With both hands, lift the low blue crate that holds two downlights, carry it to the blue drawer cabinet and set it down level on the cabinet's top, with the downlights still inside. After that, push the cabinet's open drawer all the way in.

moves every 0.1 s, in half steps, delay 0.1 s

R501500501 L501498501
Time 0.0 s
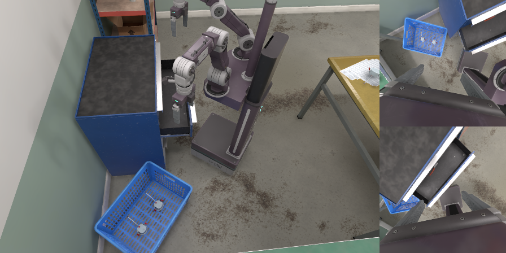C555 R485701564500600500552500586110e539667568 L494712417500600500552500586110e528650471

R503498497 L500500500501498501500
R505498493500500500497 L499502496501494501497
R505496482499502501500 L496506487503488503500
R509492471500502503496 L493512477504484507494
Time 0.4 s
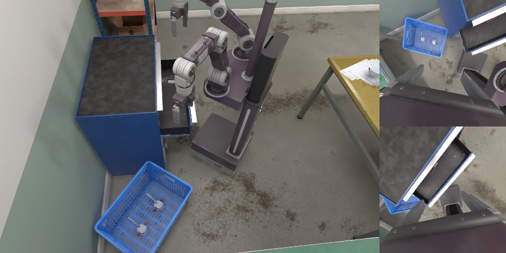C555 R485700563500600500552500586107e538667568 L493712416499600501549500587107e528650470

R512490460500502503500 L490516466507478510500
R514488450498504504496 L488520460508470512497
R517486444498504504500 L485522454506466513500
R521486443500504506496 L484524452505466514500
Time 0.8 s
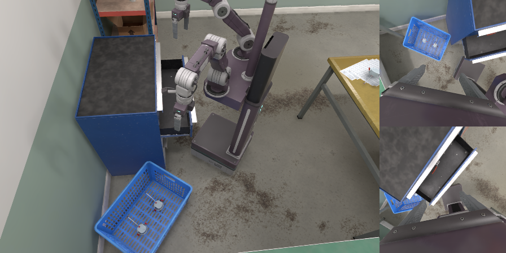C555 R487698554497600500554502584099e542664564 L491716409492600505533498594101e526653463

R524488443498504504500 L484524452502466514500
R525488445497504506497 L484524452502466514495
R527488446497504506500 L484524452502466514500
R530488446496506504495 L483524451502466514500
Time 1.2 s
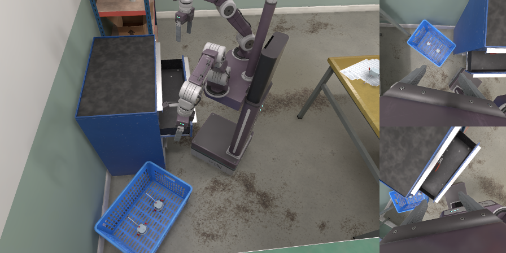C555 R492696542494600500556504583092e548660559 L487722398481598505509497600096e525658455

R532488446496506504500 L483526448501466516500
R535490447496504504496 L481526449501466516496
R538490447496504504500 L483526448499466514500
R541490450496504504496 L483526448498466513500
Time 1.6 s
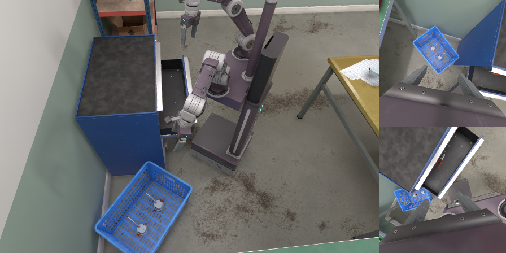C555 R498694530490600498559507580083e555656556 L483727387470595501485495599092e525662448

R542490451496504504500 L483528445496466514500
R545492451494504503495 L483530445496466514496
R549492453494504503500 L483530445495466512500
R550492454494504503496 L483530445494466514500
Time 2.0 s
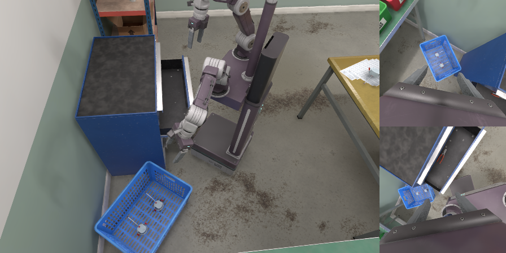C555 R507692519487599496561511578074e562653554 L480734376462592491462493592088e525667443

R553492457491504502500 L483530442492464512500
R556494460491504502495 L483530442494464511500
R557494462491504502500 L483532442494466511500
R560494462492504500495 L483534442491466511497
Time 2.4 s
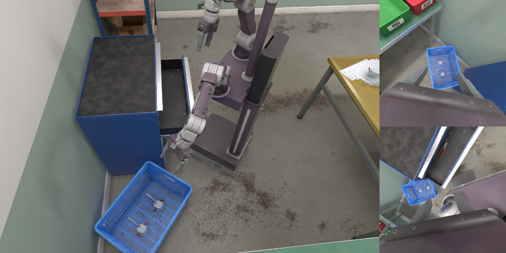C555 R518691509484598491563517576065e570650555 L476741363459588478440492580088e524671439

R563496465492504500500 L483536440490464509500
R564498469490504501496 L482534441491464508500
R561498475490504501500 L484532447491468508500
R555498483492504500500 L488528454493474507500
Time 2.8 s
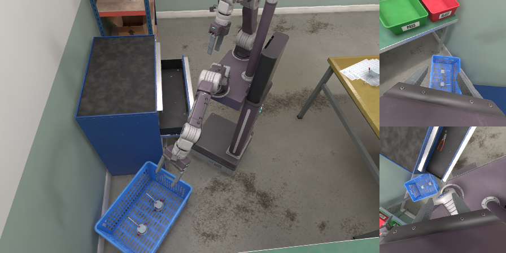C555 R532690501483598486565522572056e578648558 L473749351460584464423491563085e521677435

R543498488494502497500 L490520466493480504500
R529498493494502497500 L491514475494486503500
R514500498 L495506488496492501500
R504500502 L497500497
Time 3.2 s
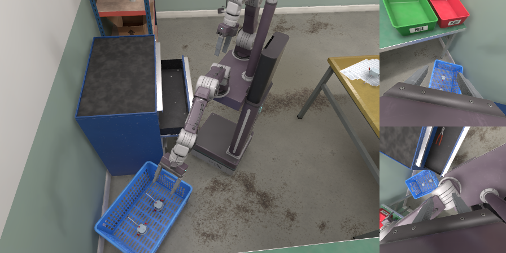C555 R540690498483597483567524570056e582647561 L471753343463582456416490553085e519683432

L500498503
hold
hold
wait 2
R500498506 L500496506
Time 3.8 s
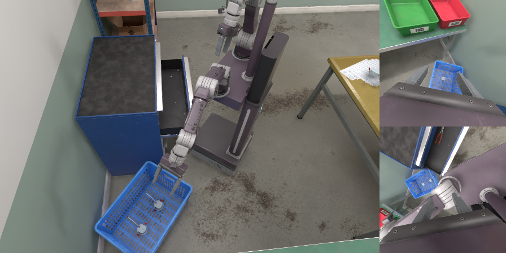C555 R540690498483597482567524570056e583647561 L471753343463581455415491552085e518683432

R498498507
hold
hold
hold
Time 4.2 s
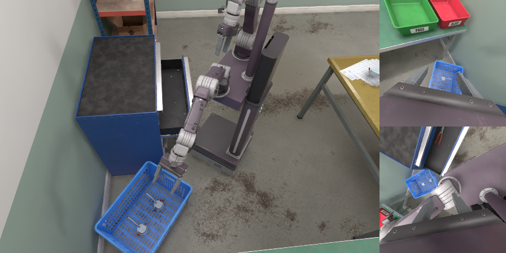C555 R540690499483597482567524570056e583646561 L471753343463581455415491552085e518683432

R500500503
R500504503 L498502504
R500512503e497514497 L498510504e499516499
R498522504e497524497 L500520503e499528499
R498530504e497534497 L500528503e499536499
R498536504e497538497 L500534503e499540499
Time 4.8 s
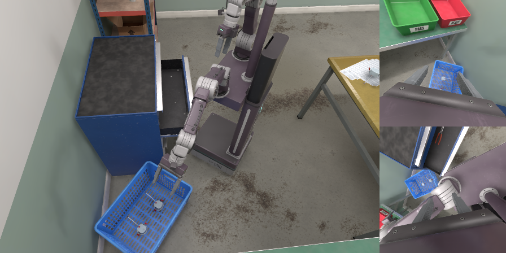C555 R540692499483597482567524570056e583649561 L471756344463581455415491552085e518686432

R500544503e499544499 L500542503e499546499
R500550503e500544500 L500548503e499550499
R500552503e500544500 L500550503e499550496
R500548503e500544500 L500548503e499548499
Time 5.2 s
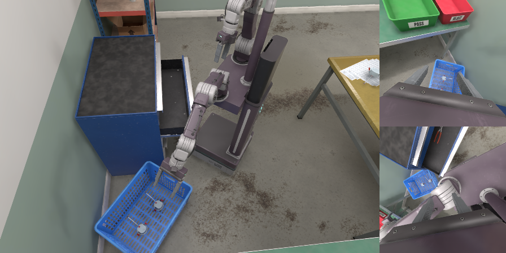C555 R540701499483597482567524570056e583657562 L471765343463581455415491552085e518694432

R500544503e499544499 L500542503e499546499
R498542504e499544499 L500540506e499546499
R498542504e497544497 L500540506e499546499
R498544504e499544499 L500542503e499548499
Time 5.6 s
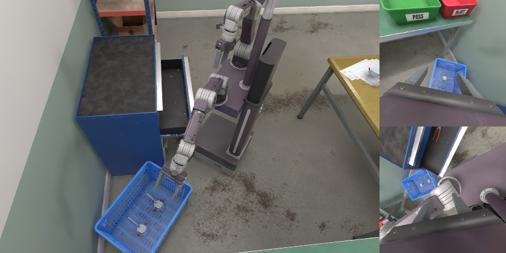C555 R540711499483597482567524570056e583666562 L471775343463581455415491552085e518703432

R500542503e497544497 L500540503e499548499
R500544503e497544497 L500542503e499548499
R500542503e499544496 L500540503e499548499
R500544503e499544499 L500542503e499548499
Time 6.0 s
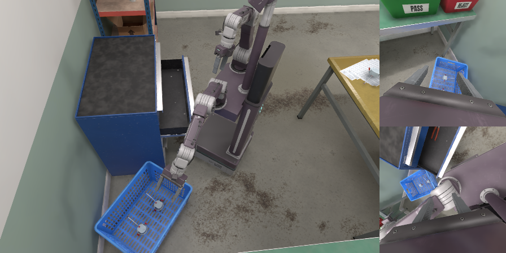C555 R540721499483597482567524570056e583675562 L471784344463581455415491552085e518712432

R500542503e497544497 L500542503e499548499
R500544503e499544499 L500544503e499548499
R498542504e497544497 L500540503e499548499
R498544504e499544499 L500542503e499548499
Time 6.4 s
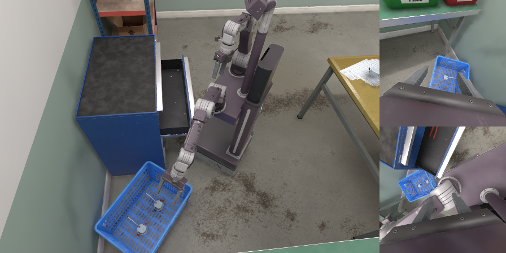C555 R540730499483597482567524570056e583684562 L471793344463581455415491552085e518722432

R500542503e497544497 L500540503e499546499
R500542503e499544499 L500542503e499546499
R500540503e499544496 L500538503e499546499
R500540503e497544497 L500540503e499548499
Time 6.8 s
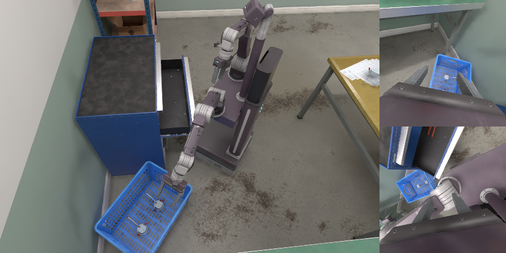C555 R540739499483597482567524570056e583694562 L471802344463581455415491552085e518731432

R500544503e499544499 L500542503e499548499
R500544503e499544499 L500542503e499548499
R500544503e499544499 L500542503e499548499
R500542503e497544497 L500540503e499548499
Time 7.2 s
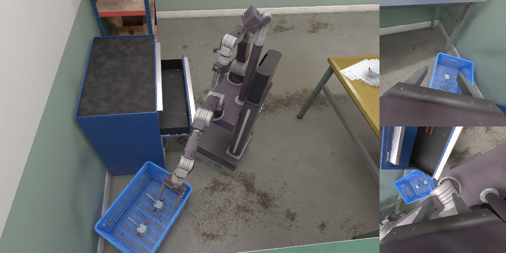C555 R540748499483597482567524570056e583703562 L471811344463581455415491552085e518740432

R499544501e497544497 L500542503e499548499
R497544503e497544497 L499542501e499548499
R498544504e499544499 L499542501e499548499
R500538503e497544497 L500538503e499546499
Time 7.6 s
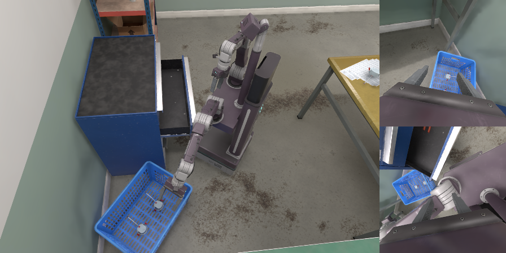C555 R540757499483597482567524570056e583712562 L471820344463581455415491552085e518749432

R500532503e497544494 L500530503e500542500
R500524503e496536493 L500520503e500534500
R500516503e497522494 L500512503e500524500
hold
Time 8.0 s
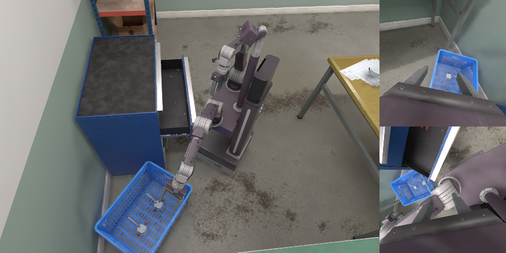C555 R540764499483597482567524570056e583721561 L471827344463582455415491552085e518757432

hold
hold
R500502503 L500502500
R500508503e499508499 L500508500e499512499
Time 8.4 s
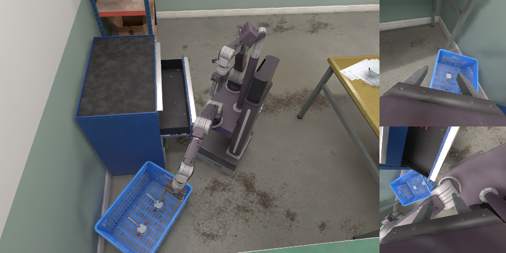C555 R540765499483597482567524570056e583722561 L471828344463581455415491552085e518758433

R499516501e497518497 L500516503e499520499
R499524501e497526497 L500524503e499528499
R500532503e499534499 L500530503e499536499
R500540503e499542499 L500538503e499544499
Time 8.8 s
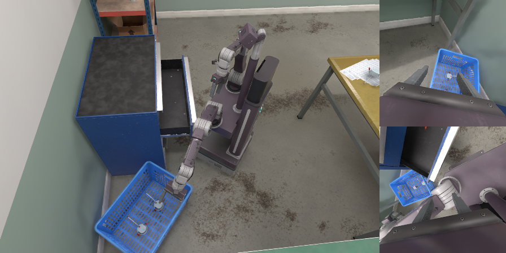C555 R540768499483597482567524570056e583725561 L471831344463581455415491552085e518761432

R500548503e499546499 L500546503e499548499
R500554503e501544501 L499552501e497552497
R500554503e501544501 L500554503e499550496
R500548503e500544500 L500546503e499548499
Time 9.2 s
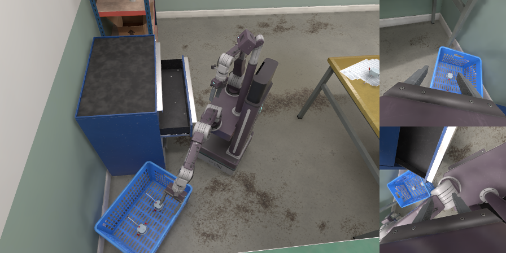C555 R540778499483597482567524570056e583733562 L471841344463581455415491552085e518770432

R499542501e497544497 L500540503e499546499
R500542503e497544497 L500540503e499546499
R500544503e499544499 L500542503e499548499
R500546503e499544499 L501544501e499548499
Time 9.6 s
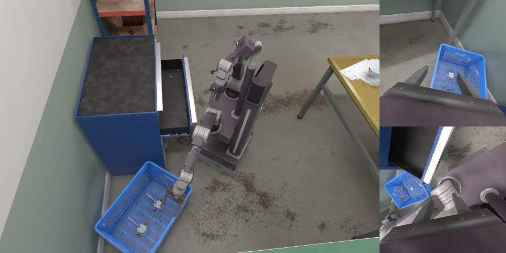C555 R540787499483597482567524570056e583742562 L471851344463581455415491552085e518779432

R499542501e497544497 L500540500e499548499
R499544501e499544499 L499542501e499548499
R500542503e499544499 L500542503e499546499
R500544503e499544499 L500544503e499546499
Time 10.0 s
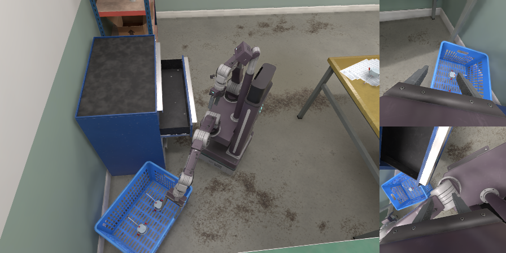C555 R540797499483597482567524570056e583752562 L471860344463581455415491552085e518789432

R500542503e499544499 L501540501e499546499
R500544503e499544499 L500542503e499548499
R500542503e499544499 L499540501e499548499
R499544501e499544499 L499542501e499548499
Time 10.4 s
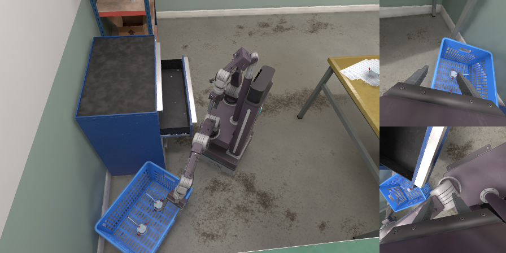C555 R540806499483597482567524570056e583761562 L471869344463581455415491552085e518798432

R499542501e497544497 L501540501e499546499
R500544503e499544499 L501542501e500546500
R500544503e499544499 L501542501e499546499
R499544501e499544499 L499542501e499548499
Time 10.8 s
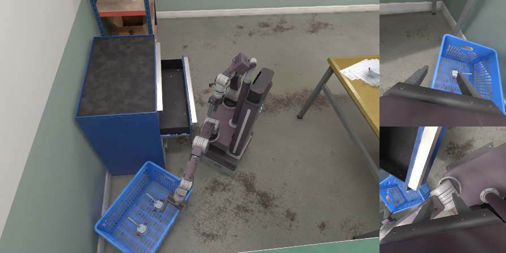C555 R540815499483597482567524570056e583770562 L471878344463581455415491552085e518807432

R499542501e497544497 L499540501e499546499
R500540503e499544499 L500540503e499546499
R500544503e499544499 L501542501e499546499
R500544503e499544499 L501542501e499546499
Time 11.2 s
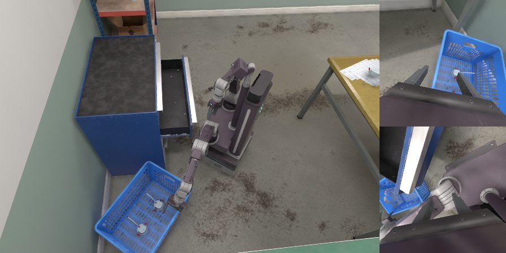C555 R540824499483597482567524570056e583779562 L471887344463581455415491552085e518816432

R500542500e499544499 L499542501e499546499
R500542500e499544499 L499540501e499546499
R499542501e499544499 L499540501e499546499
R500538503e497544497 L501536501e500544500
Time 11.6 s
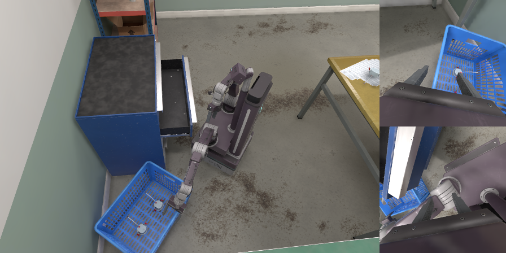C555 R540833499483597482567524570056e583788562 L471896344463581455415491552085e518825432

R500528503e497544494 L501528501e500542500
R500520503e497532494 L501518501e500530500
R499512501e497516497 L500510500e499518499
hold
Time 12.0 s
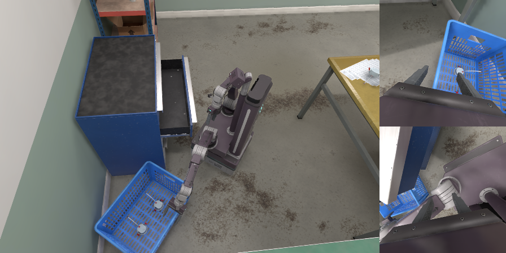C555 R540840499483597482567524570056e583797561 L471903344463582455415491552085e518833433

hold
hold
hold
L496508498
L495518494
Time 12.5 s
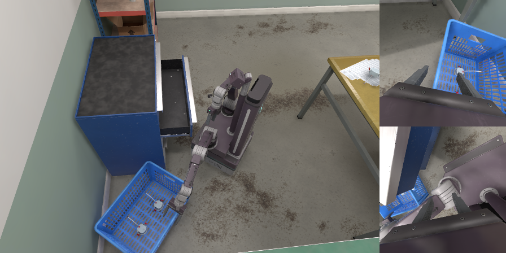C555 R540840499483597482567524570056e583797561 L471903344463581455415491552085e518834432

L491534490
L489544485
L490558482
L488566481
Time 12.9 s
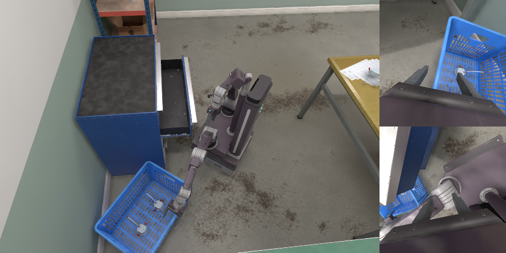C555 R540840499483597482567524570056e583797561 L469910341463582455415491552085e517840430

L490568482
L492560488
L495548491
L497536494
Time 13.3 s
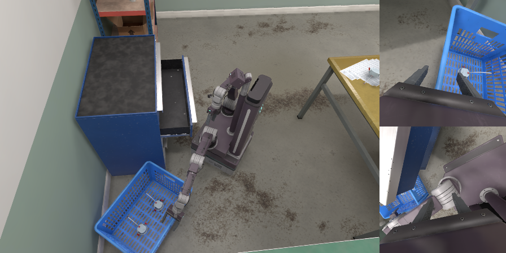C555 R540840499483597482567524570056e583797561 L467924338463582455415491552085e515853426

L499526496
L499514499
L500506500
hold
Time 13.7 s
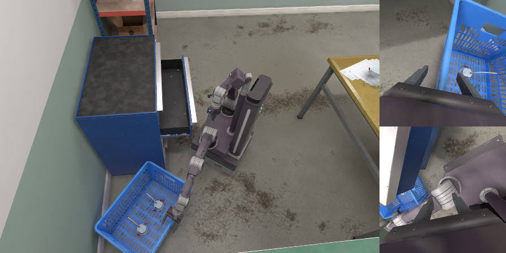C555 R540840499483597482567524570056e583797561 L467930337463582455415491552085e515859425

hold
L499498501500500500460
L499498501500500500460
L500498503500500500460
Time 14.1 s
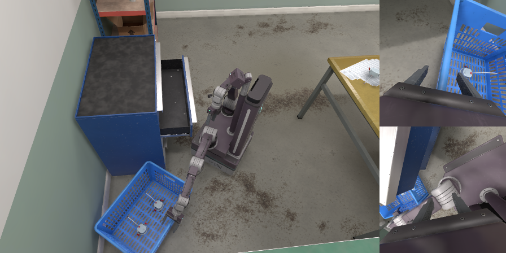C555 R540840499483597482567524570056e583797561 L467930337463582455415491552085e515860425

L501498501500500500460
L501496501500500500460
L500498500500500500462
hold
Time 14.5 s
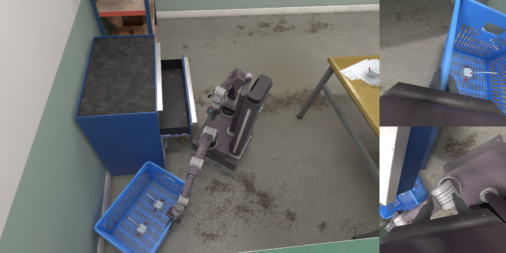C555 R540840499483597482567524570056e583797561 L467930337464582455415491552014e515860425

hold
hold
hold
R500500500 L503496500
R500502500 L510494499
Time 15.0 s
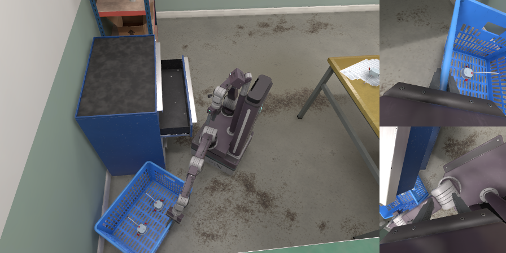C555 R540840499483597482567524570056e583797561 L467930337464582455415492552014e515860425

R500502500 L526494496
R500500500 L540492494501502501500
R496498496499500501500 L554490491501504501500
R492500488 L561488493501506501500
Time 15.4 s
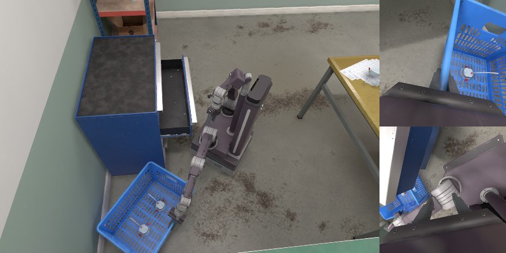C555 R539840498483597482567524570056e583797561 L472930335464582455415492553014e517858425

R485500481496500504500 L567488494501506501500
R479500471494500505500 L568488495501508501500
R470500457491500508500 L568488498501508501500
R463500447490500509500 L568488501501510501500
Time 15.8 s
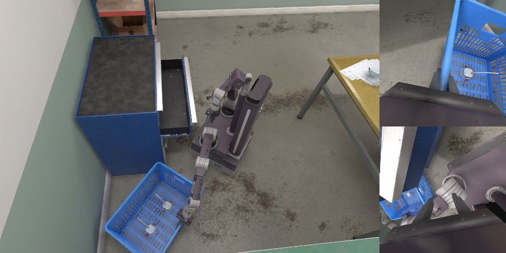C555 R536841493481596480566528569056e581798558 L486930334463582456417492555014e524854423

R458500436488500511500 L568488503501510501500
R453500427487500512500 L568488503501512501500
R449502422485500513500 L566488505501512501500
R447502421484500515500 L566488510503512503500
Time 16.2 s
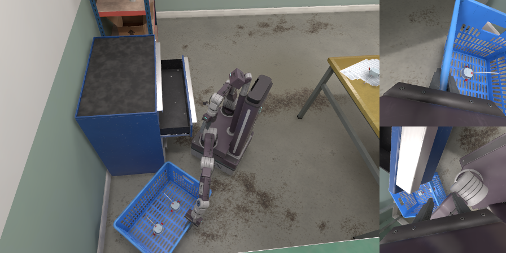C555 R527841479474593473564538567056e576801550 L499930333461582458420492559014e532852422

R447504421484500515500 L566490513503512503500
R447508421485500513500 L564490515503512503500
R447514421485500513500 L563494516503512503500
R447518424487500512500 L561490520503512503500
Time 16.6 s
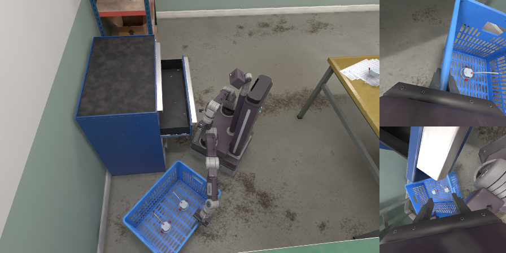C555 R516843462466587465560549563056e570807539 L513930335459582460423492563014e540850422

R448528428487500512500 L553492520503512503500
R451540434488500511500 L540492518503510503500
R455554444491502508500 L528496516503508503500
R460566455 L519496512503508503500
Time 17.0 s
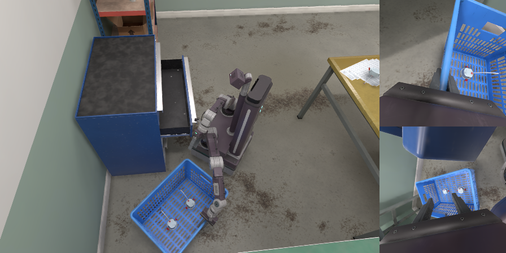C555 R506850448459581458556558559056e564816529 L523930337457581461426492566014e547850422

R466576469497502500500 L508494509
R473584476500502497500
R482588486503504494500
R490590495506506492500
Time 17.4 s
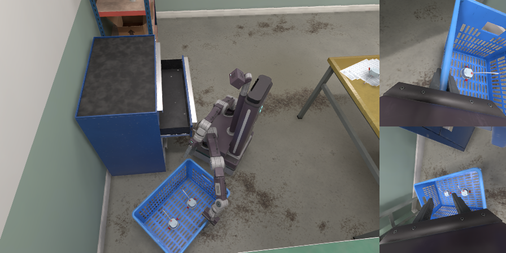C555 R499867441459582459558558558056e560824523 L525930337456582462426492567014e548850422

R500592508509506486500
R508594517512504484500
R517590525515504481500
R525586531518502478500
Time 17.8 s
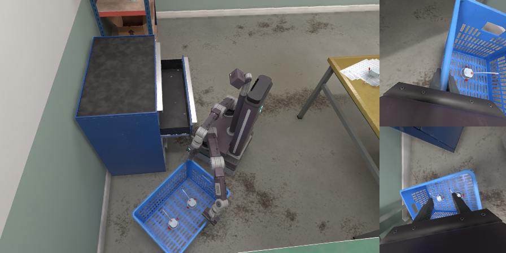C555 R499886442466588467565547559056e556831519 L525930337456582462426492567014e549850422

R529578538521498478500
R533570543521496478500
R533554543519496483500
R529542541518494484500
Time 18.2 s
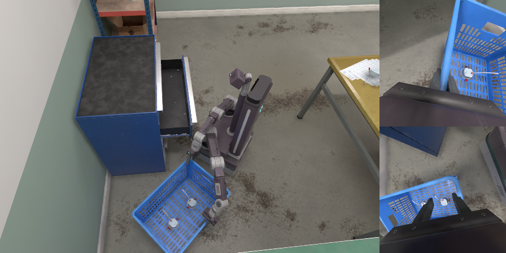C555 R505902450480596480570528565056e554837517 L525930337456582462426492567014e549850422

R524530535515494487500
R517522528512496489500
R513514520507498493500
R508508515504498496500
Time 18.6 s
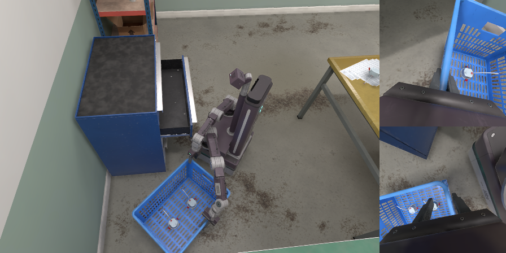C555 R510908456489599489570515570056e553840517 L525930337456582462426492567014e549850422

R505502509
R503500506501500499500
hold
hold
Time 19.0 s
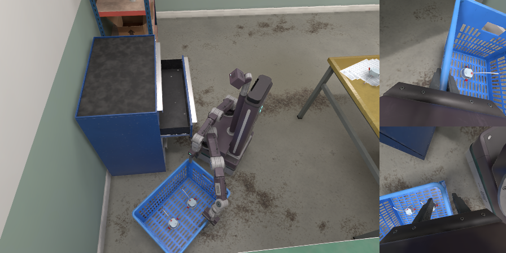C555 R511909457490599491570513571056e553840517 L525930337456581462427492567014e549850422

hold
hold
R500498500
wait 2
R501498501
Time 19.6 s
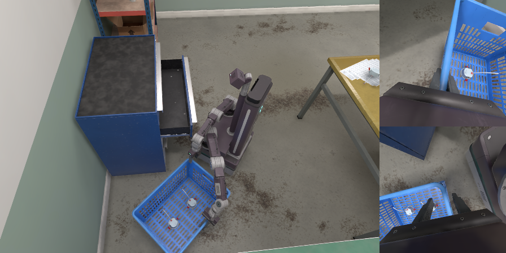C555 R511909457491599491570513571056e552840516 L525930337456582462427492567014e549850422

hold
hold
R501504504
R503510506500500497500
R504518507502498496500
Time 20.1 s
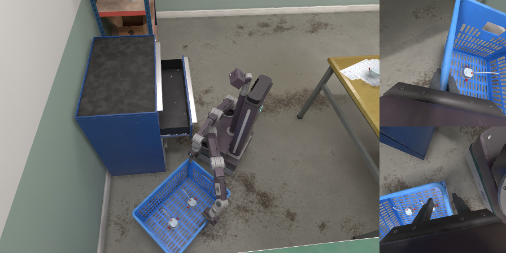C555 R511909457491599491570513571056e552840517 L525930337456582462427492568014e549850422

R507526507503498497500
R508532509501498499500
R507534507501498499500
R503530506
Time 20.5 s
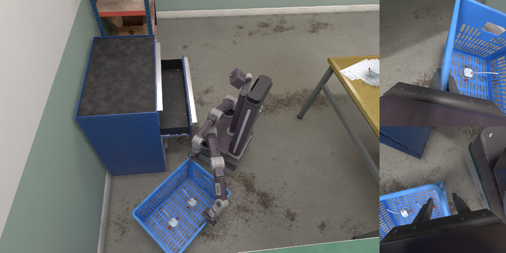C555 R512915458493599492569510572056e552841516 L525930337456582462427492568014e549850422

R501528504501500499500
R501522504
R501518501
R501510501
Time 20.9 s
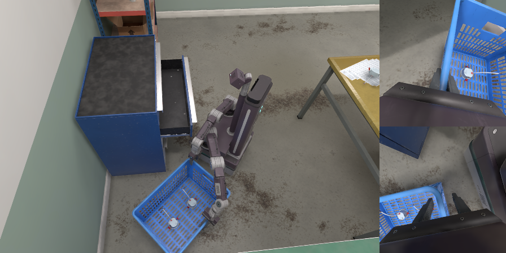C555 R512921459494600493569509572056e552842516 L525930337456582463427492568014e549850422

R500506500
hold
hold
R500498503
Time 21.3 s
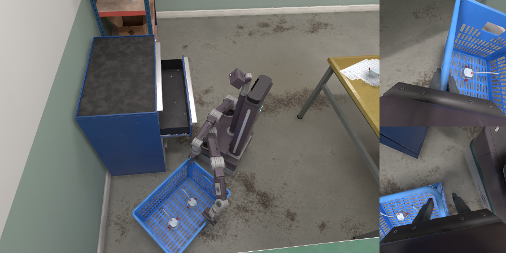C555 R512922459494600493569509572056e552843516 L525930337456582463427492568014e549850422

R500498503500500500460
R501498501500500500460
R501498501500500500460
R501498501499500501464
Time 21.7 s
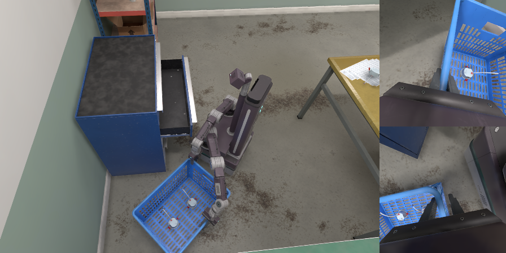C555 R512922458493600493569510572022e552843516 L525930338456582463427492568014e549851422

hold
hold
R500498503
hold
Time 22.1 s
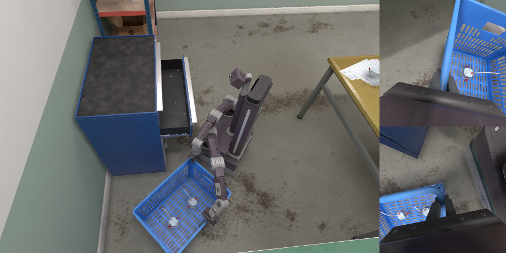C555 R513922459493600494569509572014e552843516 L525930338455582464428492569014e549851422

hold
hold
R499496501 L500490503
R497492500 L500486503
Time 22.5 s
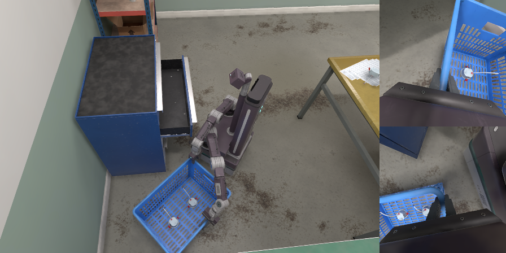C555 R513922459494600494569508572014e552843515 L525930338455582463428492569014e549851422

R497484500 L500478503
R497474500 L500470503
R497468500 L500462503
R496462498 L499454501
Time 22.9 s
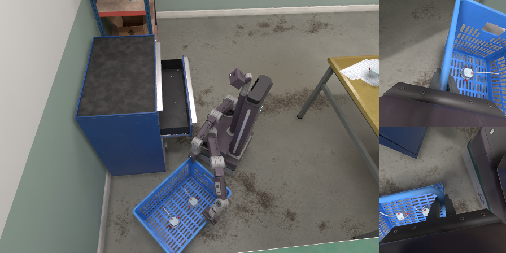C555 R513920459496600495569507572014e551843516 L525928338457583464428493569014e548849423

R494454497 L499446501
R494448497 L499442501501498507500
R494448497 L499442501
R494452497 L499446501
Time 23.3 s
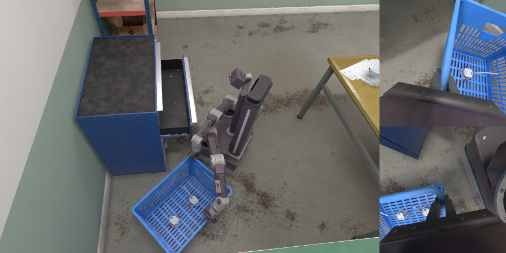C555 R513911459496600494570507572014e552842516 L525919338457583464428493569014e548844424

R493462495 L499456501
R493474495 L499466499
R493486495497498506500
hold
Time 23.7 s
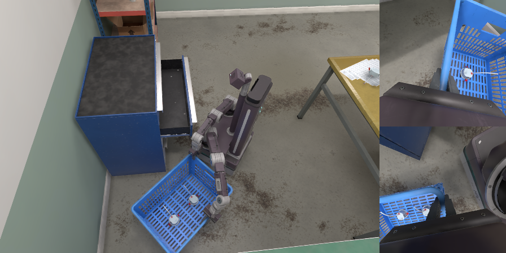C555 R513905459496600494569507572014e552842516 L525914338457583464428493569014e548841425

L499488501
hold
hold
R496492498 L499486501
R496488498e507480502 L499482501e506502497
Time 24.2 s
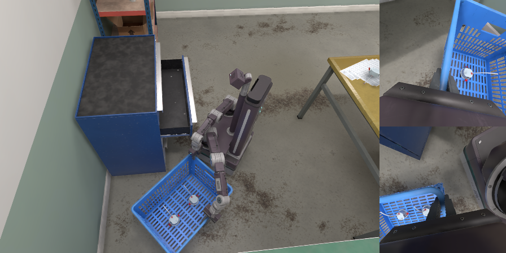C555 R513905459496600494569507572014e551843516 L525913338457583464428493569014e548841425

R493480498e507474502 L499474501e506494497
R493472498e506468500 L499466501e506488497
R494466497e506462500 L499460501e506482497
R496458498e507454502 L499452501e506476497
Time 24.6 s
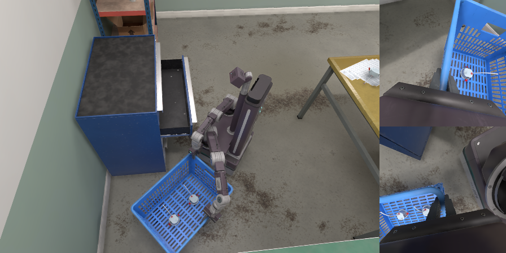C555 R513902459496600494569507572014e551840516 L525910338457583464428493569014e548838425

R494450497e506450500 L499446501e506470497
R494446497e506448500 L499440501e506464497
R494440497e506446500 L499434501e506460497
R494438497e506446500 L499432501e504460499
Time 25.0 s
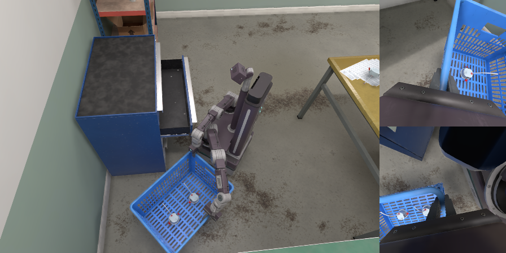C555 R513893459496600494569507572014e551832516 L525901338457583464428493569014e548830425

R494440497e506446500 L499434501e506462497
R493444498e506446500 L499438501e506462497
R493448498e506444500 L500444503e506464497
R493450498e506444500 L500444503e504464496
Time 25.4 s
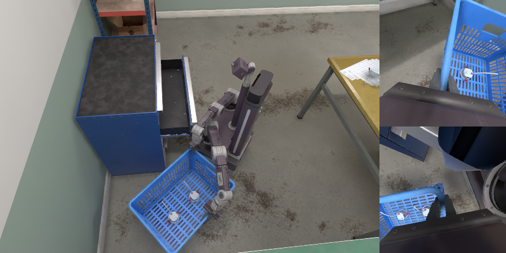C555 R513882459496600494569507572014e551822516 L525890338457583464428493569014e548820425

R494446497e506444500 L499440501e504464496
R496444498e506444500 L499438501e504464496
R496448498e506444500 L499444501e504466496
R494450500e506444500 L500446503e504466496
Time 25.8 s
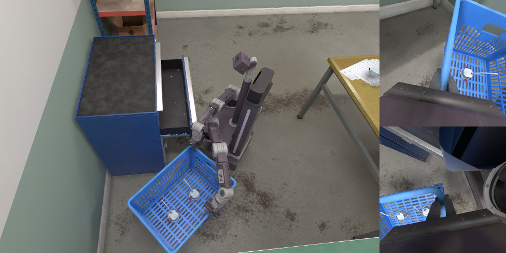C555 R513872459496600494569507572014e551813516 L525880338457583464428493569014e548810425

R493448498e506446500 L500442503e504466496
R493448498e506446500 L499442501e504464496
R493448498e506444500 L499442501e504466496
R494446500e506444500 L500442503e504464496
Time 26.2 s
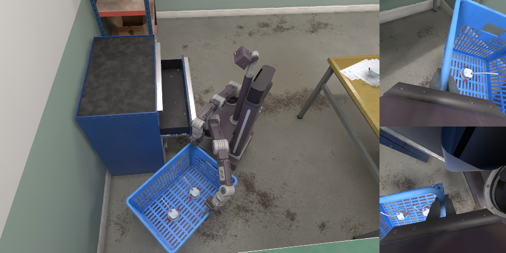C555 R513863459496600494569507572014e551803516 L525871338457583463428493569014e548800425

R494444500e506444500 L500438503e504464496
R494444500e506446500 L499438501e504464496
R494448500e506444500 L499442501e504466496
R494448500e506444500 L499444501e504466496
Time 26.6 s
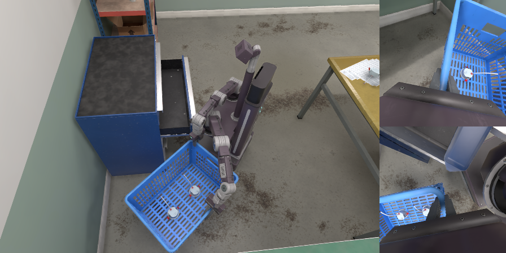C555 R513852459496600494569507572014e551793516 L525860338457583464428493569014e548790425

R494448500e506444500 L498442504e504466496
R494446500e506446500 L500440503e504466496
R494448500e506448500 L500442503e504468496
R494452500e506448500 L500446503e504470496
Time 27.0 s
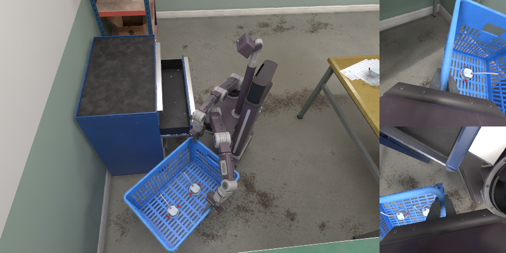C555 R513843459496600494569507572014e551783516 L525851338457583463428493569014e548780426

R494452500e506448500 L497448503e504470496
R494448500e506450500 L497444503e504470496
R494448500e506450500 L500444503e504470496
R494450500e506450500 L500444503e504468496
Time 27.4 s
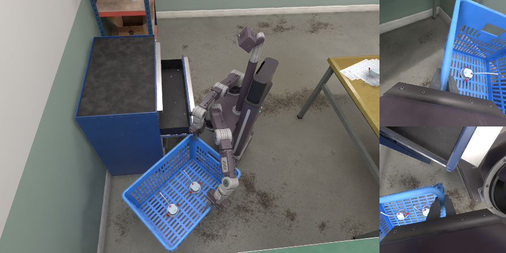C555 R513834459496600494569507572014e551774516 L525842338457583464428493569014e548772425

R494450500e506448500 L500446503e504470496
R494450500e506448500 L497444503e504468496
R494450500e506448500 L500444503e504468496
R494450500e506448500 L498444504e504468496
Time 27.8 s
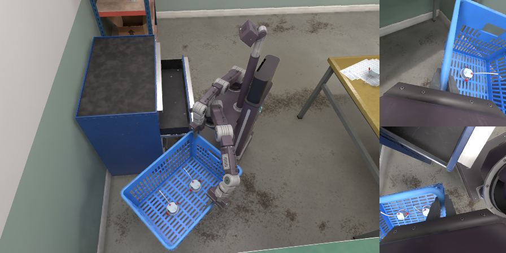C555 R513825459496600494569507572014e551765516 L525833338457583463428493569014e548762425

R494450500e506448500 L498446504e504470496
R494456500e506448500 L498450504e506472495
R494462500e506446500 L500456503e505474493
R494470500e506456500 L500464503e505484493
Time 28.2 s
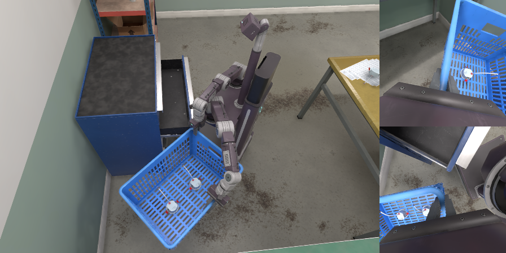C555 R513817459496600494569507572014e551756516 L525824338457582463428493569014e548753425

R496478501e506472500 L498472504
R496486501e506484500
Re506490500
hold
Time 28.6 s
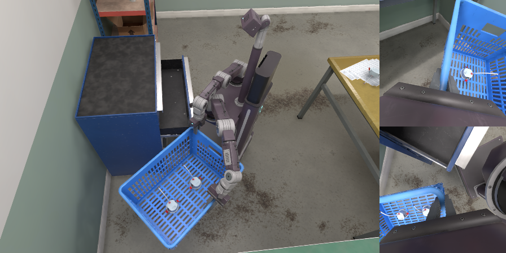C555 R513814459497600494569506572014e551750516 L525822338457583463428493569014e548749425

hold
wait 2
R494488500 L498482504
R494482500e506482500 L498476504e504502496
R494474500e506470500 L498468504e504492496
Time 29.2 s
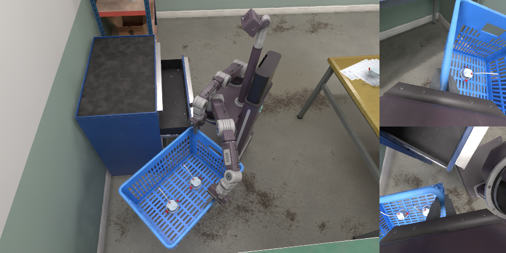C555 R513813459497600494569506572014e551751516 L525821338457583463428493569014e548749425

R496466501e506462500 L498460504e506486495
R496460501e506460500 L500456503e504482496
R494454500e506452500 L500448503e504474496
R494448500e506446500 L500442503e504468496
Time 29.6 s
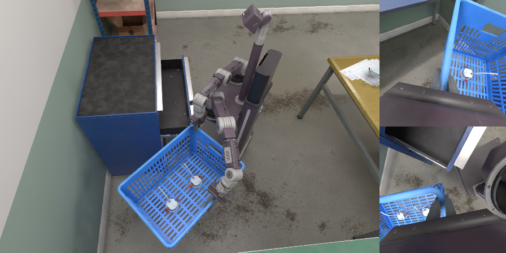C555 R513807459497600495569506572014e551745516 L525815338457583464428493569014e548744425

R494442500e506446500 L498436504e504464496
R496436501e504450499 L498430504e504462496
R494440500e506448500 L498432504e504464496
R494444500e506446500 L498438504e504466496
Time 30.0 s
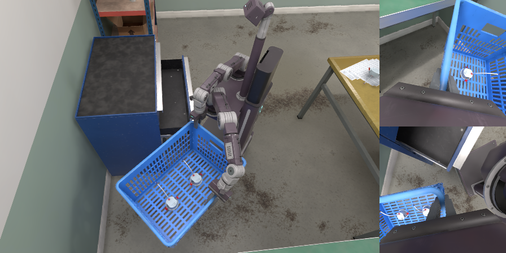C555 R513796459497600494569506572014e551736516 L525804338457583463428493569014e548734425

R494446500e506448500 L500440506e504466496
R496446501e506448500 L500442506e504468496
R496448501e506450500 L500442506e504470496
R496450501e506450500 L498446504e506472495
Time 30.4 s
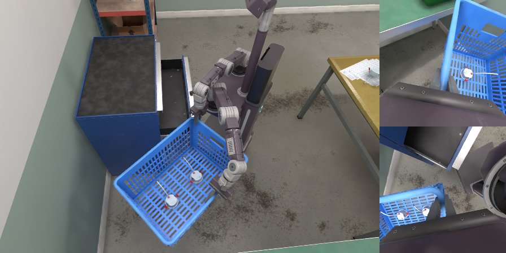C555 R513786459497600494569506572014e551726516 L525794338457583463428493569014e548723426

R494450500e504450499 L498444504e505470493
R494448500e504448499 L498444504e503468494
R494446503e506446500 L500440506e504466496
R494448503e506448500 L500444506e504470496
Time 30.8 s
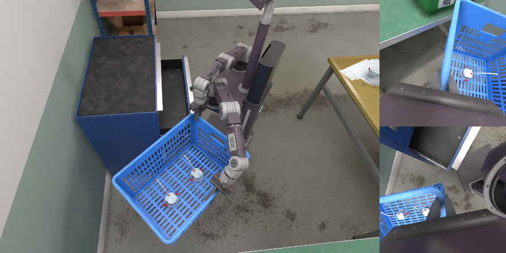C555 R513777459497600494569506572014e551717516 L525785338457583463428493569014e548714426

R496452501e506450500 L500446506e506472495
R494450500e504452499 L498444504e505472493
R496448501e506448500 L498444504e503470494
R494448503e506448500 L498442507e504468496
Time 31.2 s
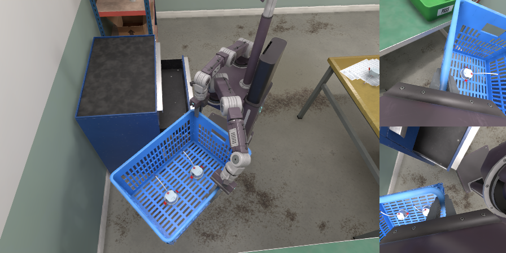C555 R513767459497600494569506572014e551708516 L525775338457583463428493569014e548705426

R494450503e506450500 L498444507e504470496
R496452501e504450499 L500446506e505472493
R496450501e507448499 L498446504e505472493
R496448501e507448499 L500444506e505470493
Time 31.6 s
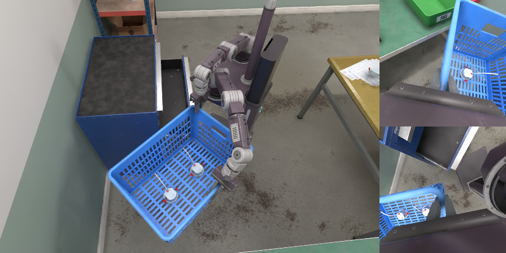C555 R513758459497600494569507572014e551698516 L525766338457582463428493569014e548695426

R494446503e506448500 L498442507e504468496
R494446503e506450500 L498442507e504470496
R494448503e504452499 L498442507e503472494
R496450501e504450499 L500444506e505472493
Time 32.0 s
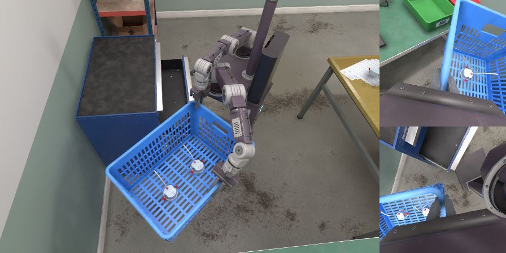C555 R513749459497600494569506572014e551689516 L525757338457582463428493569014e548686426

R496448501e506450500 L500444506e505470493
R496450501e507448499 L500446506e505472493
R496448501e506448500 L500442506e505470493
R494446503e506448500 L498442507e503470494
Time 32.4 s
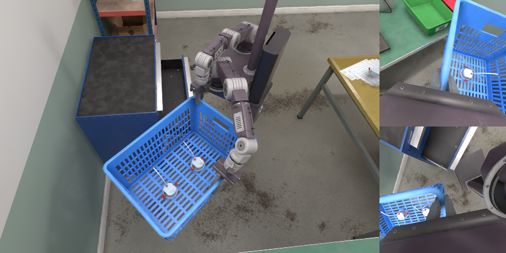C555 R513739459497600494569507572014e551679516 L525748338457582463428493569014e548677426

R494448503e506448500 L498442507e503470494
R494450503e506448500 L498444507e505470493
R496450501e506448500 L498444507e505470493
R497452503e506446500 L498448507e505472493
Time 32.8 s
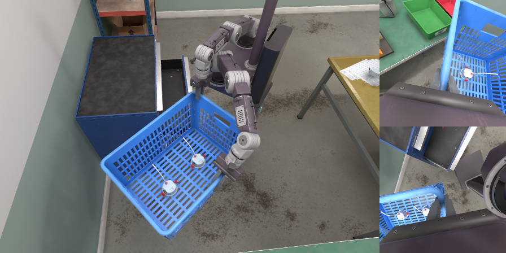C555 R513730459497600494569507572014e551669516 L525738338457582463428493569014e548667426

R496460504e506446500 L498456507e505476493
R496468504e506458500 L498462507e505484493
R494474503e504472499 L500468506e505498493
R497482503e504484499 L498476507
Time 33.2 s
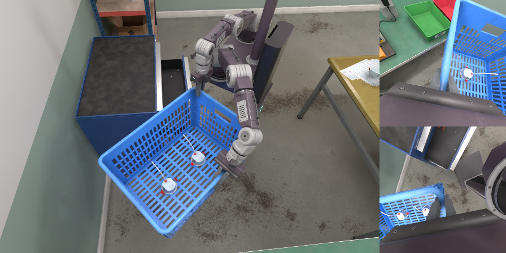C555 R513723459496600494569507572014e551660516 L525731338457582463428493569014e548659425

hold
R496492504
hold
hold
R494490505 L495484510
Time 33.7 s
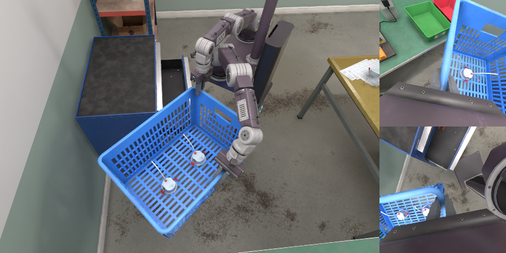C555 R513722459497600494569506572014e551659516 L525730338457582463428493569014e548657425

R491484511497500508500 L489478515502500509500
R488478519497502511500 L476472521501502510500
R483472526497502511500 L466466528501504510500
R480462534498504510500 L457458536502504509500
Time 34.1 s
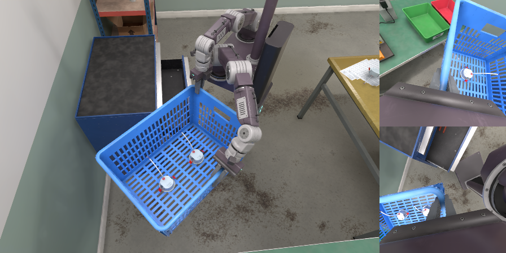C555 R512720461494600494570508571014e552655518 L522728340455581463429492570014e547654426

R474456540498506510500 L447450543502506509500
R468450548497506511500 L434444549502508511500
R468444554496508514500 L426440556504508510500
R467442559497508511500 L426438561504510507500
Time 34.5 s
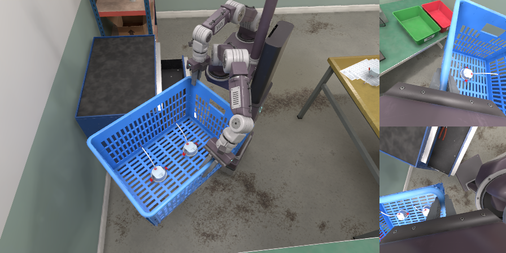C555 R507712469492600495573510567014e552647523 L511720347451580466433491574014e543645431

R464442562497508508500 L423438564503510506500
R463446563497508508500 L423440567503510506500
R463448563498508510500 L421444568504510507500
R465454566497508508500 L424448571504510507500
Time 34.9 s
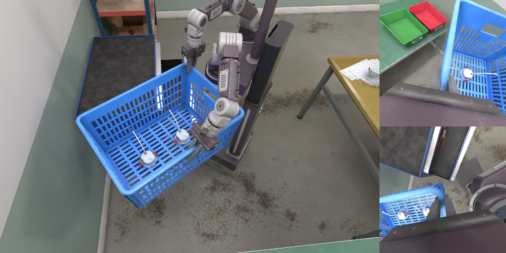C555 R500702481491599495578510562014e551640531 L495710360449581469438491578014e537634440

R467458571498508507500 L425452575504508507500
R468462575498508507500 L431458581504508507500
R469468579500508508500 L432464586504508507500
R470478583500506508500 L437474592504508507500
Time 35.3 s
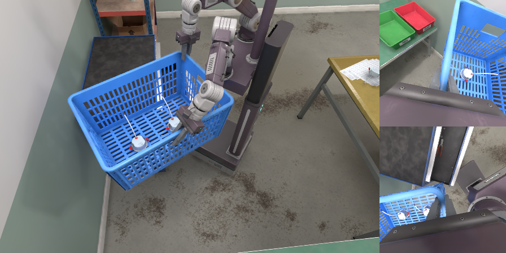C555 R494694496491599495582510556014e550634539 L481703375448581473444491582014e532626451

R471486588500506508500 L443482595504506507500
R470490589498504507500 L444486596504506507500
R467492589498504507500 L443486595505504506500
R460492587498504507500 L441488593505504506500
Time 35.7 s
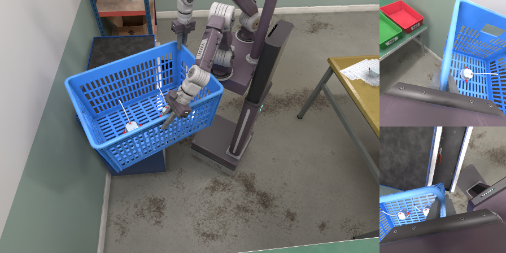C555 R487693514490599496585511552014e550629548 L469701393446581475448492585014e529620463

R453490585 L439488590
R446488584500502508500 L437486589507502507500
R442488582 L436484587
R438490583 L435484586505502509500
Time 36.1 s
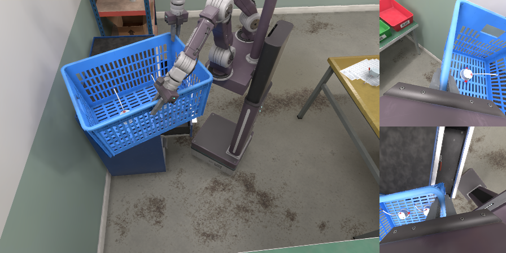C555 R478692531491599496586510550015e546630555 L456700411446581476449492586014e528616473

R439490585 L436484587
R445492588500500508500 L442486590
R454494590 L450488594505502506500
R467498589500502508500 L461490594
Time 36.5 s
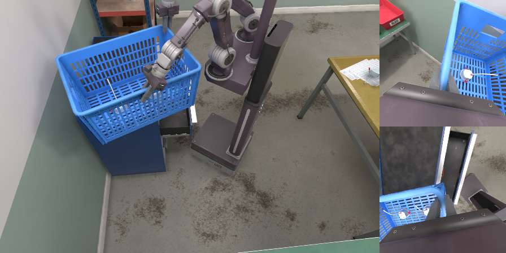C555 R466692549490599495586511550015e536638562 L443700429446581476450492586014e526615479

R477498588 L470492592505502509500
R487500581 L480496588
R498502575501502507500 L487498581507502507500
R502504568 L492498575
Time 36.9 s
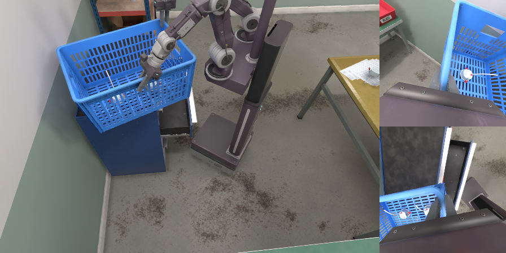C555 R462693566489599495587512548015e532641570 L438702447445580477451492587014e526614485

R505504563500502506500 L495498569507502507500
R508504557 L498498564505504506500
R510504556501502504500 L500500559
R510504553 L500502559
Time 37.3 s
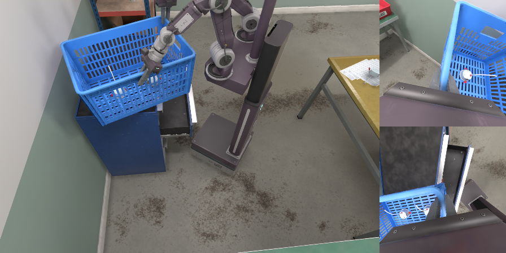C555 R463696577489599495587512547015e533639575 L437703458445580477452491587014e528614488

R509506551 L500506557507506505500
R509506546 L502510552
R508508541503500506500 L503512548
R506508540 L503516545
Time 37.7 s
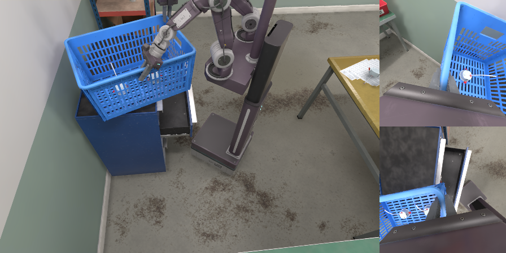C555 R464698585489599494588512546015e535638580 L437705467444580477453492588014e528614489

R505508538504500504500 L503516543508504503500
R504510534 L505518538
R503512530 L504518534
R502514526501500504500 L503516530507502502500
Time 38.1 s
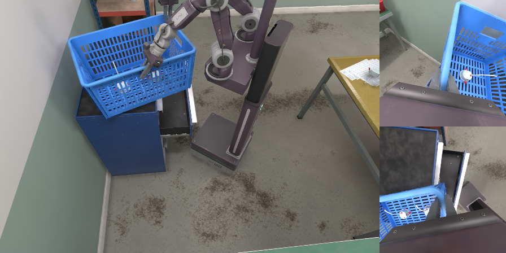C555 R465701592490599495589511545015e535639583 L437708473445580478454493588014e526614491

R502514520 L504518526
R501514516503498503500 L506518519508502500500
R497512511501498504500 L504514513
R498510507 L505512512507502502500
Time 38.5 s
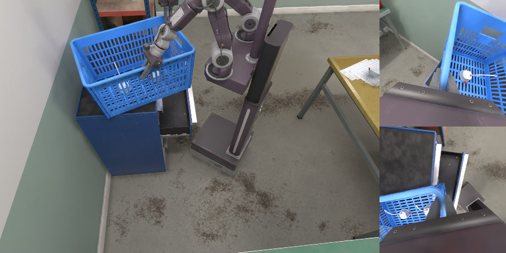C555 R465705595492600495589510545015e534641584 L436712477446581478454494589014e523615492

R501506507 L505512512
R500504506501498504500 L507512510
R498504504 L507512507509500498500
R498504504500498503500
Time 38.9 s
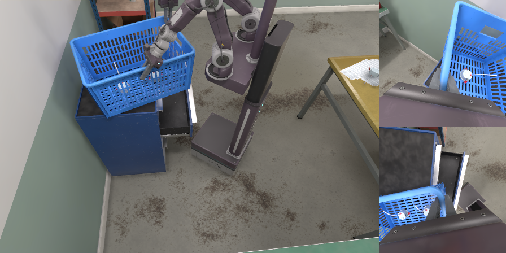C555 R465707596492600496589509545015e533642585 L436713478444580478455493589014e521615492

hold
R500504503
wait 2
R501496501500500503500
hold
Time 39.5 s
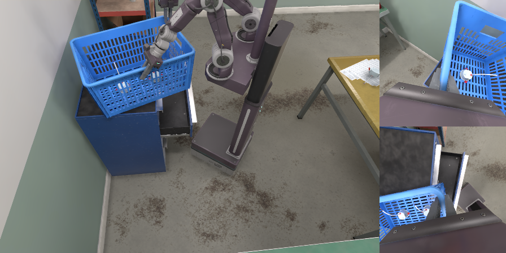C555 R465707596492600496589509545014e532643585 L436713478445580478455494589014e521615492

hold
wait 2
R503496500500500503500
hold
hold
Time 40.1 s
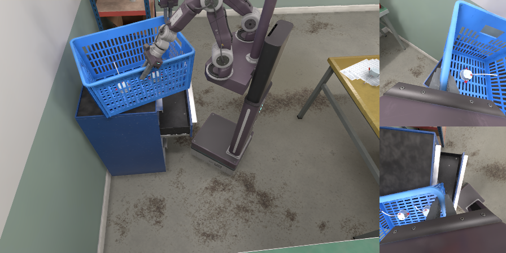C555 R465707596493600496589508545014e532643585 L436714478445580478455493589014e521615492

hold
R503498500499500501540
R503498500499500501540
R503498500499500501540
R503498500499500501517
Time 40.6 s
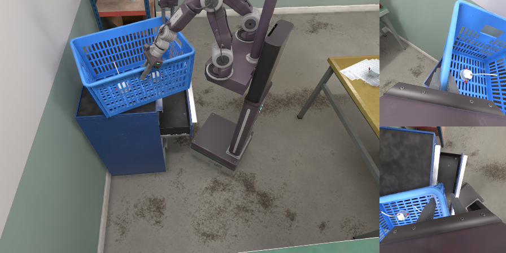C555 R465706597493600496589508545054e532643585 L436714478445581478455493589014e521615492

hold
L505508506
hold
R506490497500498503500
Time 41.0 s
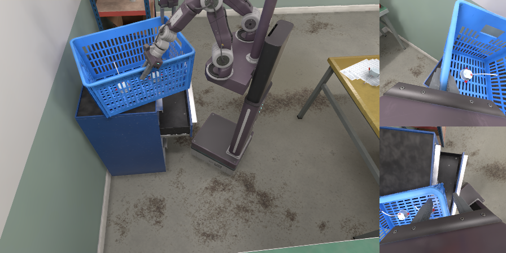C555 R465706597493600496589508545060e532643585 L436714478445581478455493589014e521616492

R510478499
R523452498
R536430498500498500497
R555434499500490500500 L508508506507496499500
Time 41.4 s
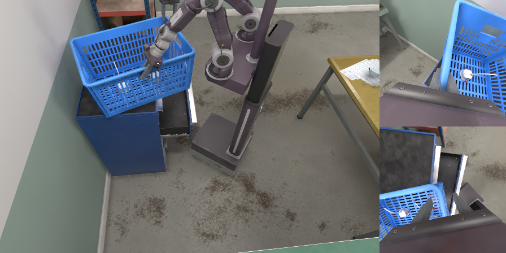C555 R468700596491600496589510545060e535640585 L436714478445581478455493589014e520616492

R575454502501482499500 L511506509
R586486506503472500500 L516504512507492499500
R590514507504466502495 L525502515504488499500
R593530508503462503500 L533500522504482499500
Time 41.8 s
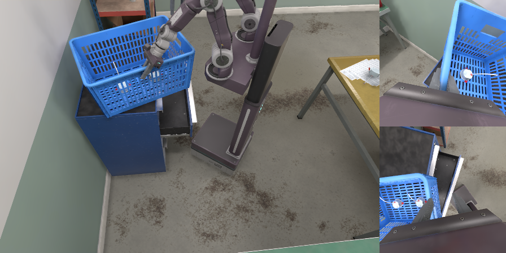C555 R482693597491599496581510559052e548627583 L437714479445581477452493588014e521615492

R592538509503462503496 L540496526501478499500
R586546506504462502500 L540494529501478499500
R581556503504462502496 L535492530500480500500
R577566498503462503500 L529496533501480501500
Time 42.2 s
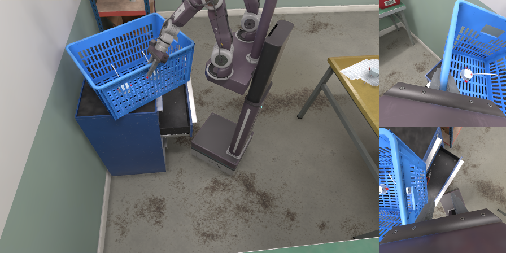C555 R500702598489599496561510578044e564618581 L444713484451581467438494578014e523615495

R571576495501464504494 L528498534500478503500
R561586490500466506500 L527498535500478503500
R553594487500468506495 L525496537500478500500
R543600482498470507500 L521498538501478501500
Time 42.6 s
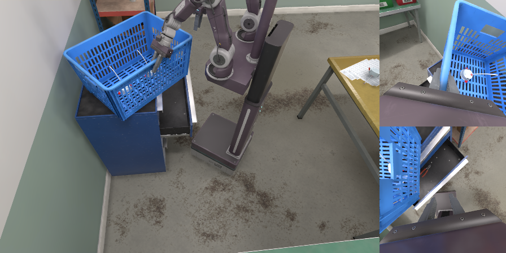C555 R513719596486599493539512591033e571615580 L450713491457580459426494567014e522616500

R532602479497472506495 L519500539500478503500
R522598477497476506500 L516500539501478501500
R515592478497482506500 L512500540501478501500
R511578482498486507500 L509502540501478501500
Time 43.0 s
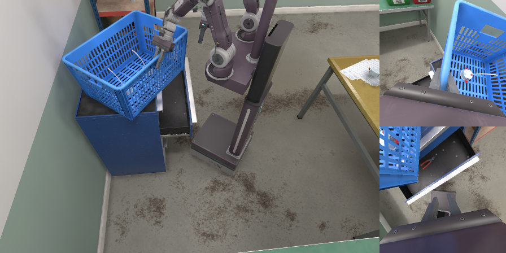C555 R519740592484598488521515597028e563619584 L453714500465580452415494553014e519617505

R508564485498490507495 L506502543501478501500
R504552486498492504500 L503502543501478501500
R502546487497492503500 L501504543501476501500
R499544487498492504500 L495504542503476503500
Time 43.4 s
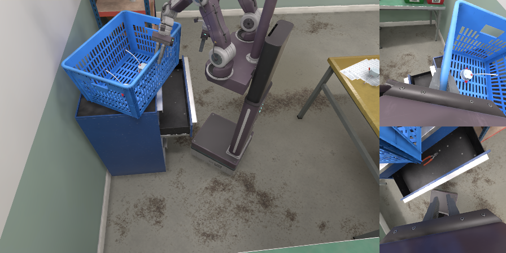C555 R520753588482597486514517598023e552626589 L454714509473580446408494538014e514621512

R498546486498494504494 L491504543501476501500
R498556483497494506500 L485504543501478501500
R495568480497492506495 L484506542503478503500
R496584477497490506500 L481508539501482504500
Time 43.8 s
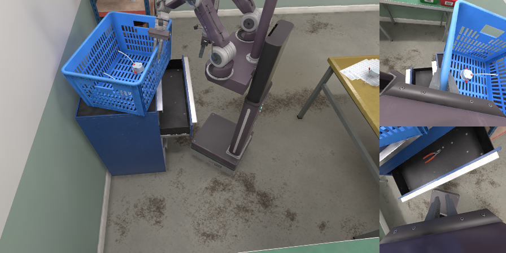C555 R520765585480596483509519598012e542634593 L452714518483580442402495521014e507628520

R496598474497488506497 L477508537501484504500
R494604473495488507500 L474510531501486504500
R493604474495488507500 L473510530503486506500
R493604474495490507500 L475510526501484504500
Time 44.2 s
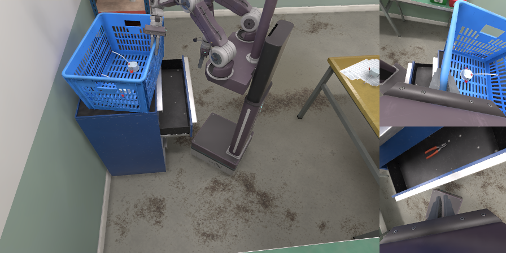C555 R519786580479595478500523597009e529654597 L448714526491580441401495509014e500636527

R493604474497490506491 L475508523501484504500
R493600477497492506500 L478506517500486503500
R493594480496492504500 L480506513500488503500
R492584485 L482506510500488503500
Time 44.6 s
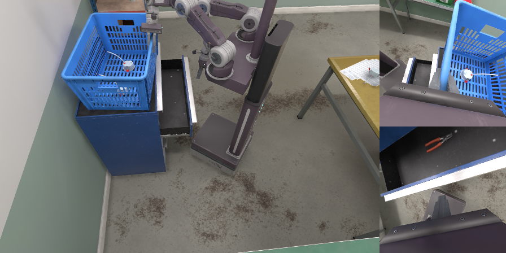C555 R517807575477594474493525596000e522678597 L444715531495580440400494501014e495646531

R492572491 L484508509500488503500
R493558495501500501500 L488510508498490504500
R493544498 L491510505498490504500
R497530500 L496504504
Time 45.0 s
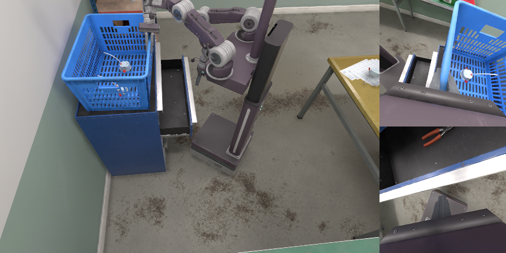C555 R515822574477593472491526596000e522694596 L441717535497579439400492495014e492654534

R499520499 L498502504501492501500
R499510499 L500504503
L499506501501492501500
L499506501
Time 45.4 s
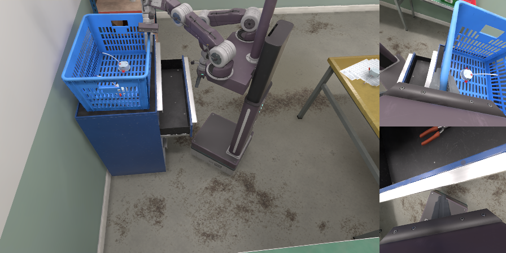C555 R515826573477593473491526596000e523699595 L440717536498579439401492493014e490660536

L499508501
hold
hold
hold
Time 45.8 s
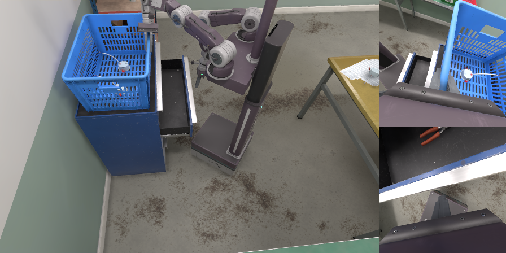C555 R515826573477593473491526596000e523699595 L440717536498579439401492493014e489662536

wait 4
L500498500500500500500
hold
hold
hold
L501498499
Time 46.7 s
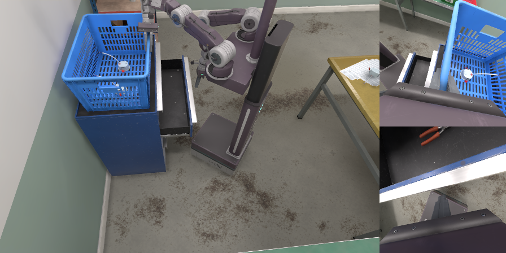C555 R515826574477593473491526596000e523699595 L440717536498579439401492493014e489661536

L503496500
hold
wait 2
L503498497500500500540
L503498497500500500540
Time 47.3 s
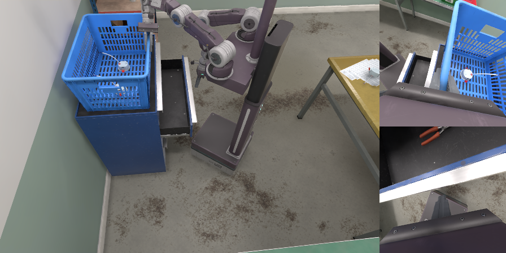C555 R515826573477593473491526596000e523699595 L440717536498579439401492493014e490661536

L503498497500500500540
L503500497500500500527
hold
hold
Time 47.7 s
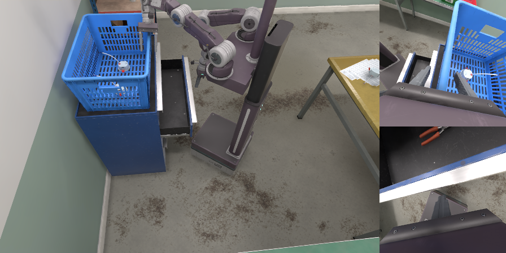C555 R515826574477593473491526596000e523699595 L440717536498580439401492493070e490661536

hold
L503494497501498501500
L502488493503496503504
R496498498 L503468489507496502500
R493498498 L504446486510498502513
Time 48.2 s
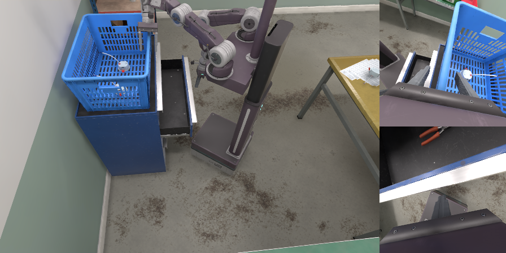C555 R515826574477593473491526596000e523699595 L439716536498580440401491491074e490660535

R486498496 L505424485515500502500
R478498496 L504410483521502502516
R466498495 L505412485524502503500
R458498495 L505424488523502501507
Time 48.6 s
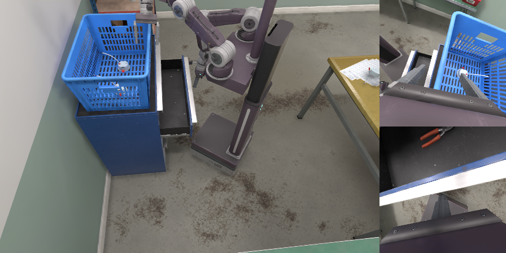C555 R511826573477593473491526596000e522699593 L440700533496587451401490490103e492647529

R446500494500502506500 L503444492517502501500
R428500492499502514500 L499466496511502501500
R417498491498504518500 L497484497507500502500
R411498491498506521500
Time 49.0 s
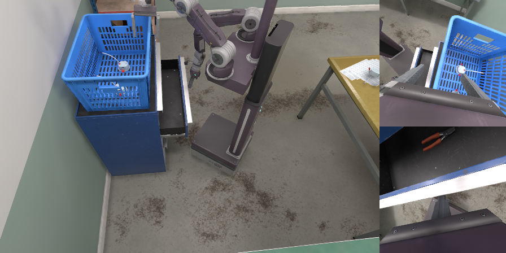C555 R499826572472592473490526596000e522700590 L440690531495592461401491490110e495639523

R411498491498506521500
R417498491498506521500
R421498490498504518500
R425498492498504518500
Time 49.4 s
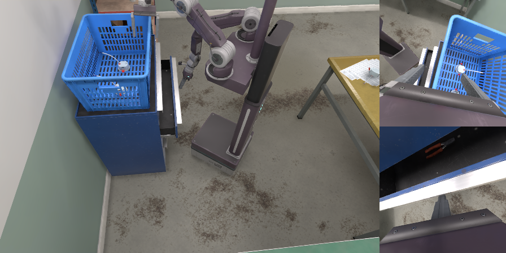C555 R481827570458587472490526596000e522704587 L440689531495592462401490490110e495638522

R431498492499504517500
R438496494498504515500
R444498494498504513500
R449498495498504513500
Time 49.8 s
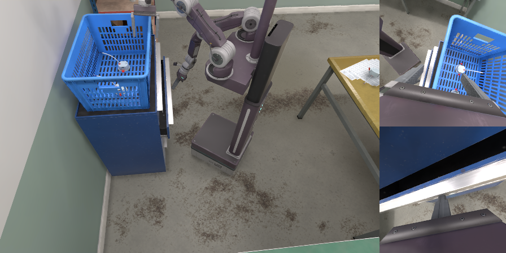C555 R467827568449581472490526596000e523710584 L440689531495592462401490490110e495638522

R455498495499504511500
R461498495501502510500
R465498497500502508500
R470498497500502508500
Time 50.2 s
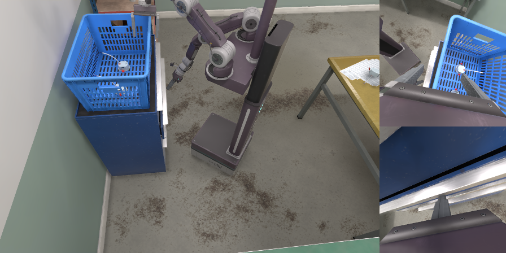C555 R458827568442577473490526596000e526717582 L440689531495592462401490490110e495638522

R476498497500502506500
R485498498500502506500
R489498499
R494498500
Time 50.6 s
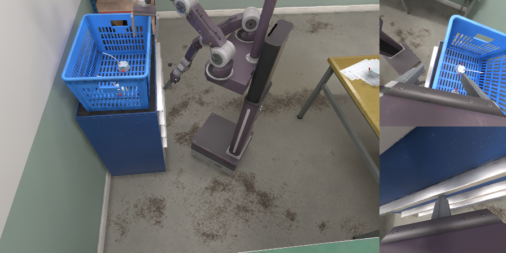C555 R453826567438574474490526596000e528721580 L440689531495592462401490490110e495638522

hold
hold
hold
hold
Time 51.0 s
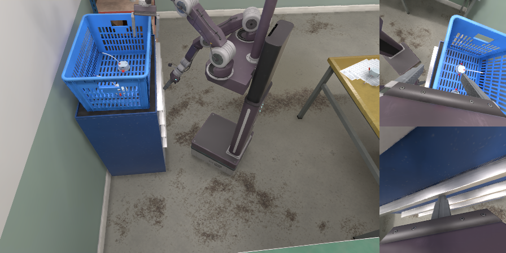C555 R453826567438574474490526596000e529722580 L440689531495592462401490490110e495638522

hold
L502500496
hold
hold
hold
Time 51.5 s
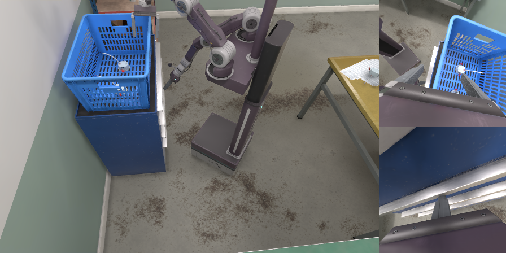C555 R453826567438574474490526596000e529722580 L440690531495592462401490490110e495638522

R501496499500500500510 L507496496
R508494500500500500535 L516492491
R527488500 L532488482
R548484502500500500539 L548484470
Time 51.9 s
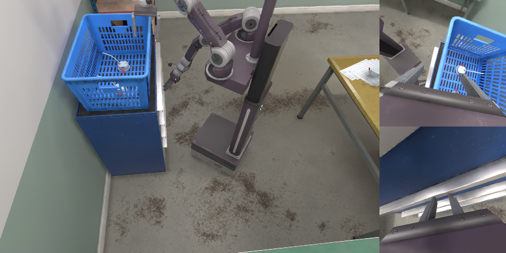C555 R454826567439574474490526596035e528721581 L441689530495592462401490490110e497636521

R565476506 L563482459500500500500
R572474508501500501537 L570482455
R569476508 L566484459
R556482506500500500508 L554486467
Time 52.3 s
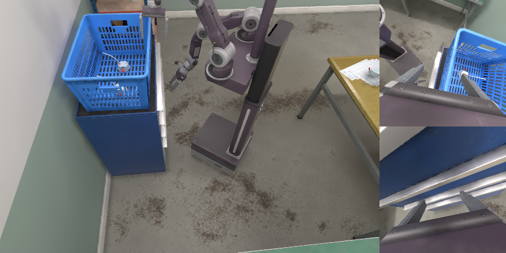C555 R466821568438574474490525596101e523710583 L454686521494592462401490490110e509624513

R541488504 L538490476
R525492501 L525494486
R513496499 L513496494
hold
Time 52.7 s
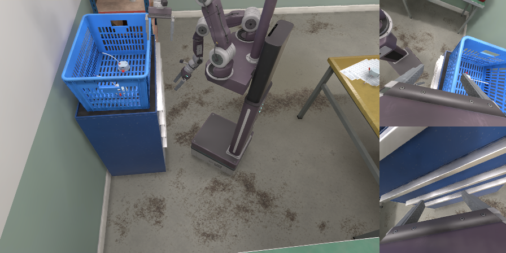C555 R474819569438574474490525596110e522705585 L460684517495592462401490490110e517619508

hold
hold
hold
hold
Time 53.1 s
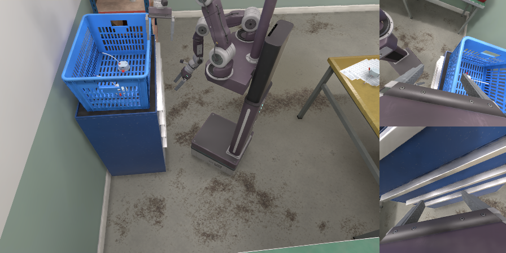C555 R474819569438574474490526596110e522705586 L461684517495592462401491490110e517619508

R503498500 L503498500
hold
hold
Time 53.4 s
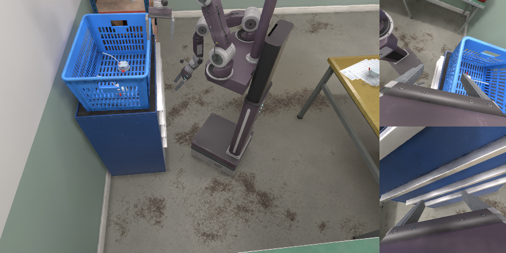C555 R474819569438574474490526596110e522705586 L461684517495592462401491490110e517619508

hold
hold
L504498499
done
